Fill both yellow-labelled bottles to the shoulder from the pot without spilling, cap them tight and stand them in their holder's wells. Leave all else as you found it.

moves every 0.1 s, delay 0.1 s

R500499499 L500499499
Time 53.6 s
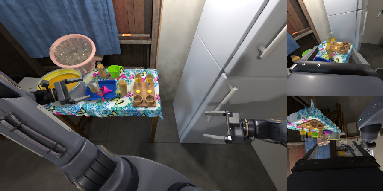C549 R569623314416543532465500406110e599542245 L422613363581521554548528417110e416546293

B501504505
B503513517
B506526533
L497501500 B508539548
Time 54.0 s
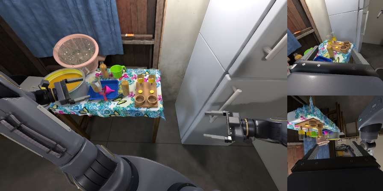C549 R569623315415543532465500406110e599542243 L422613363581521554548528417110e416546294

B509549560
B510555568
B510557571
B510555570
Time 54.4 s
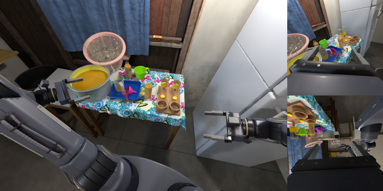C549 R569623314416543531465500406110e601542240 L422613363581521554548528417110e419546294

B509549562
R502500497 B508542553
B507531539
B504517522
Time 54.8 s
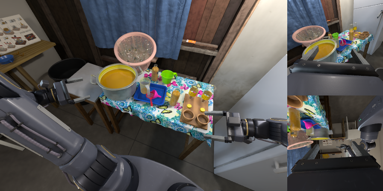C549 R570623314416544531465500406110e601542241 L423613362581521554548528417110e419546293

hold
hold
hold
hold
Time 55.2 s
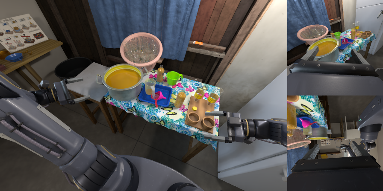C549 R569623314416543532465500406110e598542245 L422613363581521554548528417110e415545293

hold
hold
hold
hold
R500495499e500496500 L500495499e500496500
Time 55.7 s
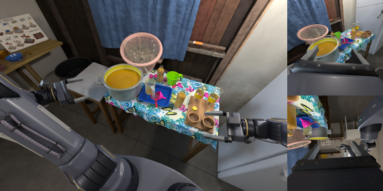C549 R569623314416543531465500406110e599542245 L422613363581521554548528417110e416546293

R500487499e500488500 L500487499e500488500
R500479499e500480500 L500479499e500480500
R500475499e499477499 L500474498e501476499
R500473499e498477498 L500473498e502476498
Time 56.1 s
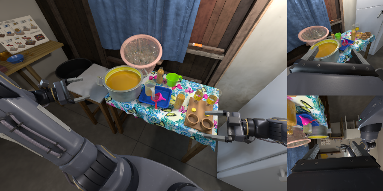C549 R569622314416543531465500406110e598543244 L422613363581521554548528417110e416547293

R500474498e498477498 L500474499e502477499
R500479498e500479500 L500478499e500479501
R500485499e504481504 L500485499e497482502
L501493499
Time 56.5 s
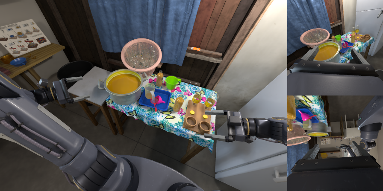C549 R569622314416544532465500406110e598542244 L422612363581521554548528417110e416546293

hold
hold
hold
hold
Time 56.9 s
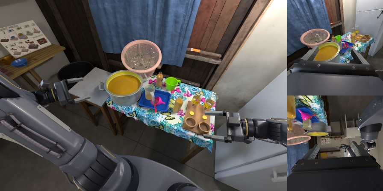C549 R569623314416543531465500406110e599542244 L423613363581521554548528417110e416546293

R501501501499502499465 L503500502499499501460
R502503505499504497500 L507502506497497502460
R502506511497508494500 L515506512493494504460
R503510517496512492500 L521509518490492507460
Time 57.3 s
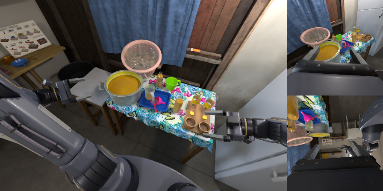C549 R570624316418547534461500408103e598541244 L425614365579525556550526418096e417545293

R505514524494516489500 L529513523486489509460
R507517530493519487500 L535516527484487509470
R509519534492522486500 L539519527482486509500
R510521535493523487500 L541520525482486508500
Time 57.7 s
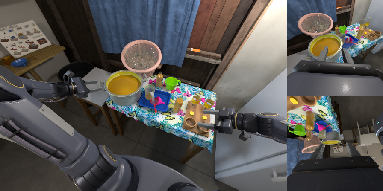C549 R572631328437562547440500420075e595540245 L437620376565546560561516422044e424540290

R511521537494524489500 L543521522483487506500
R512522540496526491500 L545522518483487504500
R514521540499527493500 L545523514485487503500
R515521540501527495500 L547523511487486501500
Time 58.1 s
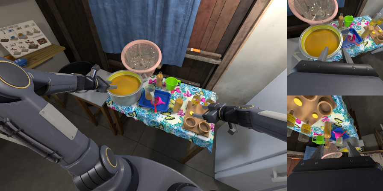C549 R577640344467574559416505446075e594541253 L456630385550565557574502433044e427539292

R515520537504525497500 L545522507490487499500
R515519534507524498500e542537522 L543523504492487498500
R516517529511523500500e556552516 L544524502495487497500
R517513528515523501500e556562517 L546526500497486497500
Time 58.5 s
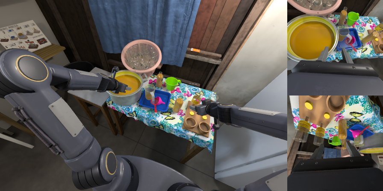C549 R583649360493571570403511479075e602549264 L475640388540573556585493448044e431541302

R516510526518523502500e546565518 L545529498499484497500e494528542
R514508522520521502500e533563520 L543528499502483498500
R513507518521520502500e524561521 L542528499506481499500
R512504514520518501500 L541526499509480500500
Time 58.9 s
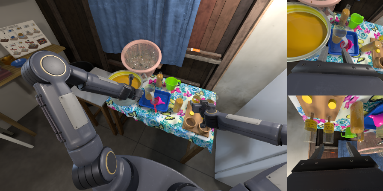C549 R590654371519547586402508517075e623581274 L496654388526570566596490473044e432556325

R511504510518516501500 L539527499511478501500
R509503507516513500500 L536527500512477503500
R506501503511509500500 L531525500513477505500
R503500501507506500500 L527522500513478505500
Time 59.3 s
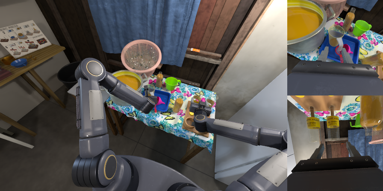C549 R593655374534530589406502535075e625595280 L511664388505561579600494499044e448572342

L522518499511480505500
L516515499509483505500
L511510499506488504500
L506506499504493503500
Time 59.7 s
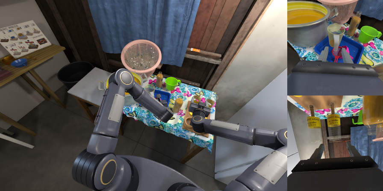C549 R593655375538526589408500539075e624599282 L520673388477547585596500527044e478591349

L502502500
L500500500501499500500
hold
hold
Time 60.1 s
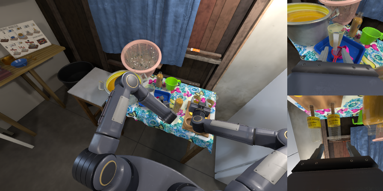C549 R594655375538526589408500539075e624599282 L521673388474545585596500529044e480593349

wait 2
R499498499
L498498500
hold
L499499499
hold
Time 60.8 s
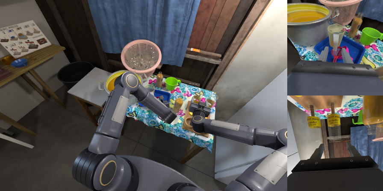C549 R594655375538526589408500539075e624599282 L521673388474545585596500529044e480593349

hold
R500501501501500500500 L498501502
R501505504502500499500 L497504505
R503510509504500498500 L496509511
R505515514507500497500 L495513517
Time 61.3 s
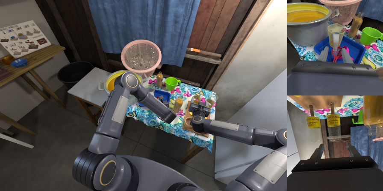C549 R594656376538525589408500539075e624600282 L520674389474545585596500529044e480593349

R508520519509500496500 L493516522
R509523521509500496500 L492517523500499500500
R509524522510500496500 L492516524
R508523522509500496500 L493514523
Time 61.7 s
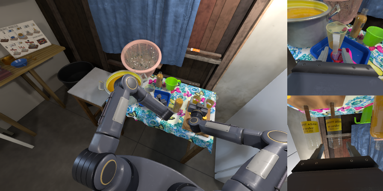C549 R597664383539513591408500539075e623613286 L518681398473545585595500530044e479598350

R508519521507500497500 L493511520
R508515519505500498500 L494509516
R507509517503500499500 L495506511
R506506515 L497504507
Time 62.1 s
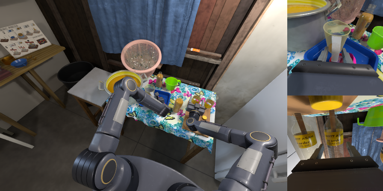C549 R601674393539500592408500539075e618626291 L515686407473545585595500530044e477603351

R504503510 L498501503
R502501506500500500476 L499500501500500500460
R501500503 L499499499500500500460
L500499499500500500460
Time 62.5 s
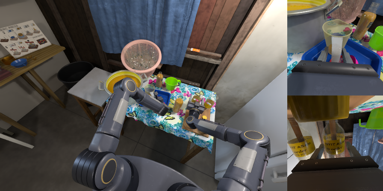C549 R603675398539500592408500539072e616627293 L515687409473545585595500530044e477604351

L500499499500500500463
hold
hold
hold
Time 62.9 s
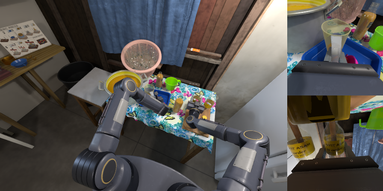C549 R603675398539500592408500539053e616627293 L515687409473545585595500530018e477604351

R499495499 L499498499501500500500
R499490499 L500497498502500500500
R499481499 L500496497504500500500
R500473499 L500494496506500501500
R500465498500500499500 L499489496508500501500
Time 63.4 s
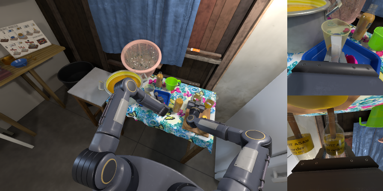C549 R603672398539500592408500539053e617625292 L515687408473543586595499530018e478604351

R499461497500500498500e505471497 L500483496508500501500
R496463492497500492500e502466498 L500474497506500501500e503497500
R493469485493500484500 L500467497504500500500e496481498
R490477477488500473500 L499459497501500500500
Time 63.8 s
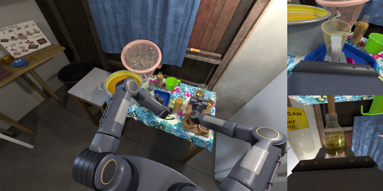C549 R603657396539500592408505539053e619613291 L515680407472534590595498530018e479603351

R489486471485501463500 L499455496497500500500
R490493470482501456500 L500453496494500499500
R491498470479500452500 L500453495492500498500
R493500472479500451500 L497456495491500498500
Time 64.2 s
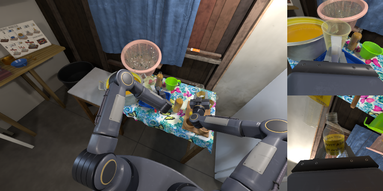C549 R599651385539500592424556533053e617597291 L515662406473537589595498530018e474587348

R494502473479501450500 L494459496491500498500
R494504474479501449500e474477515 L487465499491500498500
R493505476479501450500e471481517 L479473501491500498500
R492508477478501450500e469486519 L468482504492500498500
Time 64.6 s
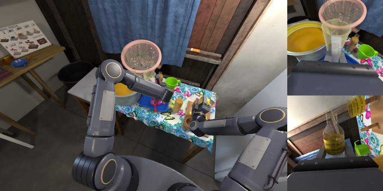C549 R596652373539499592491600504053e605584298 L512644405474550582595500530018e460571342

R490511478478501450500 L460489506492500498500
R490513480478500451500 L456494508492499497500
R490514480478500450500 L454495509492499497500
R490515481480501453500 L454495509492499498500
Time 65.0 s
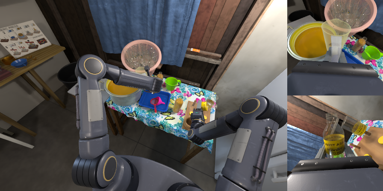C549 R593657364539500592559577475053e591582306 L495640407476561575595500531018e445564336

R490516483482501458500 L454496509492500498500
R491516487486501466500 L456496510493500497500
R491517490489500472500 L456495510493499497500
R491516493491500480500 L462496508494499498500
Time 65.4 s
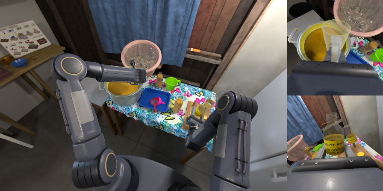C549 R589664358539499592589524462053e578589314 L476639412478570568595500531018e433560329

R493515495493501485500 L469496506495500499500e483500491
R495511496496501490500 L479497503497500499500e487502495
R497508497497500494500 L486497502498500499500
R498503498499500497500 L494498500
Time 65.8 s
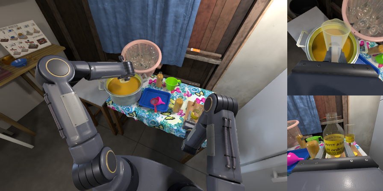C549 R586669356539500592592503461053e573593317 L465637415479575563595500531018e428560326

hold
L501499499
hold
hold
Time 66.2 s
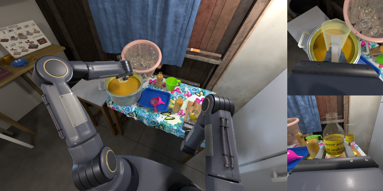C549 R585670356539499592592500461053e572594317 L463637415479575562595500531018e427560326

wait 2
R502499498 L501499498
hold
L501499498
R500500499
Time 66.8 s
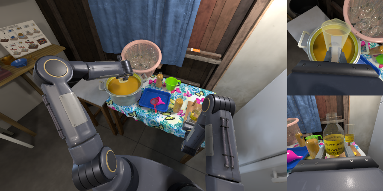C549 R586670356539499592592500461053e572594317 L463638415479575562595500531018e427560326

hold
R500500499
R500502499499500500500
R501504499
R501505499
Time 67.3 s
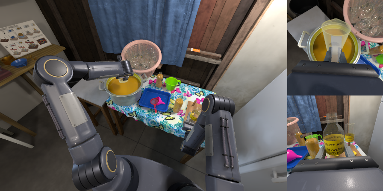C549 R586671356539500592592500461053e572595317 L463638415479575562595500531018e427560326

R500505499
R500505499
R500505499
R500505499
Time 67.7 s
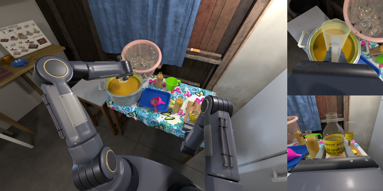C549 R586673356539500592592500461053e572597318 L463638415479575562595500531018e427560326

R500505499
R501505499
R501506499
R500505499
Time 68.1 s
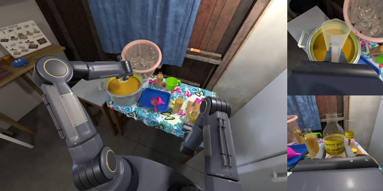C549 R586676356539500592592500461053e572599318 L463638415479575562595500531018e427560326

R500505499
R500505499
R501505499
R501505498
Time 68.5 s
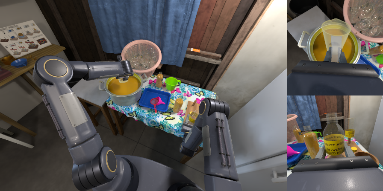C549 R586678356539500592592500461053e572602319 L463638415479575562595500531018e427560326

R500506498
R500506499
R500505499
R500499499
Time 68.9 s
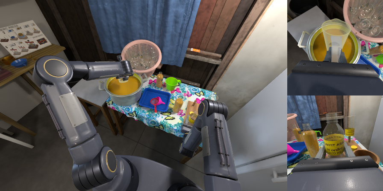C549 R586680356539500592592500461053e572605319 L464637415479575563595500531018e427560326

hold
hold
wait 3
R500499499500500500522
hold
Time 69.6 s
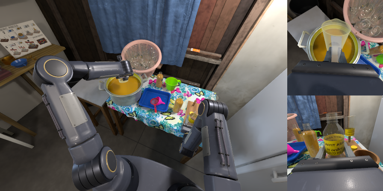C549 R586680356539500592592500461053e572604319 L463638415479575562595500531018e427560326

hold
hold
hold
hold
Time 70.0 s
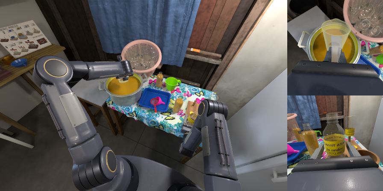C549 R586680356539500592592500461075e572604319 L463638415479575562595500531018e427560326

hold
R499498496499500501500 L500501499499500500500
R497496491498499502500 L500503499498500499500
R494492484496499502500 L500507499496500498500
R491489477494500503500 L500510500494500498500
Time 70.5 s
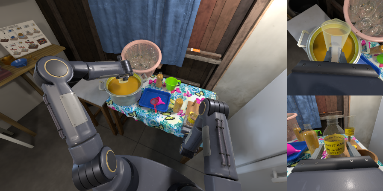C549 R585679354539503592592500461075e572603319 L463639415480577561595500531018e427560326

R489485472492500504500 L500514501491500497500
R490484469491500506500 L499518501490500497500
R497484473495501512500 L499520501489500496500
R507486479500503520500 L499520502489500496500
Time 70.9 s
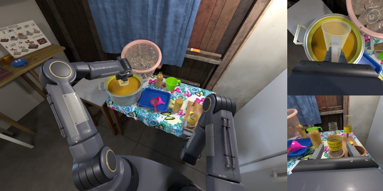C549 R581673342538517591592503461075e573594317 L463646416484585550595500531018e426565330

R522490490507505530500 L500519503489500496500
R533492498513506538500 L500519504489500497500
R542494503516507543500 L499519504489500497500
R544494505517508545500 L499519503490500497500
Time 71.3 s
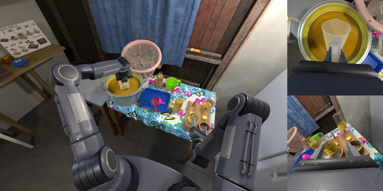C549 R593669339535523591572556458075e595583304 L463656418489594533595500531018e426576337

R541494508518508547500 L498518503491500497500
R535495510519507546500e540495461 L498518503493500498500
R527496515519507546500 L499517503496500498500
R519497520519506547500 L499517502497500499500
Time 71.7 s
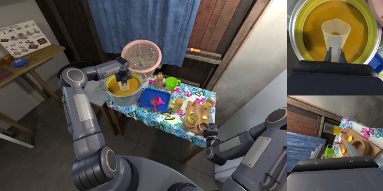C549 R608667344530521593513596474075e614580287 L462663419493597522595500531019e427584342

R513497523520506547500 L499517502498500499500
R510498524521506547500 L499518501498500500500
R509499525521505547500e519525487 L499515501498500500500
R509499525520505546500 L499513500
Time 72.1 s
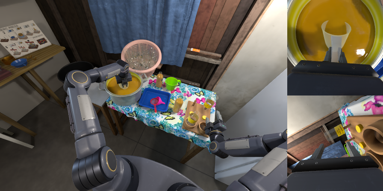C549 R612667353527513595455589500075e622586280 L461670421493598520595500531019e428588344

R508499526520505547500 L499510500499500499500
R508498525520505546500 L499507499
R508498522519505543500
R507499518516505536500
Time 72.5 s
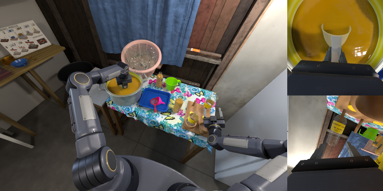C549 R617666366529503596409531527075e630601274 L461673421494598519595500531019e428591345

R505499514512503527500
R503499509508502517500
R501499503504501508500e500505501
R500499500501500503500
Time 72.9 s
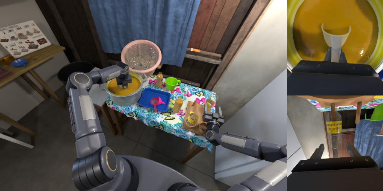C549 R618666370532500595405501532075e631608272 L461674421494598519595500531019e428591345

hold
hold
hold
hold
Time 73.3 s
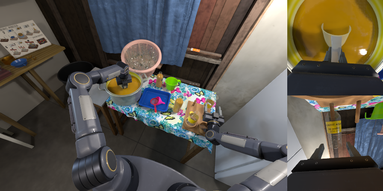C549 R619666370532500595405499532075e631607272 L461673421494598519595500531019e428591345

hold
R499499499
L499499500
hold
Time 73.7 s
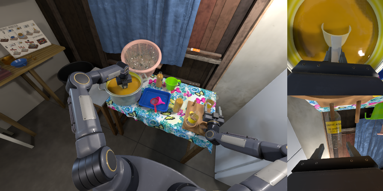C549 R618666370532500595405500532075e631607272 L461673421494598519595500531019e428591345

hold
hold
R501501502
R502503506
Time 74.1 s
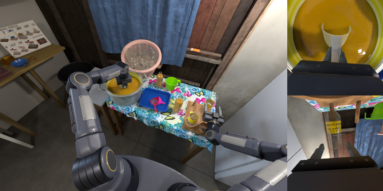C549 R618666370532500595405500532075e631607272 L461673421494598519595500531019e428591345

R504507512
R506510517
R507512520
R508511521500501499500 L500499499499500500500
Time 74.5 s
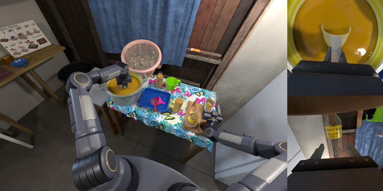C549 R620670376532500595405500532075e630611275 L461673421494598519595500531019e428591345

R507510520
R506508518 L500500499500500500500
R505505516
R505504512
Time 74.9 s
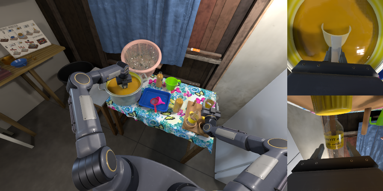C549 R623674385533500594406500533075e627616280 L461673421494598518595500531019e429591345

R504502508
R501501504500500500476
R500500501
hold
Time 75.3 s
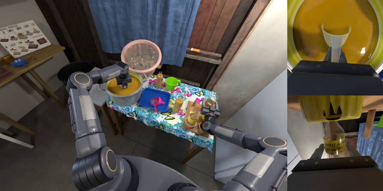C549 R625675388533500594406500533075e626618282 L461673421494598518595500531019e429591345

hold
hold
hold
R500498499
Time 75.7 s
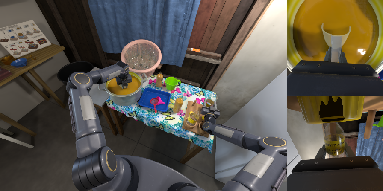C549 R625675388533500594406500533053e626619282 L461673421494598518595500531019e429591345

R500494499 L500499499502500500500
R500489499 L500500500503500501500
R500480499e502483501 L499502501505500502500
R499472499 L499504502508500503500
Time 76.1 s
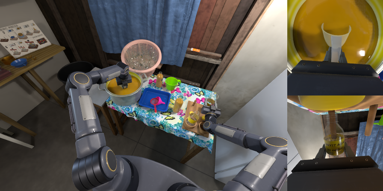C549 R625671388533500594406500533053e626615282 L461674421492597522595500531019e428590344

R499464499 L498505503511500504500
R499461497499500498500 L497505504513500504500
R497463490497500490500 L498505504514500504500
R494470482494499481500 L498504504514500505500
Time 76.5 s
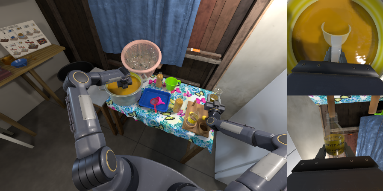C549 R625658388533500594406503533053e627606280 L460676423487592538595500531019e428587343

R492480475490500470500 L499504503513500505500
R492488471486500461500e488464503 L499503503513500504500e505498501
R493495470484500455500e485468507 L499500502513500504500
R495498471483500451500e484474509 L499496501513500504500
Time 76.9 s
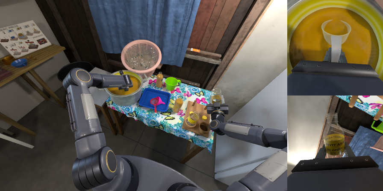C549 R621651377532500595419551528053e624590278 L460678425481581556595500531019e430585343

R496501472483500449500e484479510 L500487500512500503500
R496502473483500449500e483484512 L500479498510500503500
R495503474483500449500e482487515 L501470496508500503500
R493506475482501449500 L502463494507500502500
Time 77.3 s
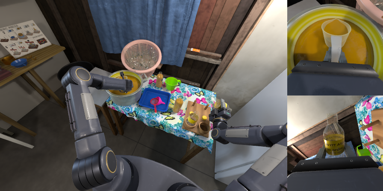C549 R620651365532500595476597508053e618580282 L460672425478570568595500531019e431581342

R492509477482501448500 L503459491506500502500
R490512479482500448500 L503457489505500502500
R489513481482500449500 L504457488505500502500
R488514482483500451500e475511529 L504458487505500502500
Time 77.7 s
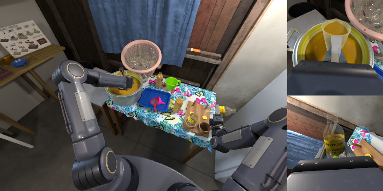C549 R616656356532500595549585483053e610578290 L461656421476565573595500531019e431571336

R488515483484501454500 L504463488504500501500
R488515485486501459500 L503470491504500501500
R489517487488500465500 L502478493
R490518490491500472500 L502486495502500501500
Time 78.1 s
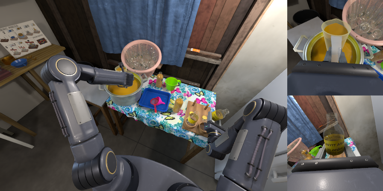C549 R610663349532500595591527469053e598586304 L463642417475560576595500531019e431560328

R492516493494500480500 L500492498
R492514495495500485500 L500496499
R495510496496500490500
R497506497498501494500
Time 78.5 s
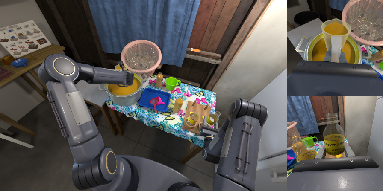C549 R608669347532500595595503468053e594592308 L463640416475560576595500531019e431559328

R499503498
R499501499
hold
hold
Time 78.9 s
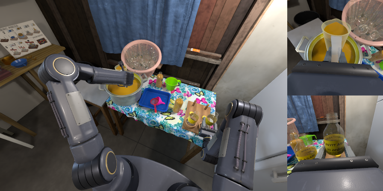C549 R607670347533500594594500467053e593594310 L463640416475560576595500531019e431560328

hold
hold
hold
hold
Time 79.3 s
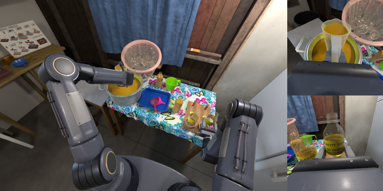C549 R607670347533500594594500467053e593594310 L463640416475560576595500531019e431560328

hold
hold
hold
hold
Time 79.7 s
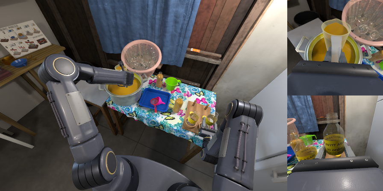C549 R607670347533500594594500467053e593594310 L463640416475560576595500531019e431560328

hold
hold
hold
hold
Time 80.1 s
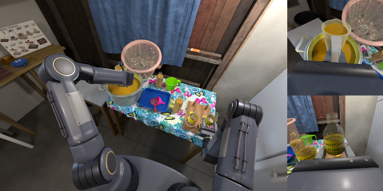C549 R607670347533500594594500467053e593594310 L463640416475560576595500531019e431560328

hold
hold
hold
R500502498500499500500
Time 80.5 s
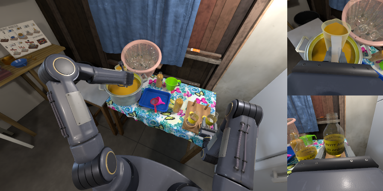C549 R607670347533500594594500467053e593594310 L463640416475560576595500531019e431560328

R501504498
R501505498
R500504499
R500505499
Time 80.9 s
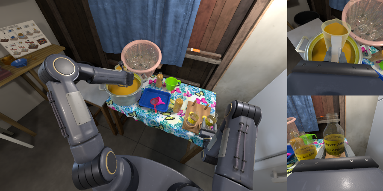C549 R607672346532500595595500468053e593596310 L463640416475560576595500531019e431560328

R500505499
R500505499
R500505499
R500505499
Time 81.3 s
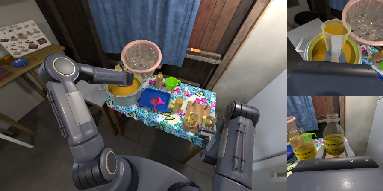C549 R607675347532500595595500468053e593599310 L463640416475560576595500531019e431560328

R500505499
R500505499
R500505499
R500505499
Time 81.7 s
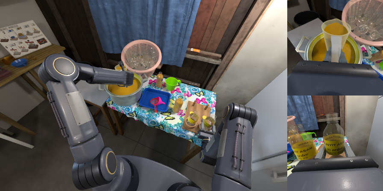C549 R607677347532500595595500468053e594601311 L463640416475560576595500531019e431560328

R500505499
R500505499
R500505499
R500506499
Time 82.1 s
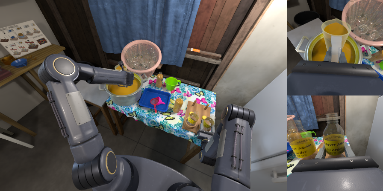C549 R607679347532500595595500468053e594604311 L463640416475560576595500531019e431560328

R501506499
R501505499
R501499499 L500499499500500500500
hold
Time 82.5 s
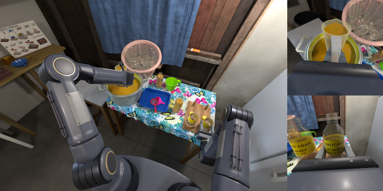C549 R607681347532499595595500468053e594606311 L463640417475560576595500531019e431560328

hold
R500499498
hold
hold
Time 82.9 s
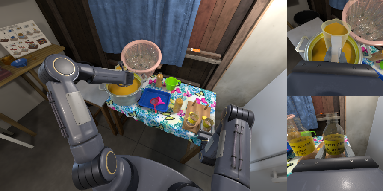C549 R607680347532500595595500468053e594605311 L463641416475561575595500531019e431560328

R500499499500500500522
hold
hold
hold
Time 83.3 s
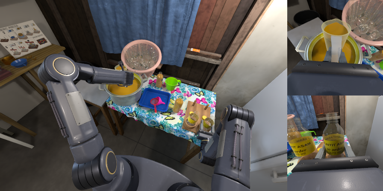C549 R607680347532500595595500468053e594605311 L463641416475561575595500531019e431560328

hold
hold
hold
hold
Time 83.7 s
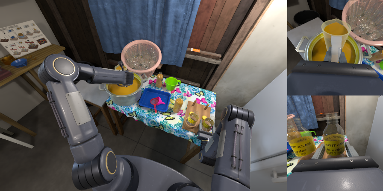C549 R607680347532500595595500468074e594605311 L463641416475561575595500531019e431560328

hold
hold
R500499497
R498497494499500500500
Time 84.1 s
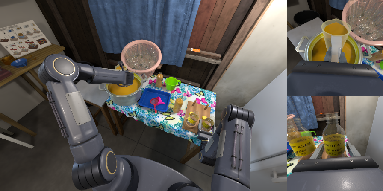C549 R607680347532500595595500468075e594605311 L463641416475561575595500531019e431560328

R496494487498500501500
R494489480496500501500
R491485473494500502500
R487482469493500502500
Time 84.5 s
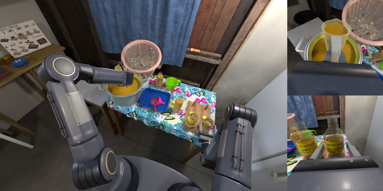C549 R605677340532505595595500468075e594602310 L463641416475561575595500531019e431560328

R482480472492500500500
R476477480491499496500
R469474493489496493500
R462473506487493491500
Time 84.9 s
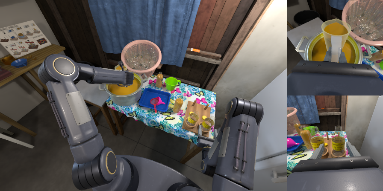C549 R597669331531517593595493469075e591591310 L463641416475561575595500531019e431560328

R455473514485489491500
R451474518483485493500
R450477521481481496500
R449482524481478499500
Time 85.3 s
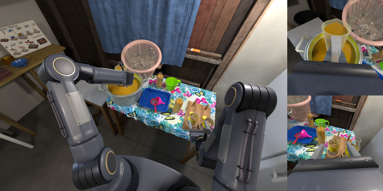C549 R578658337518535592597477490075e574565303 L463641416475561575595500531019e431560328

R450490527481476500460
R453500530481476500460
R454505533483477499460
R456509536485479497460 L501498499
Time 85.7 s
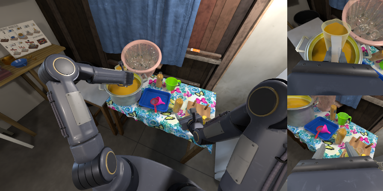C549 R557655350488558580593479529059e568545284 L463641417475561575595500531019e431560328

R458512536488483493467
R459512538490487489500
R460512538493492486500
R463511539495497482500
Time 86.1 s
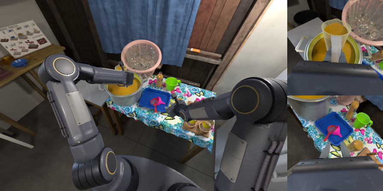C549 R537660368481574565580473554025e557549291 L463641416475561575595500531019e431560328

R464511539497501478500
R465509540499505475500
R468509540499508473500e396555496
R474509538499511472500e419567499
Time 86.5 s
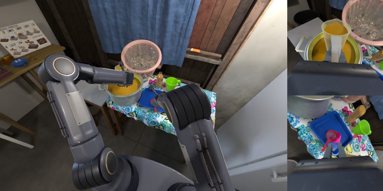C549 R524664384506578562570453553019e526558293 L463641416475561575595500531019e432560327

R482512534500512473500
R494516529500511477500
R503520522499509482500
R510520516498507487500
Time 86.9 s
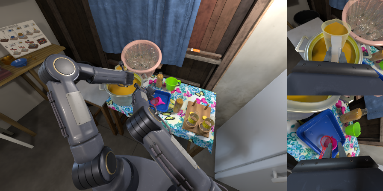C549 R517670398542571557556430544019e501586295 L463641416475561575595500531019e432560328

R511516510498503492500
R509511506
R505505502499500499500
R503502500
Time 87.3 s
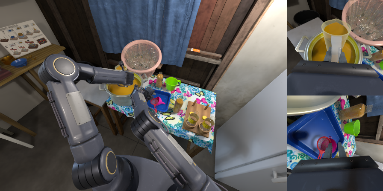C549 R521676402552567553551426544019e503601301 L463641416475561575595500531019e432560327

hold
hold
hold
hold
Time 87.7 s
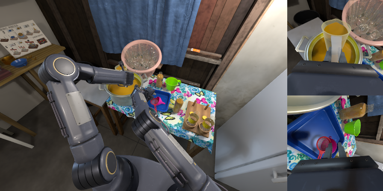C549 R521677402552567552551426544019e503602302 L463641416475561575595500531019e432560327

hold
R501498498
hold
hold
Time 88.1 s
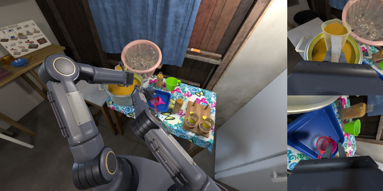C549 R521677402552568552551426544019e503602302 L463641416475561575595500531019e432560327

hold
R503500500
R505502501
R509505503501500500500
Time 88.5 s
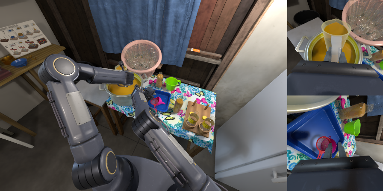C549 R522677403552568552551426544019e503602302 L463641416475561575595500531019e432560328

R512507504
R515509505
R516510506
R516511504
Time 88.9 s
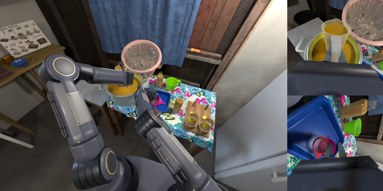C549 R527680405552567553551426544019e506604304 L463641416475561575595500531019e432560328

R515509501
R512507499
R510505498
R507503497
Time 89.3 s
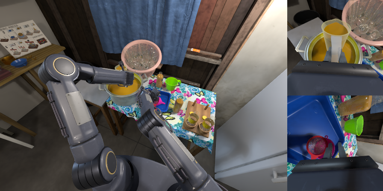C549 R532685406552567553551426544019e508607306 L463641416475561575595500531019e432560327

R504502497
hold
hold
R501499499500500500481
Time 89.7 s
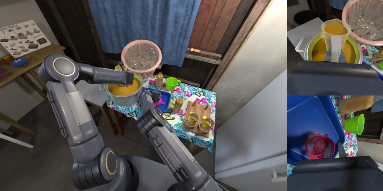C549 R533686406552567553551426544019e508607306 L463641416475561575595500531019e432560327

hold
hold
hold
hold
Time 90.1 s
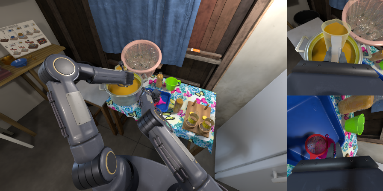C549 R534686406552567553551426544005e508607306 L463641416475561575595500531019e432560327

hold
hold
R499498498500500498500
R498497499500500494500
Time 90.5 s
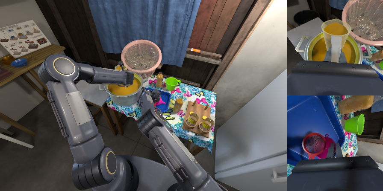C549 R534686406552567553551426544004e508607306 L463641416475561575595500531019e432560327

R497495499500500490500
R496494499500500486500
R496494499500499484500
R496494499500497483500
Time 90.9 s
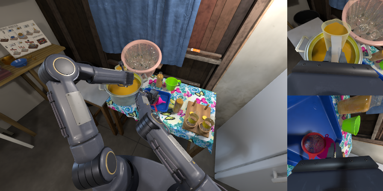C549 R532684406562558553538419544004e507612306 L463641416475561575595500531019e432560327

R499495499500495485500
R502495499500494488500
R509496499500492492500
R514496499500490496500
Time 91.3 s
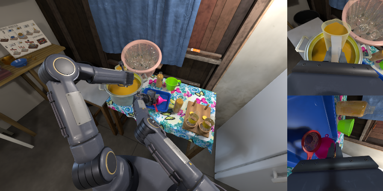C549 R532682406568544559516413547004e503619303 L463641416475561575595500531019e432560327

R516491499500490501500
R515485499500490504500
R511478499499491507500
R509474499498491509500
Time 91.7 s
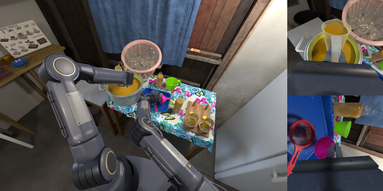C549 R538677406557547567513414549004e499608299 L463641416475561575595500531019e432560328

R506477499498493508500
R505484499499496505500
R502492499
hold
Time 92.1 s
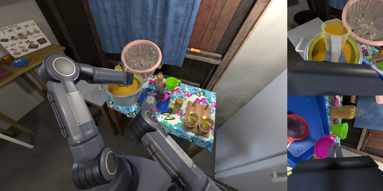C549 R540670406548553570516416552004e501597299 L463641416475561575595500531019e432560328

hold
R502495498500500502500 L503497495501501500500
R504489497500501504500 L506497491501502500500
R507479495500501507500 L511496485501504501500
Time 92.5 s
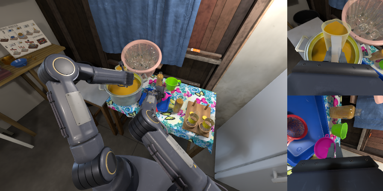C549 R540669406547554570518417552004e501596299 L464641415476561575595500530019e432559327

R510471493499502509500 L517497478501506501500
R513463491499503512500 L522496471502508500500
R516457489499503515500 L526496466502509500500
R519457486498503517500 L528496464501510500500
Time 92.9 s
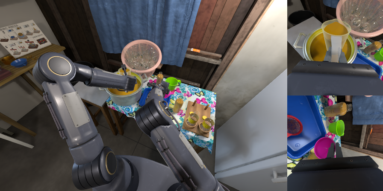C549 R545654403539562568534422552004e512575298 L472640404485560578598500519019e432555323

R522461484498504517500 L529496463501510500500
R526468481498504517500 L529497463501510500500
R530475477499503517500 L529497463501510500500
R535481473499503517500 L529496464501511500500
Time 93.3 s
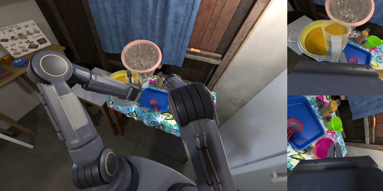C549 R554641397528571564553433552004e529558294 L483640391495560580600500507019e433552320

R537485470498504518500 L528496465501510501500
R539487468498504518500 L529497464501510500500
R538488469498504518500 L529497466501510500500
R539489468498504518500 L529497465501511500500e506500503
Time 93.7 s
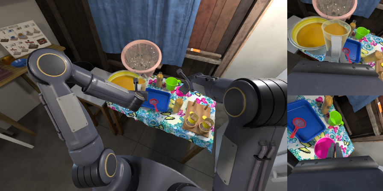C549 R569636385512578562571450550004e556545286 L495639376507560580600500491019e435550318

R537490469499503518500 L528496466502511500500
R537493468499504518500 L529497466501511500500
R538496467498504518500 L530497468501510500500
R538501467498504518500 L529498470501510500500
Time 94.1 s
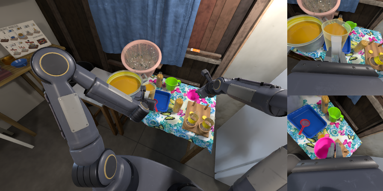C549 R584632372495580560584471546004e583542272 L507638362519560578597500476019e438549320

R538503467498504519500e540511470 L530498470501511500500
R535504467498503519500e532511474 L530498473501510500500
R536504467499503518500 L532499474500510500500
R533506471499503515500 L531499476500510500500
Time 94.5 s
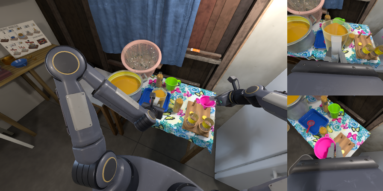C549 R602633357474577559591499541004e603547257 L521638350532560573592501460019e448550324

R529507474499503512500 L532499476500511500500
R521507481499502508500 L532498477500511499500
R516507486 L532498477500511499500
R509505492500500501500 L531499478500510500500
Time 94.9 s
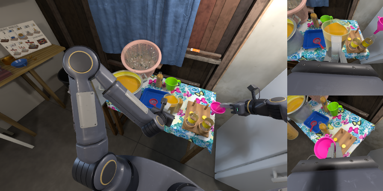C549 R612636349466574559592511539004e609551252 L535638340543561567584500446019e456552328

R505503495 L532499477500510500500e524509509
L532499478500510500500
L532499479501511500500
L533498479501511499500
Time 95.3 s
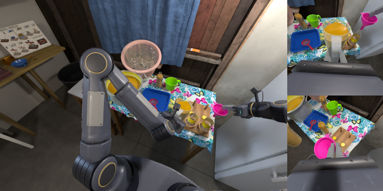C549 R613637347466573559591511539004e609551251 L549639331551562559575501434019e467555330

L533498479500510499500
L532498479500510500500
L530499480500510500500
L526498483500509499500
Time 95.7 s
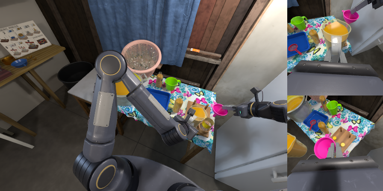C549 R613638347466573559592511539004e609551251 L562639323558563551565501424019e474557331

L521498487500507499500
L514498491500504499500
L508498494501503499500
L503498497
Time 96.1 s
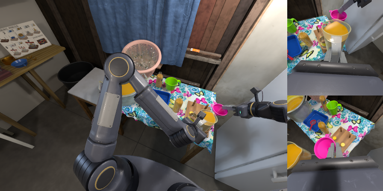C549 R613638347466573559592511539004e609551251 L570639319562564545559500419019e480559331

hold
hold
hold
hold
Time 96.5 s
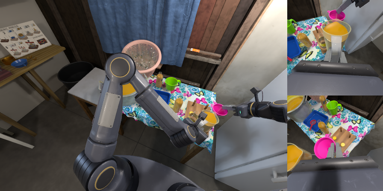C549 R613637347466573559592511539004e609551251 L571639318563564545558500418019e481560331

hold
R497499500
hold
hold
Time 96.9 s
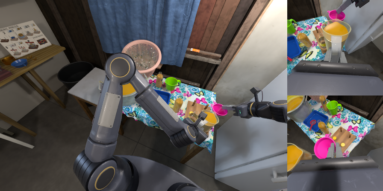C549 R613638348466573559591511539004e609551252 L571639319563564545558500418019e481560331

hold
R499500499 L500500500
L502502501
R499502498499501500500 L504505502
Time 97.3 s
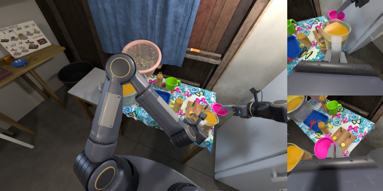C549 R613638348466573559592511539004e609551252 L571640319563564545558500418019e481560331

R499503498 L506507503500499499500
R498506498499500500500 L507509504
R499509498 L507508504501500498500
R499511498 L505506503501500498500
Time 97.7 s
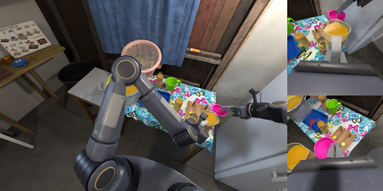C549 R613641347466574558592512538004e610552252 L575644321563563545558500419019e485564333

R498511499 L502503501
R498508500 L500499500500500500500
R499505499 L500497500499500502500
R499502499 L500494500497500504500
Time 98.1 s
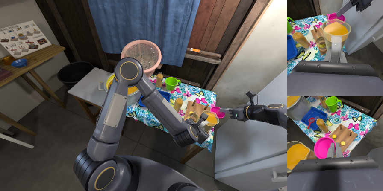C549 R613644347466574558592512538004e611554253 L576646321562564545558500419019e486565333

L500492500496500506500
L500490501495500507500
L501490501494500508500
L500488501493500509500e496497499
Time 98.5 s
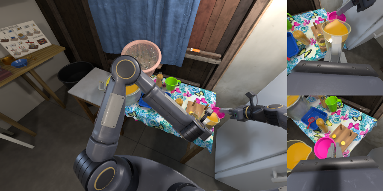C549 R613645347466574558592512538004e612554253 L576643322555574539559500419019e485562332

L500487500494500509500
L500488500494500509500
L500488499494500509500
L500488500494500508500
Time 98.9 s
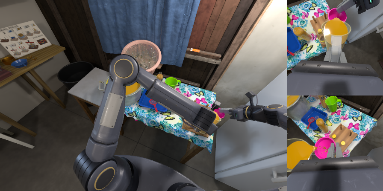C549 R613645347466574558592512538004e612554253 L577639322543585531559500419019e484561331

L501489501495500507500
L500491501496500506500
L500492500496500505500
L500493500497500504500
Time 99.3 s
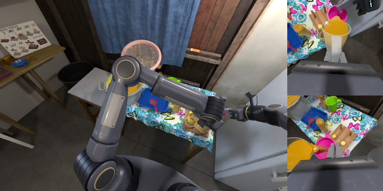C549 R613645347466574558592512538004e612554253 L578636322532592523559500419019e486563332

L500494500497500503500
L500494500498500503500
L500494501498500503500
L500494500498500503500
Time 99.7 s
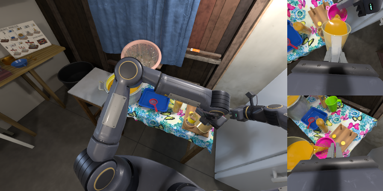C549 R613645347466574558592512538004e612554253 L578634323526595519559500419019e488565332

L500494500498500503500
L500494500498500503500
L500494500498500503500
L500495500498500502500
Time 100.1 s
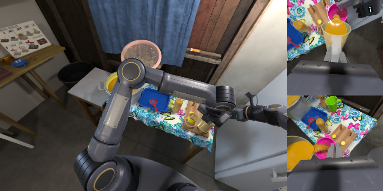C549 R613645347466574558592512538004e612554253 L579632323522596515559500419019e490565332

L500495500498500502500
L500495501498500503500
L499495500498500503500
L499495500498500503500
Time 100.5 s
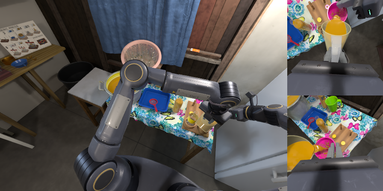C549 R613645347466574558592512538004e612554253 L579631324516598511558500419019e492567331

L500495500498500502500
L500495501499500502500
L500495501499500502500
hold
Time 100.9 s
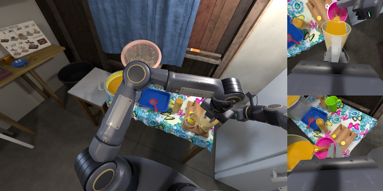C549 R613645347466574558592512538004e612554253 L580629324513599509559500419019e494567331

L499498499
L499498499500500500500
hold
hold
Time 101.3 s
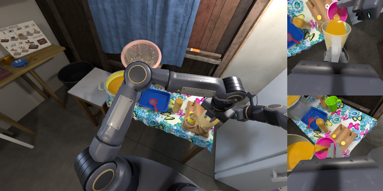C549 R613645347466574558592512538004e612554253 L580629324512599508559500419019e495568331

hold
hold
hold
hold
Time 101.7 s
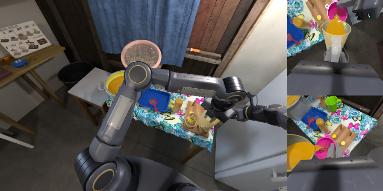C549 R613645347466574558592512538004e612554253 L580629324512599508559500419019e495568331

R498499499500500499500 L498497500499500501500
L499496500499501502500
R499498500 L500496500499501503500
L500496500498500503500
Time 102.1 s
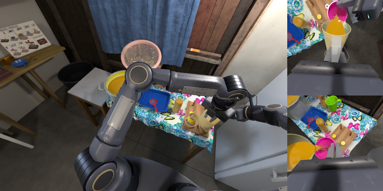C549 R613645347467575558592511538004e612554253 L580628324510599507558500418019e496568330

L499496500498500502500
L499496500498500502500
L500495500499500502500
L500496500499500502500
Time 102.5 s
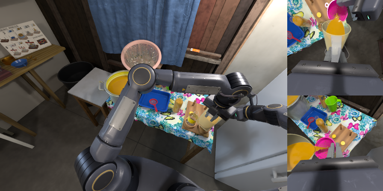C549 R613645347467575558592511538004e611554253 L580627324506600504558500419019e498569330

L500496500499500502500
L500496500498500502500
L500496500498500502500
L500496500499500502500
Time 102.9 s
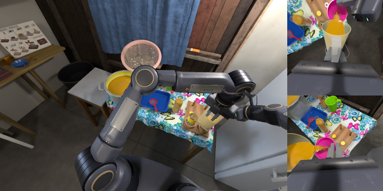C549 R613645347467575558592511538004e611554253 L581626325502600501558500418019e501570329

L500496500499500502500
L500496501499500502500
L499497501498500502500
L499497500498500502500
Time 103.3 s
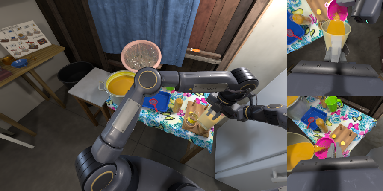C549 R613645347467575558592511538004e611554254 L581625325499600499558500418019e503571328

L500496500499500502500
L500496500499500502500
L500496500498500503500
L500496500
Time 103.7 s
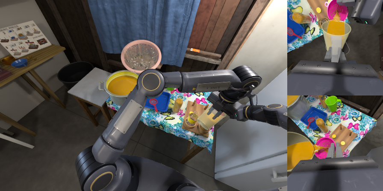C549 R613645347467575558592511538004e611554254 L582624326495600497558500419019e506572327

L500496500499500502500
L500496500498500502500
L500497501498500503500
L500497501498500503500
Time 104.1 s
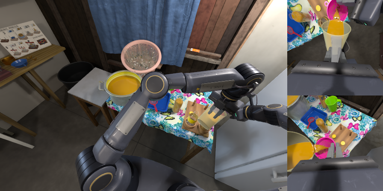C549 R613645347467575558592511538004e611554254 L582623326492599494558500419019e509574325

L500497500499500502500
L500496500499500502500
L500496501499500502500
L500497501498500503500
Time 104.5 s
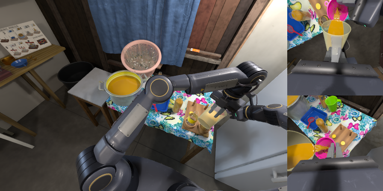C549 R613645347467575558592511538004e611554254 L583622327488599491558500419019e512575323

hold
L499499499501500499500
L497501498503500496500
L495504497504500494500
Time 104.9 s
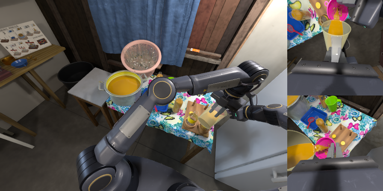C549 R612645347467575558592512538004e611554254 L583622327487599491558500418019e515577321

L493507496505500492500
L493508495507500490500
L493508495507500490500
L493507495506500491500
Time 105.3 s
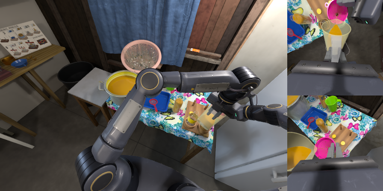C549 R613645347467575558592511538004e611554253 L581625325499600500558501418019e505572327

L495506497504500493500
L497503498503500495500
L498501499
hold
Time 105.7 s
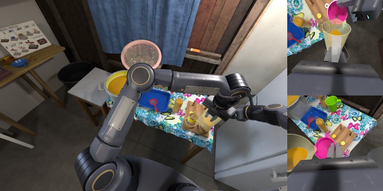C549 R613645347467575558592511538004e612554254 L580628324508599506558500418019e497568330

hold
hold
hold
L498499499
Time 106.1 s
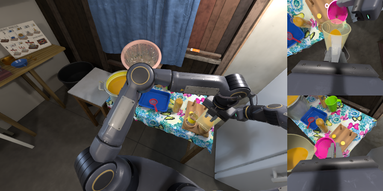C549 R613645347467575558592511538004e611554254 L580628324508599506558500419019e497568330

L497499500
hold
hold
hold
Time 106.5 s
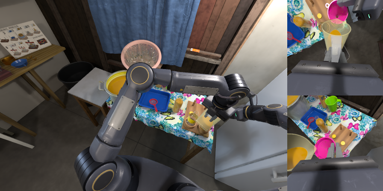C549 R613645347467575558592511538004e611554254 L580628324508599506558500418019e497568330

L495498498501499498500
L490497497503498496500
R498499499 L481495497505496494500
L473494497506495492500
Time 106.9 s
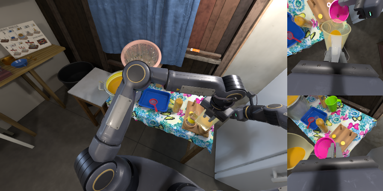C549 R613645347467575558592511538004e611554253 L576627324513599510561500420019e491565331

L465494501507493492500
L460495507506490493500
L457497515504488495500
L454499522503488497500e455488498
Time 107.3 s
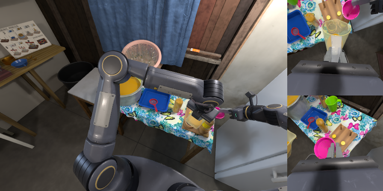C549 R613645347467574558592511538004e612554254 L563625326521596520569500428019e477558330

L452499527502487499500
L453499529502486499500
L455500528501486499500
L455500529501486499500
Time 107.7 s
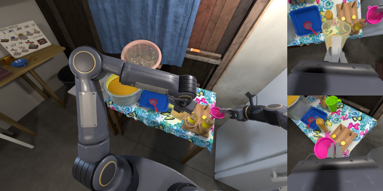C549 R613645347467575558592511538004e612554253 L544626337519594527582500442019e459552328

L455500530502486499500
L455500532502486500500
L456500532501486500500e473497487
L458501533501486499500e475499489
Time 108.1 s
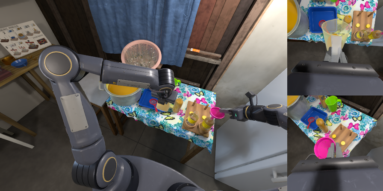C549 R613645347467575558592511538004e612554254 L525626351514594532592500460019e444549321

L459502534502487499500
L458504537501487500500
L460505538500487500500
L460506540500486500500
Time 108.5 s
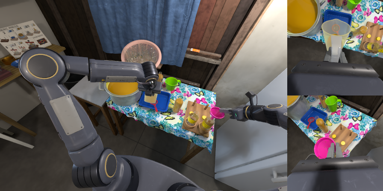C549 R613645347467575558592511538004e612554254 L508628366508593535598499479019e435548317

L461505540501486500500
L461505540501487500500
L461506540501487500500
L461506542500487501500e493514514
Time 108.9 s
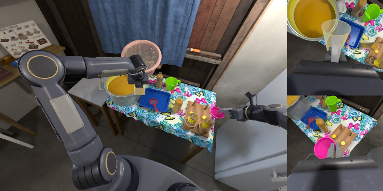C549 R613645347467575558592511538004e612554253 L491630383501593536600499499019e431550318

L461505543500486501500e494517516
L461506543500487500500
L462507542501487500500
L464509540500488500500
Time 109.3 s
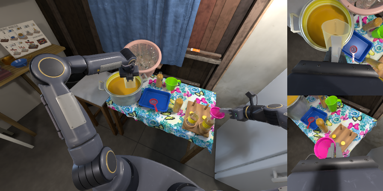C549 R613645347467575558592511538004e612554253 L475633401494594534598500518019e428557323

L472514533499490500500
L478521527498493499500
L487528517497496499500
L493533510495498498500
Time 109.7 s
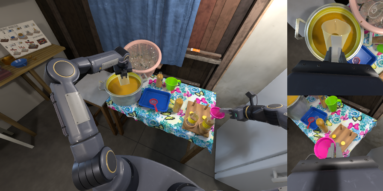C549 R613645347467575558592511538004e612554253 L464641415490595531595500531019e428565331

L497536507494500498500
L498537506494500498500
L498535505495500498500
L498531504496500498500
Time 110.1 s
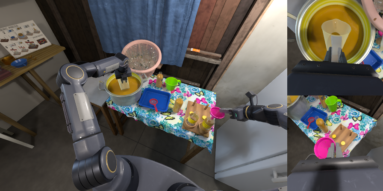C549 R613645347467575558592511538004e612554253 L462657418493597522595500532019e429576339

L498528504497500499500
L499525503497500499500
L500522502497500499500
L499519501
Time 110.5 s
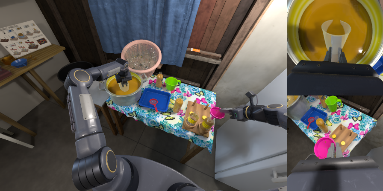C549 R613645347467575558592511538004e612554253 L461670421495599516595500532019e431587344

L499513500499500500500
L499509500499500500500
hold
hold
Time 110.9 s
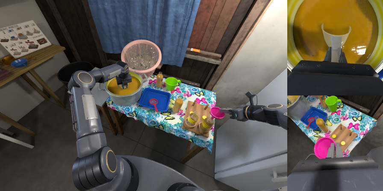C549 R613645347467575558592511538004e612554253 L461674421495599515595500532019e431590345

hold
hold
hold
L500499499
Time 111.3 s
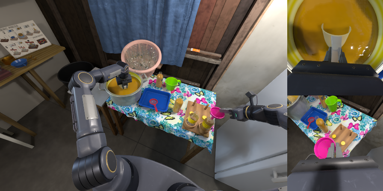C549 R613645347467575558592511538004e612554253 L461674421495599515595500532019e431590346

L501499499
hold
hold
hold
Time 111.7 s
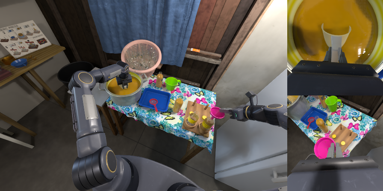C549 R613645347467575558592511538004e612554253 L462674421495599515595500532019e432590346

L499500499501500500500
L499500500503500501500
L499501501505500502500
L499502502508500502500
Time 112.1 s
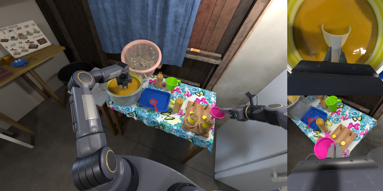C549 R613645347467575558592511538004e612554253 L461674421494598518595500532019e431590345

L499503503511501503500
L498503504512501504500
L498503504512500504500
L498504504513500504500
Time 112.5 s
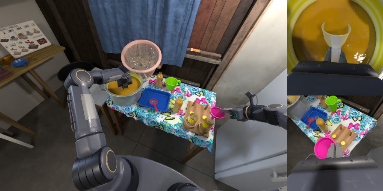C549 R613645347467575558592511538004e612554253 L461676423489594533595500531019e431586344

L498504503513500505500
L499503503513500505500
L499503502513500504500
L499502502513500503500e507498502
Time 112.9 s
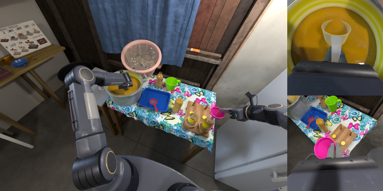C549 R613645347467575558592511538004e612554253 L460678425483584552595500531019e434582343

L499498501512499504500
L500493500511500504500
L500485499510500503500
L499476497509500502500
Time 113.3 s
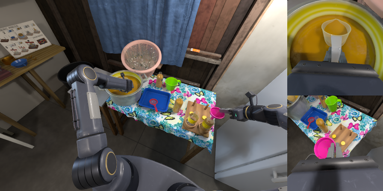C549 R613645347467575558592511538004e612554253 L460676426478571567595500531019e437579343

L501468495507500502500
L502462492505500502500
L503460490505500502500
L503459489505500502500
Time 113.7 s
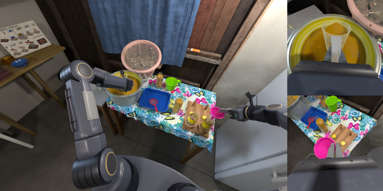C549 R613645347467575558592511538004e612554253 L461664423477566571595500531019e436573339

L504458488505500501500
L503460488504500501500
R500497499 L503466489504500501500
R500494499 L502471491504500502500
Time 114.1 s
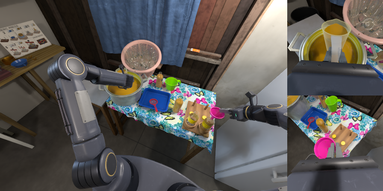C549 R613645347467575558592511538004e612554253 L462648419476562575595500531019e436562332

R500489499 L501479494
R499485499 L501486496
R496483500
R493484501
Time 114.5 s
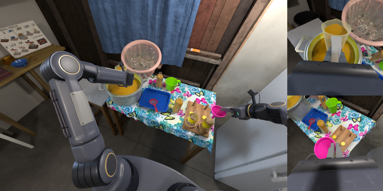C549 R612639347467575558592511538004e609551252 L463640417475560576595500531019e436556327

R487489504
R481493507
R476496509
R473498510
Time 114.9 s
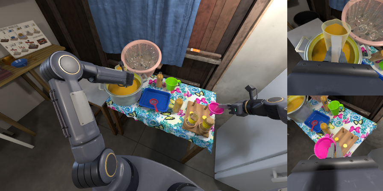C549 R607636349467575558592511538004e607549252 L463641417475560576595500531019e436556327

R472500510 L500497499
R473500509
R477502508 L500497499502500500500
R482505506
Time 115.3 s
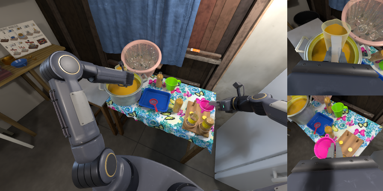C549 R595636354467575558592511538004e605548255 L463640417475560576595500531019e436556327

R489508503
R494510501
R498511500 L500498499
R500511499
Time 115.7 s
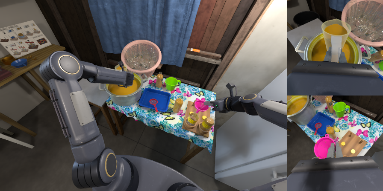C549 R591640356467575558592511538004e605549258 L463640417475560576595500531019e436556327

R501509499
R500508498
R500506499
R500503499
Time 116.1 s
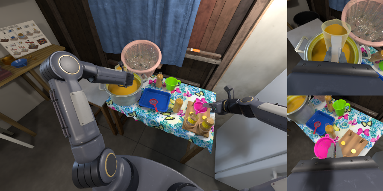C549 R591645356467575558592511538004e607552260 L463640417475560576595500531019e436556327

R500501499
hold
hold
hold
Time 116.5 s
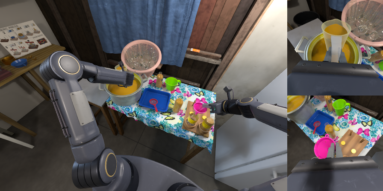C549 R591645356467575558592511538004e608552260 L463640417475560576595500531019e436556327

hold
hold
hold
hold
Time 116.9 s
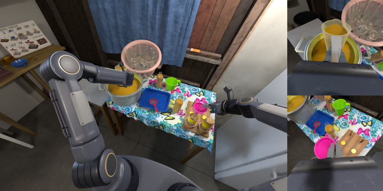C549 R591645356467575558592511538004e608552260 L463640417475560576595500531019e436556327

hold
hold
hold
hold
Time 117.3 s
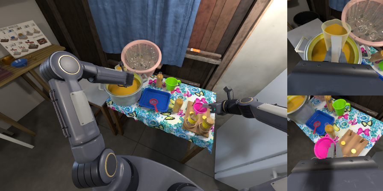C549 R591645356467575558592511538004e608552260 L463640417475560576595500531019e436556327

hold
hold
L500498498
L502498495501501500500
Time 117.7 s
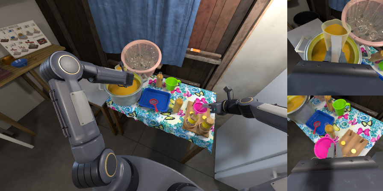C549 R591645356467575558592511538004e608552260 L463640417475560576595500531019e436556327

L505497491501502500500
L511497485501504501500
L516497479501506501500
L521497471501508500500
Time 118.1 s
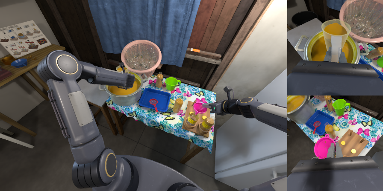C549 R591645356467575558592511538004e608552260 L467640411479560578597500526019e436554324

L524497465501509500500
R500499498 L527497462501510500500
L528497462501510500500
L529497462501511501500
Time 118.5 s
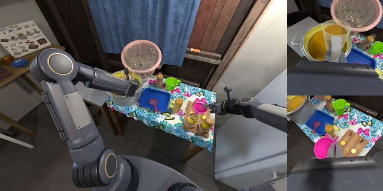C549 R591645356467575558592511538004e608552260 L478640396491559580599499512019e436550320

L528497463501511501500
L527497464501510500500
L528497463501510500500
L528497464501511500500
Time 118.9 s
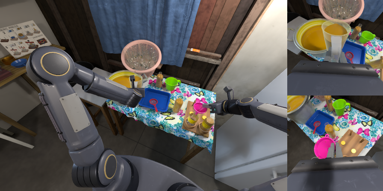C549 R591645356467575558592511538004e608552260 L489639383501559581600500498019e437548317

L528497464501511500500
L528497465501511500500
L528498466501511500500e507501504
L529499468500511500500
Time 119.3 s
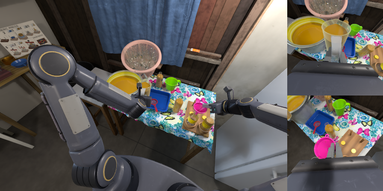C549 R591645356467575558592511538004e608552260 L501638368514559580598500482019e440546316

L529500470500510500500
L530501471500511500500
L531502474500511500500
L532502474500511500500
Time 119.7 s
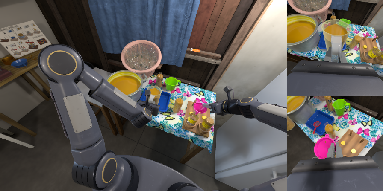C549 R591645356467575558592511538004e608552260 L514639356526560576594501467019e445546319

L532502476500511500500
L532502476500511500500
L531503477500510500500
L532503477500511500500
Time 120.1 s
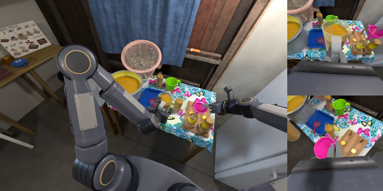C549 R591645356467575558592511538004e607552260 L529641345538561569587501451019e456550324

L533502477500511500500
L532502477500510500500
L533502477500511500500
L532502478500511500500
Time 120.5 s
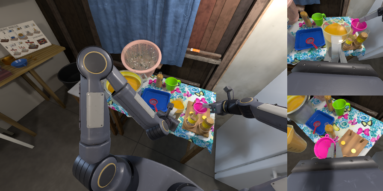C549 R591645356467575558592511538004e607552260 L544643335548562561578501438019e466553328

L530502480500510500500
L526502482500509499500
L520501487500507499500
L514500491500505499500e509507504
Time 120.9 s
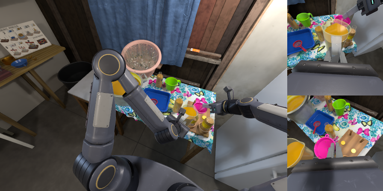C549 R591645356467575558592511538004e607552260 L554645329555563555570501429019e473555329

L508499494e506505503
L503498497501501499500e503503501
Le501501500
L499498499
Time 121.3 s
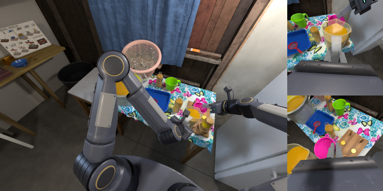C549 R591645356467575558592511538004e607552260 L558645327557563552567500426019e476557330

hold
hold
L498498499500500501500
L498498500498500502500
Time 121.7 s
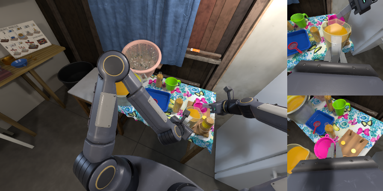C549 R591645356467575558592511538004e607552260 L557645327557564552567500426019e476557330

L499496501497500503500
L499494501495500505500
L500491500494500507500
L501488501493500508500
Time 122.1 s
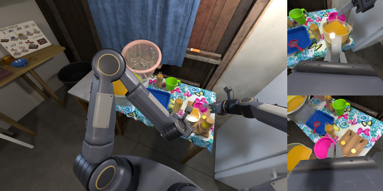C549 R591645356467575558592511538004e607552260 L557644327552571547567500426019e473554328

L501488501493500508500
L500487501492500508500
L499488500492500508500
L500487500493500508500
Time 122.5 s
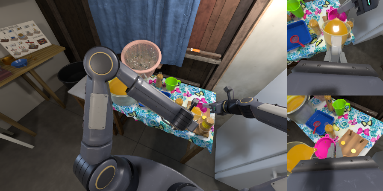C549 R591645356467575558592511538004e607552260 L558640328541583538567500426019e470551325

L501488500493500508500
L501488501493500508500
L501490502494500507500
L501491501495500505500
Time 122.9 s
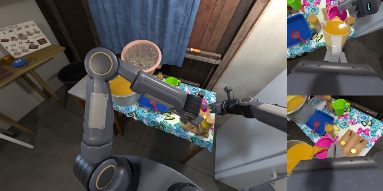C549 R591645356467575558592511538004e607552260 L559636328530591528567500426019e470552327

L500493500496500504500
L500493500497500504500
L500494500497500503500
L500494500497500503500
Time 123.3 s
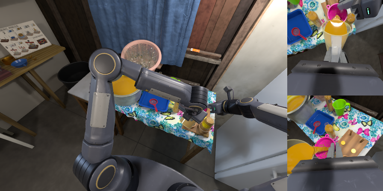C549 R591645356467575558592511538004e607552260 L559633329523595521567501426019e472554328

L500494501497500503500
L500494500498500502500
L500495500498500502500
L500495500498500502500
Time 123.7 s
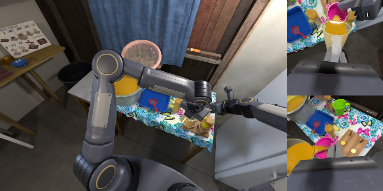C549 R591645356467575558592511538004e607552260 L560632329519597517567500426019e473555329

L500495501498500503500
L500494501498500503500
L500495500498500502500
L500495500498500502500
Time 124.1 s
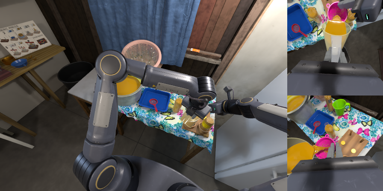C549 R591645356467575558592511538004e607552260 L560630330514598513567500426019e475557330

L500495500498500502500
L500495500498500502500
L500496500498500502500
L500496500498500502500
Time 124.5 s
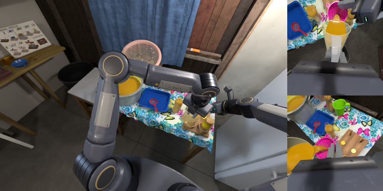C549 R591645356467575558592511538004e607552260 L560629330511599510567500426019e477558330

L500495500498500502500
L500495501498500502500
L500496501498500502500
L500496500498500502500
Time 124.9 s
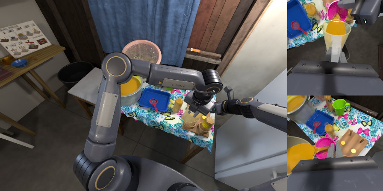C549 R591645356467575558592511538004e607552260 L561628330507600506567500426019e479559331

L500496500498500502500
L500496500499500502500
hold
hold
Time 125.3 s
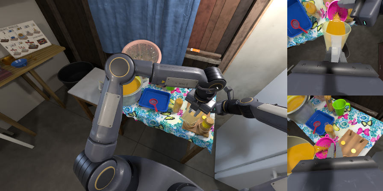C549 R591645356467575558592511538004e607552260 L562627331504600504567500426019e481560331

hold
hold
hold
hold
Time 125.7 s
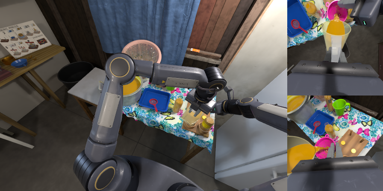C549 R591645356467575558592511538004e607552260 L562627331504600504567500426019e481560331

L498497500499500501500
L498496500497499502500
L500496500497499502500
L500496501498500502500
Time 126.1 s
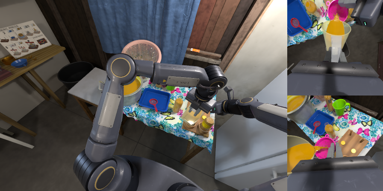C549 R591645356467575558592511538004e607552260 L561626331502600501568500427019e482561331

L500496501499500502500
L500496500498500502500
L500496499498500502500
L500496500498500502500
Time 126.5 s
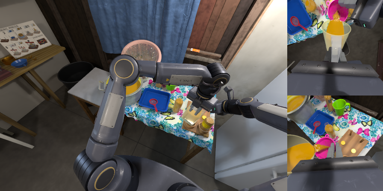C549 R591645356467575558592511538004e607552260 L562625331498600498568500427019e485562331

L500497501498500502500
L499497501498500502500
L500497501499500502500
L500496500499500502500
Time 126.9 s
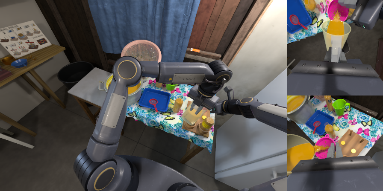C549 R591645356467575558592511538004e607552260 L562624332495600495568500427019e486563331

L500496500498500502500
L500496500498500502500
L500497501498500502500
L500497501498500502500
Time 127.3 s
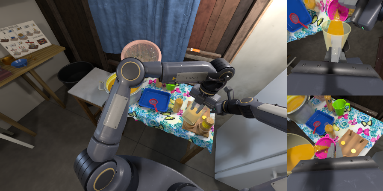C549 R591645356467575558592511538004e607552260 L563623332492599493568500427019e489564331

L500496501498500502500
L500496500498500502500
L500497500498500502500
L500497501498500503500
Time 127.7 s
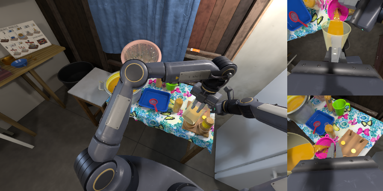C549 R591645356467574558592511538004e607552260 L564622333489599489568500427019e492566331

L500496501498500502500
L500496501498500502500
L500497500498500502500
L500498500
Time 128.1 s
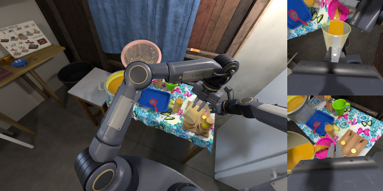C549 R591645356467574558592511538004e607552260 L564621334485598486568500427019e495567330

L498500499501500499500
L496502498503500497500
L495504496506500494500
L494507494507500492500
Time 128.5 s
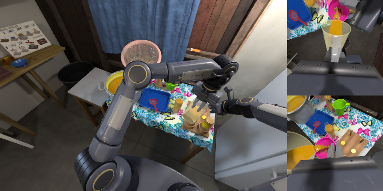C549 R591645356467574558592511538004e607552260 L564621333487598488568500427019e494567331

L493508494508500491500
L493508495508500491500
L495507496507500492500
L496505497505500494500
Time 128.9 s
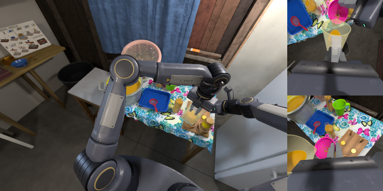C549 R591645356467574558592511538004e607552260 L562625331500600500568500427019e484562331

L497503498503500497500
L498501499502500498500
hold
L499499499500500500500
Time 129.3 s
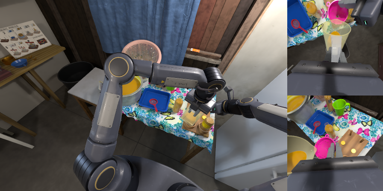C549 R591645356467574558592511538004e607552260 L561627331505600505568500427019e480559331

hold
hold
hold
hold
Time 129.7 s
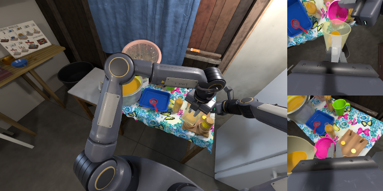C549 R591645356467574558592511538004e607552260 L561627331504600504568500427019e481560331

L498499499
hold
L498499500
L498499500
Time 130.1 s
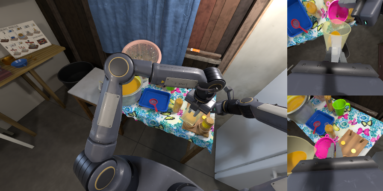C549 R591645356467574558592511538004e607552260 L561627331504600504568500427019e480560331

hold
hold
hold
hold
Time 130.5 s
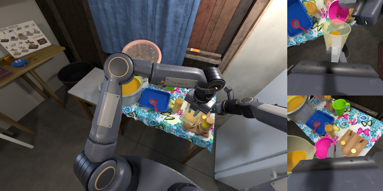C549 R591645356467574558592511538004e607552260 L561627331504600504568500427019e480559331

hold
hold
hold
hold
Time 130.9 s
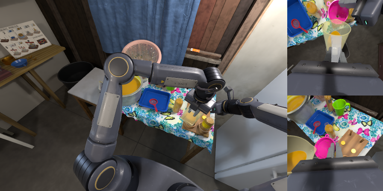C549 R591645356467574558592511538004e607552260 L561627331504600504568500427019e480559331

hold
hold
hold
hold
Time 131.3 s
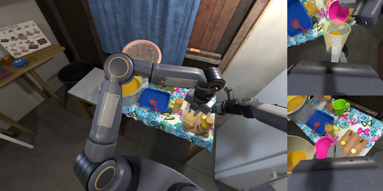C549 R591645356467574558592511538004e607552260 L561627331504600504568500427019e480559331

hold
hold
hold
hold
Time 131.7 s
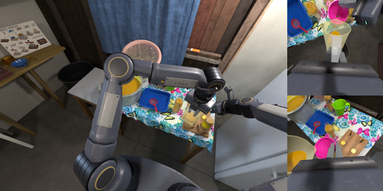C549 R591645356467574558592511538004e607552260 L561627331504600504568500427019e480559331

hold
hold
hold
hold
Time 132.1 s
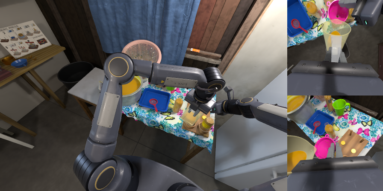C549 R591645356467574558592511538004e607552260 L561627331504600504568500427019e480559331

hold
hold
hold
hold
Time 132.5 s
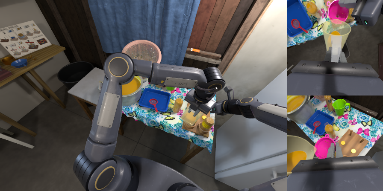C549 R591645356467574558592511538004e607552260 L561627331504600504568500427019e480559331

hold
hold
hold
L495498498501500498500
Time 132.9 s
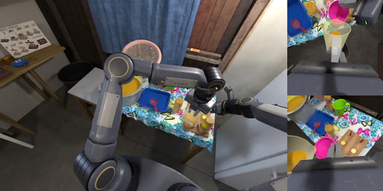C549 R591645356467574558592511538004e607552260 L561627331504600504568500427019e480559331

L490498497503499497500
R499496499 L483497496506497494500
R499492499 L477496495508496492500
R499486499 L469496498509493491500
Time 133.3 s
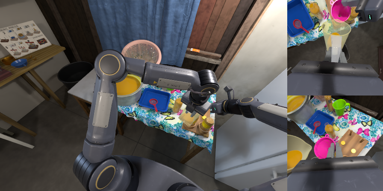C549 R591644356467574558592512538004e607552260 L556626330510599511570500429019e475556329

R497482500500500499500 L463497503509491492500
R492481503500499495500 L458498510507488494500e458484483
R486482507500499491500 L455499516505486496500e460487482
R477488512500498486500 L455500521503484498500
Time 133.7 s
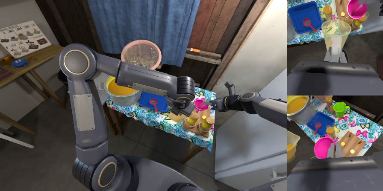C549 R589637357470576558592507539004e603548259 L541625332518595524580500440019e457548322

R469493516501497481500 L454500525502483499500
R465496517502497478500e455485522 L455500526502484499500
R463497518502497477500e449487523 L456500526502484499500
R462496519501496477500e442489525 L457501528501483499500
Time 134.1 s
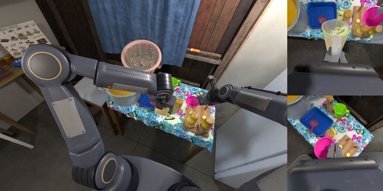C549 R577635363489581558589482542004e589542265 L522626343514594531592500460019e443543313

R461497520501496477500e435493525 L459502531499482500500
R462500521502496477500e429499525 L461504534497482500500
R464504523502497477500 L463505537496482500500
R466508528502497477500 L462506540496482500500
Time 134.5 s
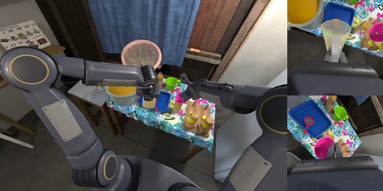C549 R562635372513580559575453547004e563539275 L505627357506595531599499485019e436542308

R468512530502497477500 L464506540495482500500
R470515532502496478500 L465506542494482499500
R470517532501496478500 L465506544494482499500
R472518531501497479500 L465507543494482500500
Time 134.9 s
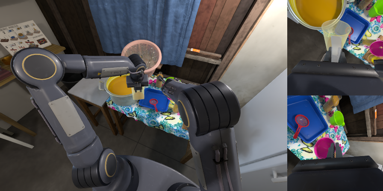C549 R549641386535570562553430549004e532549286 L490631375500597523599497512019e434546313

R471518531502497479500 L466507543494482500500
R472520530502496479500 L470507540493483499500
R476522526501496481500 L479507532492486498500
R484526519501497485500 L490508521489489496500
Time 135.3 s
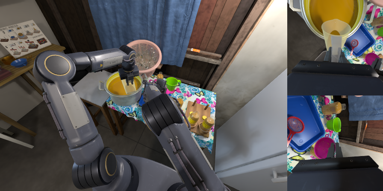C549 R537649399552556565527417550004e513569295 L476634392497599512593499537019e434554323

R491530513501498489500 L498510513487492494500
R496535508501499492500 L504511509486493492500
R499536504501499494500 L506511507485494492500
R502535502501499495500 L506510505486495493500
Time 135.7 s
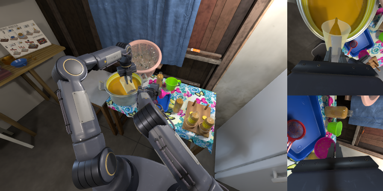C549 R533665405558546567511414549004e505593301 L476639399507599489587499549019e436568336

R502534502500499496500 L505509504488496494500
R501531501500500497500 L503507503492496495500
R499526500 L502504502495498497500
R498521498500501500500 L501501500497499499500
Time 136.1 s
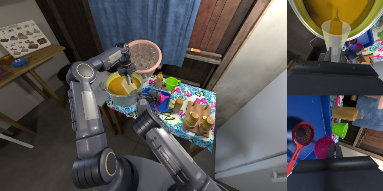C549 R533678406560543567507413549004e504606303 L477643401516596476584500554018e439577342

R496514498500502501500
R495508497500503502500
R495504498499504504500 L500500499501500500500
R498502498499503508500
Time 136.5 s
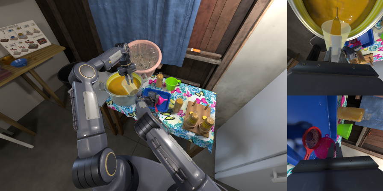C549 R531683405562545565511414549004e506610305 L477643401516596475584500554018e439578343

R502502499499503512500
R505503499498502514500
R507502500498502515500
R507502499498501515500
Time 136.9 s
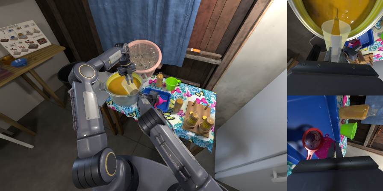C549 R532684406556556562527418550004e509605307 L477643401516596475584500554018e439578343

R507502499498500514500
R505502499499500510500
R503502500499500506515
R502501499500500503500
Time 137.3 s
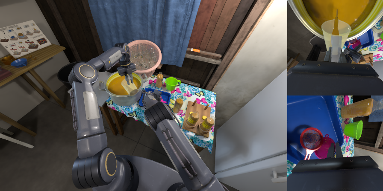C549 R534686406545566560541425552004e515598309 L477643401516596475584500554018e439578343

hold
R501499499500500500500
hold
hold
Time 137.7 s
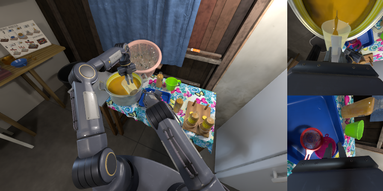C549 R535686406544567560542426552019e516597309 L477643401516596475584500554018e439578343

hold
hold
hold
hold
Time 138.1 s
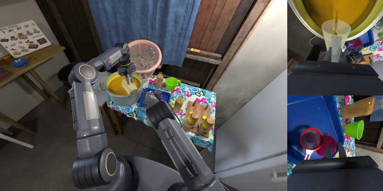C549 R535686406544567560542426552019e516597310 L477643401516596475584500554018e439578343

R498498499 L500498497503501501500
R495496498 L500495496506502503500
R490492497 L498490494510503505500
R487487495 L497485493513505506500
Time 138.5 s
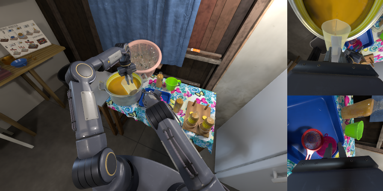C549 R533685406544567560542426552019e516597309 L477642400513597480585499552018e438575341

R484479492 L495482492517507508500
R484474488 L494482492519508509500
R490469485497498500500 L493483493521508510500
R500465482494494499529 L493484495521508510500
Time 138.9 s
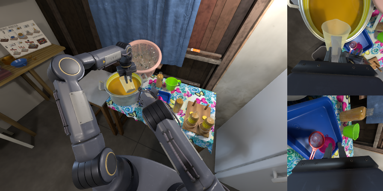C549 R526674401544568559541426554019e513587305 L474635397498600509591498541018e434558327

R516464482489490499500 L499487497521508510500
R529465481485486498500 L507492498521506509500
R540466482482484498500 L521499500521504509500
R544467481480482497500 L534505502521503508500
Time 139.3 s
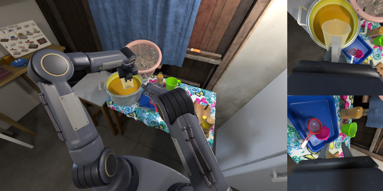C549 R534661395537576554530436570048e523571302 L475631397488593536594499533018e435551320

R549467481479479497500 L546510503521502508500e531504516
R548473480480478498500 L550513504521500507500e538511524
R552479479481474498500 L553515507522500507500
R553488478482470498500 L551515508522500507500
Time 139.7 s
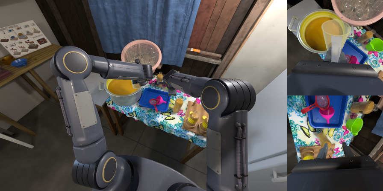C549 R556648386524590537498462593048e559556298 L496637400479573565595501531018e452553327

R555495478483466499500 L545518509521501507500
R555501477483464500500 L537522510520501507500
R556503477484463500500 L527528510519500507500
R556504477484463500500 L521531509517500507500
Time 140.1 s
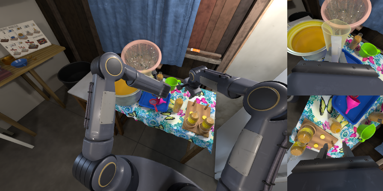C549 R576648378510597524456483588048e579557294 L511645404473552581595502530018e469561335

R556507477485464500500 L515534507514500507500
R555512477486464500500 L511537506511500506500
R550520480490468500500 L506540504507500503500
R544527482493472500500 L502541502504501501500
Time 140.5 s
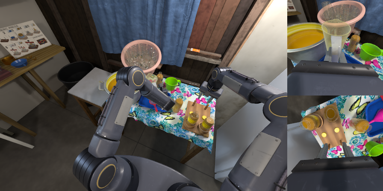C549 R600652369502600506418498557048e596565291 L517661407469533589595505531018e486578341

R535535486495477500500 L499542500
R525539490497483500500 L499540500499500499500
R514543494499490500500 L498535501496500498500
R507544497 L497528502494500496500
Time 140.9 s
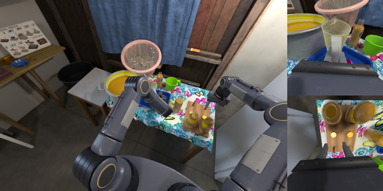C549 R614667364500600500405500530048e605575292 L518678408470532590595504531018e492593344

R501539499 L497518502493500495500
R499533499 L496511502492500495500
R499523500 L497506502494500496500
R499514499 L498505501497500497500
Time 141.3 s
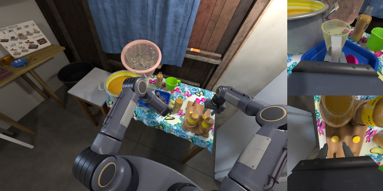C549 R614683363500600500404500529048e608584295 L517686409472543586595501530018e489597346

R499506499 L499504500
hold
L500500499
hold
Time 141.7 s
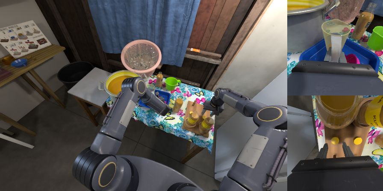C549 R614686363500600500404500529048e608586296 L517687409473545585595500530018e488597347

L499500499
hold
hold
hold
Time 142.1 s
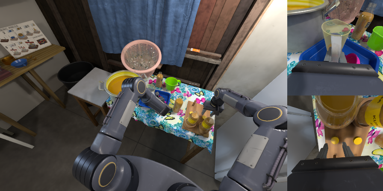C549 R614686363500600500404500529048e608586296 L517687409473544585595500530018e488598347

hold
hold
hold
hold
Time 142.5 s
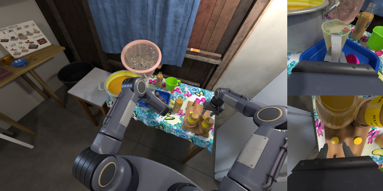C549 R614686363500600500404500529048e608586296 L517687409473544585595500530018e488598347

R499503499500499500500 L499500500499500500527
R500508499
R500514499500499500500
R500518498500499500500
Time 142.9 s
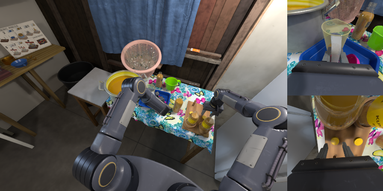C549 R615689363500600500404500528048e608587297 L516688409473545585595500530032e488598347

R499518498
R500515498
R499511499
R499506499
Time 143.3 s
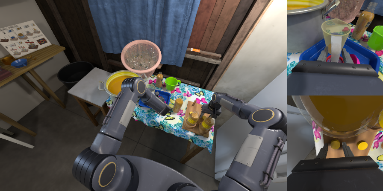C549 R615696363500600500404500527048e608592298 L516688409473545585595500530045e488598347

hold
R499500499
R499499500500499500460
R499499500500499500460
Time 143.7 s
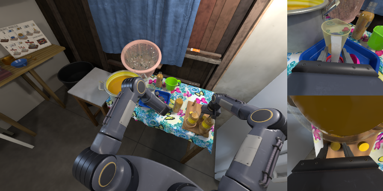C549 R615697363500600500404500527048e608593298 L516688409473545585595500530045e488597347

R499499499500500500460
hold
R500499499500500499465
hold
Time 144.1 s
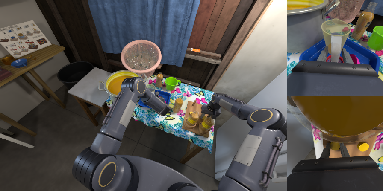C549 R615697363500600500404500527031e608593298 L516688409473545585595500530045e488597347

R499498500500500500500 L499498498
R499494499 L500496496
R499488499 L502493492
R499476499 L504487486
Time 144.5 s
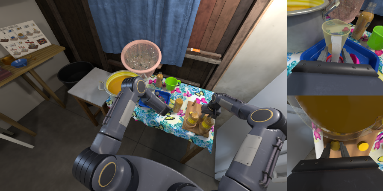C549 R615696363500600500404500527031e608593298 L517687408473545585595500530045e488597347

R499466499 L506481479
R499458499 L509478473501501499500
R499455499 L512478470501503499531
R499451499 L515482469501507500500
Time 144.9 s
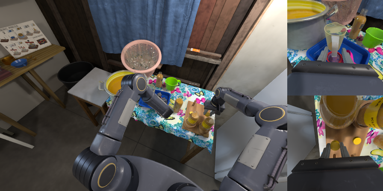C549 R615682363500600500404500527031e608585295 L520679399474545586596499529045e489591345

R499451498 L519487469502511500500
R497453494 L523492468503514499500
R493455487 L527496467503517499500
R489464476 L527498467504518499500
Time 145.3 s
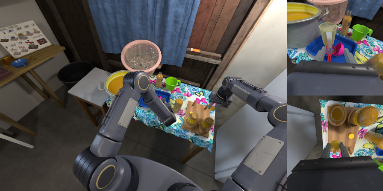C549 R613659360500600500404500527031e606570288 L531674384493542591600498508075e493584341

R485473469 L526498467504518499500
R484484466 L527498466504518499500
R485494468 L527497466504518499500
R488503474 L528498465503519499500
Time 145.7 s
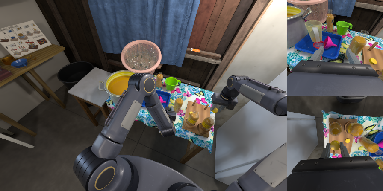C549 R608652349500600500404500527031e605561279 L541674372515537592599497485076e498584339

R491507482 L527498466503518499500
R495507490 L527498466504518499500e518502489
R498504495 L527497465504518499500e513506494
R499502498 L527497464504519499500e507510499
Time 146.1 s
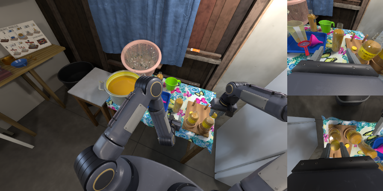C549 R605655343500600500404500527031e605557274 L553673358539532586591497459076e504585335

L526498465503518499500
L528498467504516498500
L531498470505513498500
R499499499 L535500476506509497500
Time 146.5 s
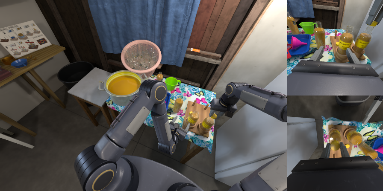C549 R605655343500600500404500527031e605557274 L565672343560527576579499438076e509588333

L539501482506505495500e525516483
L542502487506501494500
L541501491507498494500
L540502494507497494500
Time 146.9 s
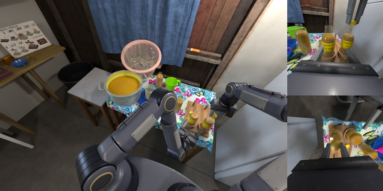C549 R605655343500600500404500527031e605557274 L582673337565516574575499434076e519595326

L538502497506497495500
L533502502504498496500e515518484
L528502508503499497500
L522503515
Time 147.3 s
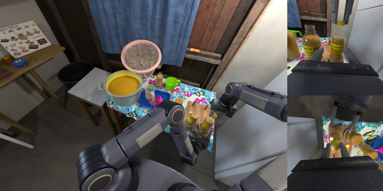C549 R605655343500600500404500527031e605557274 L598675337563505578578499437076e527605318

L517503518
L514502519
L511502515
L508501511
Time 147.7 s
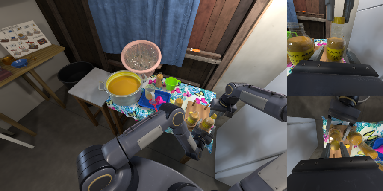C549 R605655343500600500404500527031e605557274 L606676344563504578578499437076e528609317

L505501507
L502500503
hold
hold
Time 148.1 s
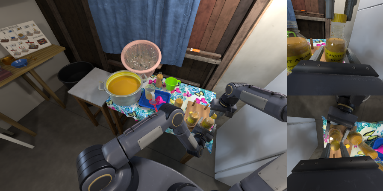C549 R605655343500600500404500527031e605557274 L608677347563504578578499437076e528611318

L498499499500500500475
hold
hold
hold
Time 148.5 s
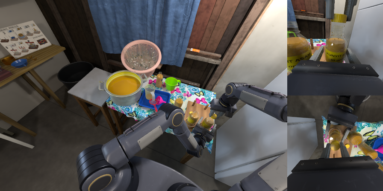C549 R605655343500600500404500527031e605557274 L608677347563504578578499437076e528611318

hold
hold
hold
hold
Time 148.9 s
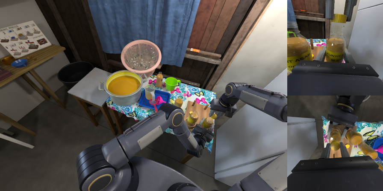C549 R605655343500600500404500527031e605557274 L608677347563504578578499437054e528611318

hold
hold
R498499500
hold
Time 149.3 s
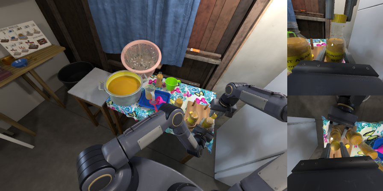C549 R605655343500600500404500527031e605557275 L608677347563504578578499437054e528611318

hold
hold
R498500499
R498502497
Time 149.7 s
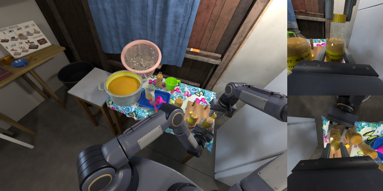C549 R605655343500600500404500527031e605557275 L608677347563504578578499437054e528611318

R498503497
R499503498
R499503499
R499503499
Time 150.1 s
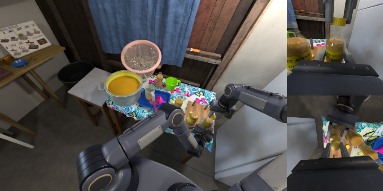C549 R605657342500600500404500527031e605558275 L608677347563504578578499437054e528611318

R498503500
R498503500
R499502500
R499502499
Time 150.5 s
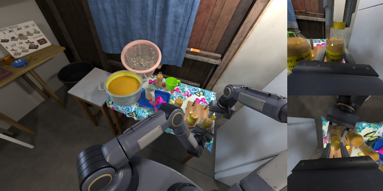C549 R605658342500600500404500527031e605558275 L608677347563504578578499437054e528611318

hold
R499499499
hold
hold
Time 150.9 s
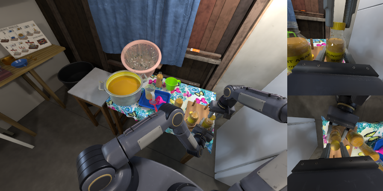C549 R605659342500600500404500527031e605558275 L608677347563504578578500437054e528611318

hold
hold
hold
R498499499500511500500
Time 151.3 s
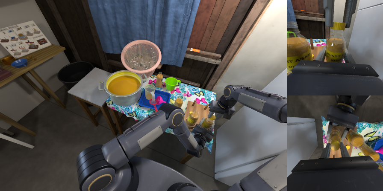C549 R605659342500600500404500527031e605558275 L608677347563504578578500437054e528611318

R498499499500524500500
R498499499500536500500
R498499499500544500500
R499499499500550500500
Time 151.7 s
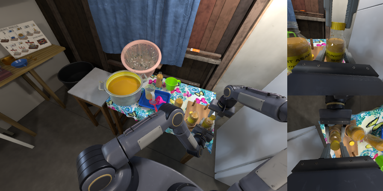C549 R605659342500600500421500562031e603557276 L608677347563504578578500437054e528611318

R499499500500553500500
R499499500500556500500
R498499499500556500500
R498499499500556500500
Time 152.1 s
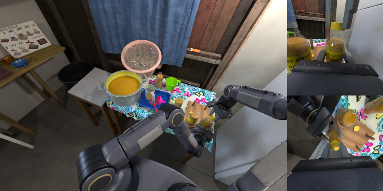C549 R605659342500600500487500599031e599555278 L608677347563504578578500437054e528611318

R498499499500556501500
R499499500500556501500
R498499499499556501500
R498499499499556501500
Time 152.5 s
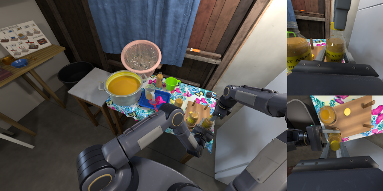C549 R605659342501600500572499569031e591552281 L608677347563505578578500437054e528611318

R498499499500555501500
R498499499500556501500
R498499499500556501500
R498499500500556502500
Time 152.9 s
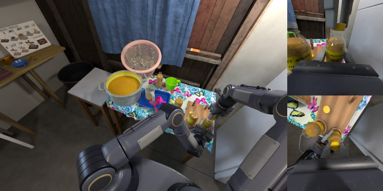C549 R605659342501600500600499506031e587551283 L608677347563504578578500437054e528611318

R498500500501556501500e483500510
R498500500501557501500
R498500500501557501500
R498500500501557501500
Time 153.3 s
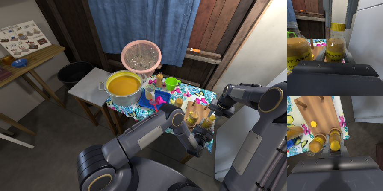C549 R605659342501600499572499431031e579550287 L608677347563504578578500437054e528611318

R498500500501556501500
R499500500501555500500
R499500500501556500500
R499500500501557500500
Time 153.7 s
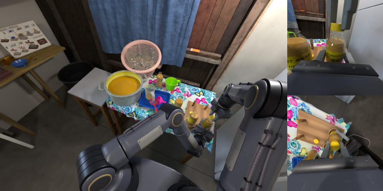C549 R605659342500600499489499401031e571551292 L608677347563504578578500437054e528611318

R499500500501557500500
R499500499501556499500
R499500499500555499500
R499500499500555500500e478510513
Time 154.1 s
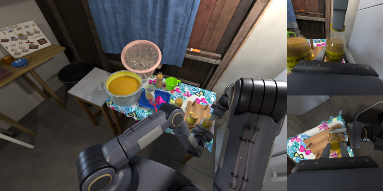C549 R605659342500600500426500433031e565553294 L608677347563504578578499437054e528611318

R499500499500554500500
R498500499500548499500
R498500499500539499500
R499500499500528500500
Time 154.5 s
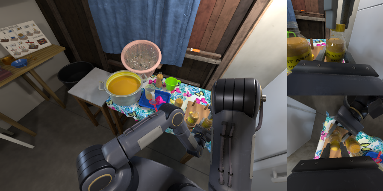C549 R605659342500600500400500506031e555557299 L608677346563504577578499437054e528611318

R499500499500520500500
R499500499500514500500
R499500499500510500500
R499500500499508500500
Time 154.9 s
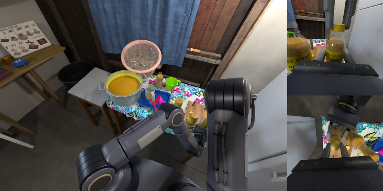C549 R605659342500600500403500526031e553558300 L608677346563504577577500437054e528611318

R499500500500508500500
R499499499500500500500 L499499499500500500500
L499499499
hold
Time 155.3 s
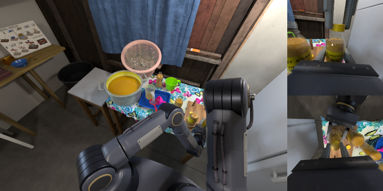C549 R605659342500600500404500530031e553558301 L608677346564504577577500436054e528610318

R499499499500499500500
hold
R499499499500499499517 L499499499500500500522
hold
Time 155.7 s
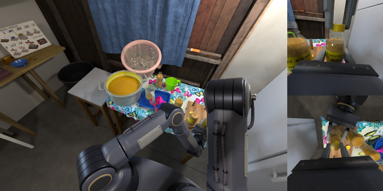C549 R605659342500600500404500529031e553558300 L608677346564504577577500436054e528610318

hold
hold
R499499500500500500500
L499499500
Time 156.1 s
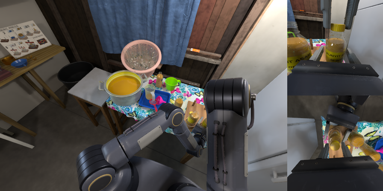C549 R605659342500600500404500528048e553558300 L608677346564504577577500436076e528610318

hold
R499497499 L497498497
R499493499 L494498494
R498487501500497500500 L489497488
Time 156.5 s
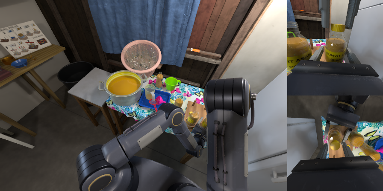C549 R605658342500600500404500528048e553558300 L607676345564504577577500436076e528610318

R497484503500492500500 L485496483
R496484508500481499500 L481495478
R494486512500470499500 L478495476
R491491517500460500500 L475496481500501500500
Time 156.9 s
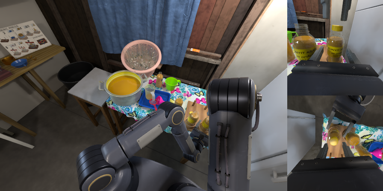C549 R604652345500600500400500502048e554555298 L600675337564505577577500436076e528607318

R490495520500453500500 L473497488500503500500e496491504
R490497523500448500500 L471498499501504500500
R490496523500447500500 L470499508501506500500
R489496523500447500500 L468500514500506499500
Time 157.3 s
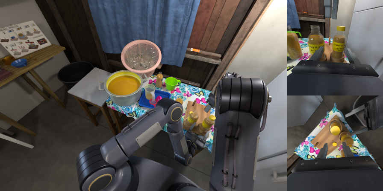C549 R600651354500600500418500442048e558555298 L590674335568504573574500432076e526604320

R489497522500448500500 L468500516500507499500e476498526
R490499522500448500500 L473501517501506500500e471501531
R490501523500448500500 L479501518501505500500e470504529
R490510522501453500500 L492501516500504500500e480502518
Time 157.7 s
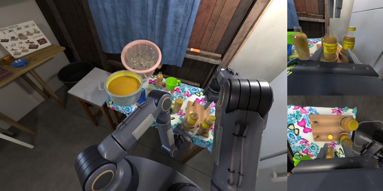C549 R596651364500600499489499401048e564559300 L577675343575504566566500425076e514603333

R491521520501458500500 L503502517500503500500e489502509
R492532516500468500500 L513501517
R494543512500478499500 L517504516
R496546507501487500500 L518502515
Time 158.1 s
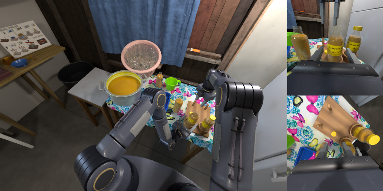C549 R593664372500600499538499407048e567568307 L581676350577504564564500423076e511604335

R498545503501494500500 L516502513
R499541500 L512501510
R499535499 L507501506
R500526499 L503500502
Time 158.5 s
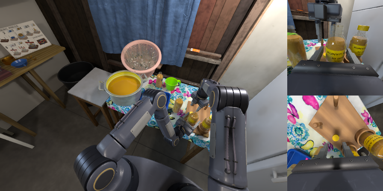C549 R592680373500600500543500410048e569576311 L587677354577504564564500423076e511605335

R500517499
R499507499
hold
R499499499
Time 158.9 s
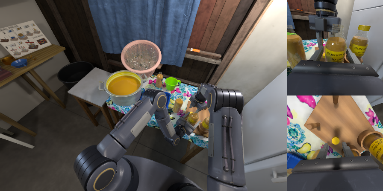C549 R593686373500600500543500410048e569581313 L587677355577504564564500423076e512605335

hold
L499499500500500500475
R500502499
R500506499
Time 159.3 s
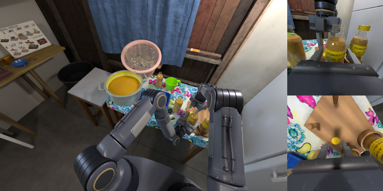C549 R593686373500600500543500410048e569581313 L587677355577504564564500423076e511605335

R500512499
R500517499
R501519499
R500517499
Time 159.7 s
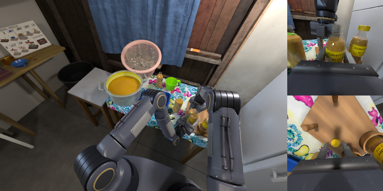C549 R593694372500600500543500410048e570586315 L587677355577504564564500423054e511605335

R500511499500500500500
R499508499500500500460
R499503500500500500460
R499500499500500500460
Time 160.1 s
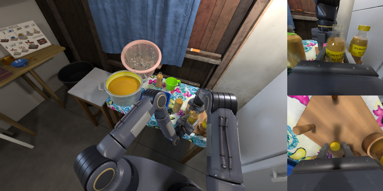C549 R593697373500600500543500410048e571588316 L587677355577504564564500423054e511605335

hold
hold
hold
hold
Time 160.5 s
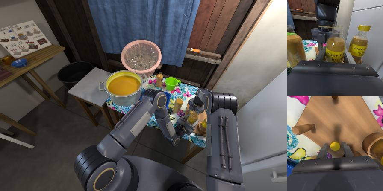C549 R593697372500600500543500410048e571589316 L587677355577504564564500423054e511605335

hold
R499499500500500500462
hold
hold
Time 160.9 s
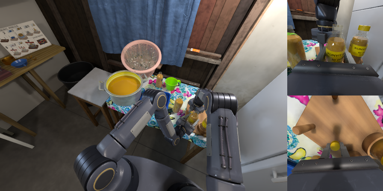C549 R593697373500600500543500410031e571589316 L587677355577504564564500423054e511605335

R500495499
R500489499
R499478499
R499467499e494481494
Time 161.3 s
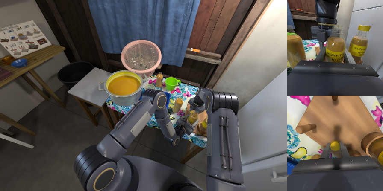C549 R593695373500600500543500410031e571587315 L587677355577504564564500423054e511605335

R499459499500496500500
R499457500500490500500
R500458499499477500500
R499461499499465500500
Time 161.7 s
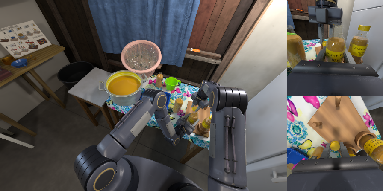C549 R593678373500600500552500415031e569577312 L587677355577504564564500423054e511605335

R499463499500456500500
R499465499500449500500
R499468497500446500500
R497474495500446500500
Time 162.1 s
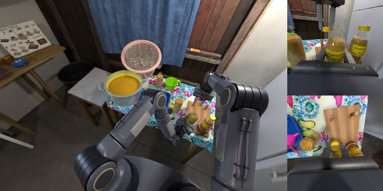C549 R593661372500600500597500476031e574567304 L587677355577504564564500423054e511605335

R496482492500446500500
R494487489500445500500
R494491487500446500500
R494492487500446500500
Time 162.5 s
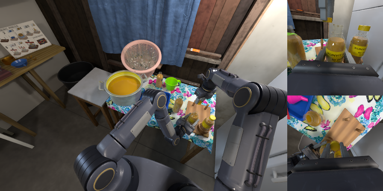C549 R591656369500600500590500543031e578563300 L587677355577504564564500423054e511605335

R493493487500447500500
R493493487500446500500
R493492487500445500500
R494492486500445500500e509493488
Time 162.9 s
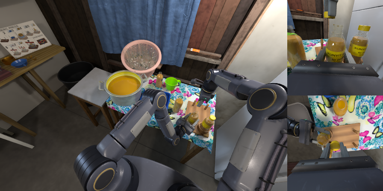C549 R589653364500600499534501594031e583559295 L587677355577504564564500423054e511605335

R493494486500445500500
R493496487500447500500
R494498487500448500500
R494500487500448500500
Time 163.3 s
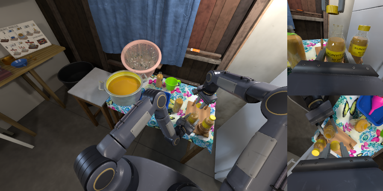C549 R586651358500600499449501586031e589556288 L587677355577504564564500423054e511605335

R493503487500447500500
R494504488500449500500
R495506489500455500500
R495506491500465500500
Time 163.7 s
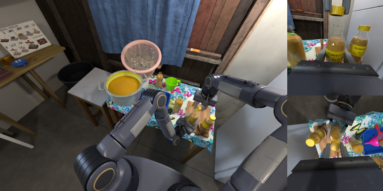C549 R584652353500600499407501536031e593556285 L587677355577504564564500423054e511605335

R496506494500477500500
R498504497500489500500
R499503498
R499501499500499500500
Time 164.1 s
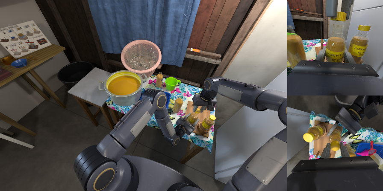C549 R583655352500600499400500508031e596557285 L587677355577504564564500423054e511605335

hold
hold
hold
R499501498
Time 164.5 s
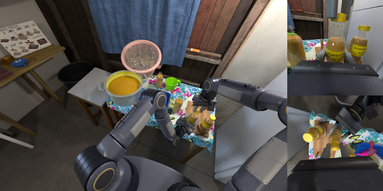C549 R583655351500600499400500508031e596558285 L587677355577504564564500423054e511605335

R498503497
R499504498
R499504499
R499504500
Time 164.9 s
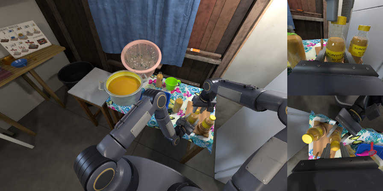C549 R583657351500600499400500508031e596558285 L587677355577504564564500423054e511605335

R499503499
R499503499
R499502499
R499502499
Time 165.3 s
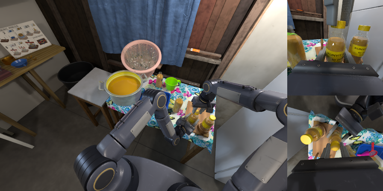C549 R583658351500600499400500508031e596558285 L587677355577504564564500423054e511605335

R499501499
R499499499
hold
hold
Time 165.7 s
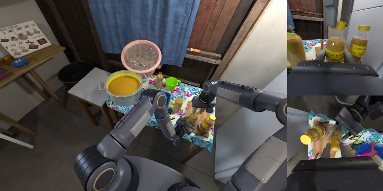C549 R583659351500600499400500508031e596559286 L587677355577504564564500423054e511605335

hold
hold
hold
R499499499500511500500
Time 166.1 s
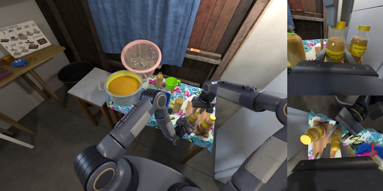C549 R583659351500600499400500508031e596559285 L587677355577504564564500423054e511605335

R499499499500524500500
R499499499500535500500
R499499499500543500500
R499499499500550500500
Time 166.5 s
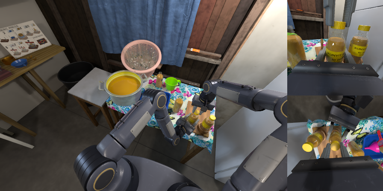C549 R583659351500600500411500545031e594557286 L587677355577504564564500423054e511605335

R499499499500554500500
R499500499500555500500
R499500499500556500500
R499500499500556500500
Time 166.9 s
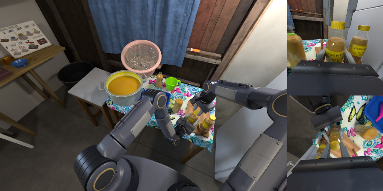C549 R583659351500600500478500598031e587554287 L587677355577504564564500423054e512605335

R499500499500557500500
R499500499499556500500
R499500499499556500500
R499500499500557500500e479496506
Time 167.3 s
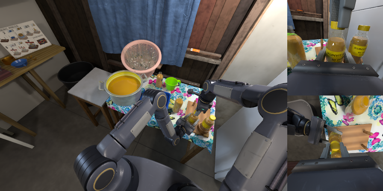C549 R583659351500600500557500582031e581552289 L587677355577504564564500423054e512605335

R499500498500556500500
R499500498499556500500
R499500498499557500500
R499500498499556500500
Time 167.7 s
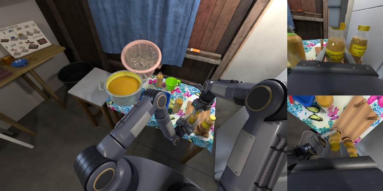C549 R583659351500600500597500524031e574551290 L587677355577504564564500423054e512605335

R499500498499556500500
R499500498500556500500
R499500498500556500500
R499500498499556500500
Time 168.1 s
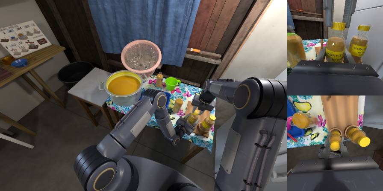C549 R583659351500600501584500446031e567551292 L587677355577504564564500423054e512605335

R499500499499556500500
R499500499499557500500e476506508
R498500498499557500500
R498500498500556500500
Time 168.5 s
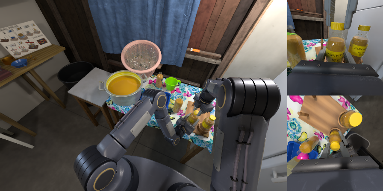C549 R584659351500600500507500400031e555552295 L587677355577504564564500423054e511605335

R498500498500556500500
R499500499499556501500
R499500499499556501500
R499500499500556500500e477513509
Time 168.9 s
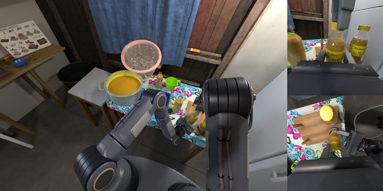C549 R584659351500600500432500427031e547556298 L587677355577504564564500423054e511605335

R498500499500555500500
R498500499500547501500
R499500499500538501500
R499500499500527500500
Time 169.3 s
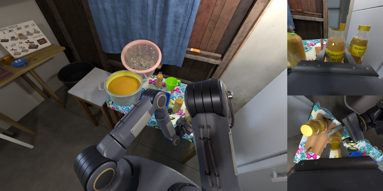C549 R584659351500600500402500481031e540559300 L587677355577504564564500423054e511605335

R499500499500519500500
R499500499500514501500
R499500499500510501500
R499500499500508500500
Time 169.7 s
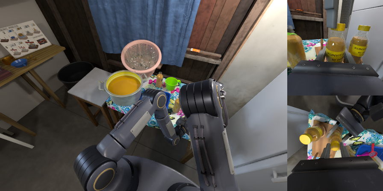C549 R583659351500600500400500509031e537561301 L587677355577504564564500423054e511605335

R499500499500508500500
R499500499500509501500
R499499500500498500500 L499499499500499500500
hold
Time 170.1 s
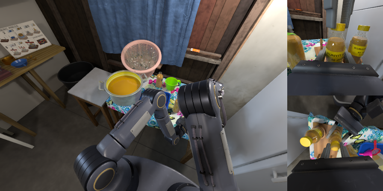C549 R583659351501600499401501515031e536562301 L588677355578504563563500422054e511605336

hold
R500499499
hold
R500499499500499500519 L499499499500500500522
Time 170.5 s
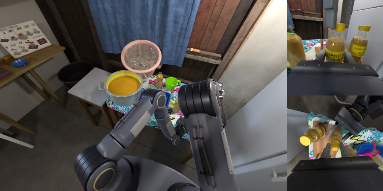C549 R583659351501600499401501511031e537561301 L587677355577504564564500423054e511605335

hold
hold
hold
hold
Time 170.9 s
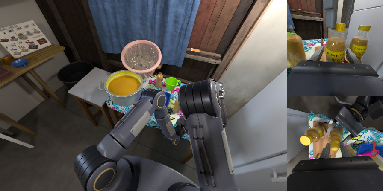C549 R584659351501600499401501510041e537561301 L587677355577504564564500423076e511605335

hold
R499498499 L498499498
R499495499 L496498496
R500490499 L492497493
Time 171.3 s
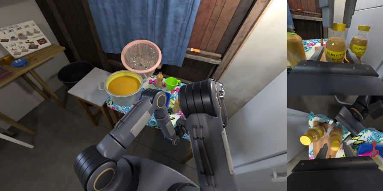C549 R583659351501600499401501510050e537561301 L587677355577504564564500423076e511605335

R500484498501498499500 L487496489
R503481495501492498540 L482496485
R507478490502485496540 L478494482500500501500
R513479485503475493540 L478493482498501502534e496488501
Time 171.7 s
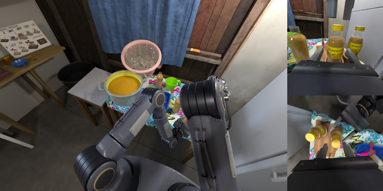C549 R585651349504600501400504499050e537556296 L580675349577505564564500423076e509603337

R518481481505466490540 L479491482496501504500
R521484478505460488540 L481490483494500507500
R522485477505457487540 L482489485492500510500
R521484478505456487531 L483489486492500511500
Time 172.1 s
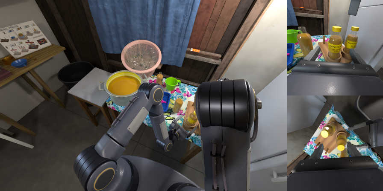C549 R593645342514598512413518454086e539547287 L572672343577515563563499423106e507597337

R520484478505456487500 L485490487492500510500
R519485478505457487500 L488492489494500508500
R517487480505463489500 L492494493496500505500
R513489484504471491500 L495497496
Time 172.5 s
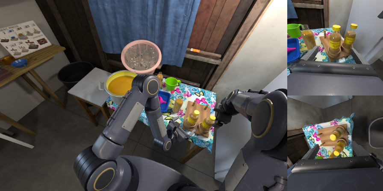C549 R601639333519593530460535416110e553535268 L567669338573531560563500423110e502584337

R509492489502480494500 L498499498499500501500
R504496495501489496500
R501498498
hold
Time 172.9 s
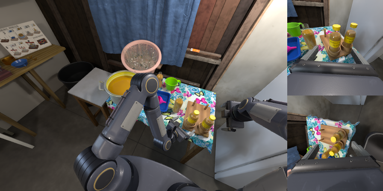C549 R604637330517591538486541410110e564532256 L566668338573533560563500423110e500582336

hold
R499499499 L499499499
hold
hold
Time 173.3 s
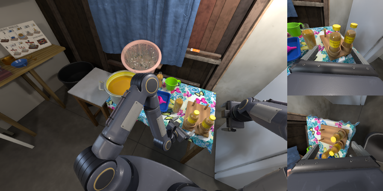C549 R604636330517591538486541410110e564532256 L566668338573533560563500423110e500582336

hold
hold
hold
hold
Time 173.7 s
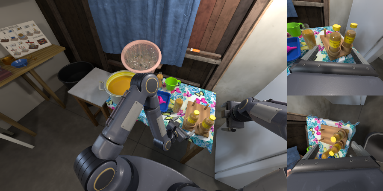C549 R604636330517591538486540410110e564532256 L566668338573533560563500423110e500582336

hold
hold
hold
hold
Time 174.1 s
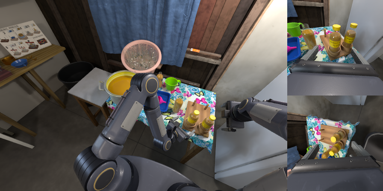C549 R604636330517591538485540410110e564532256 L566668338573533560563500423110e500582336

hold
hold
hold
hold
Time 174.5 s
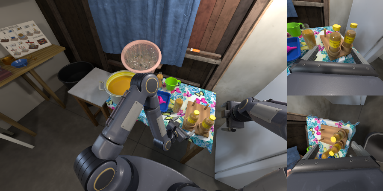C549 R604636330517591538485540410110e564532256 L566668338573533560563500423110e500582336

done
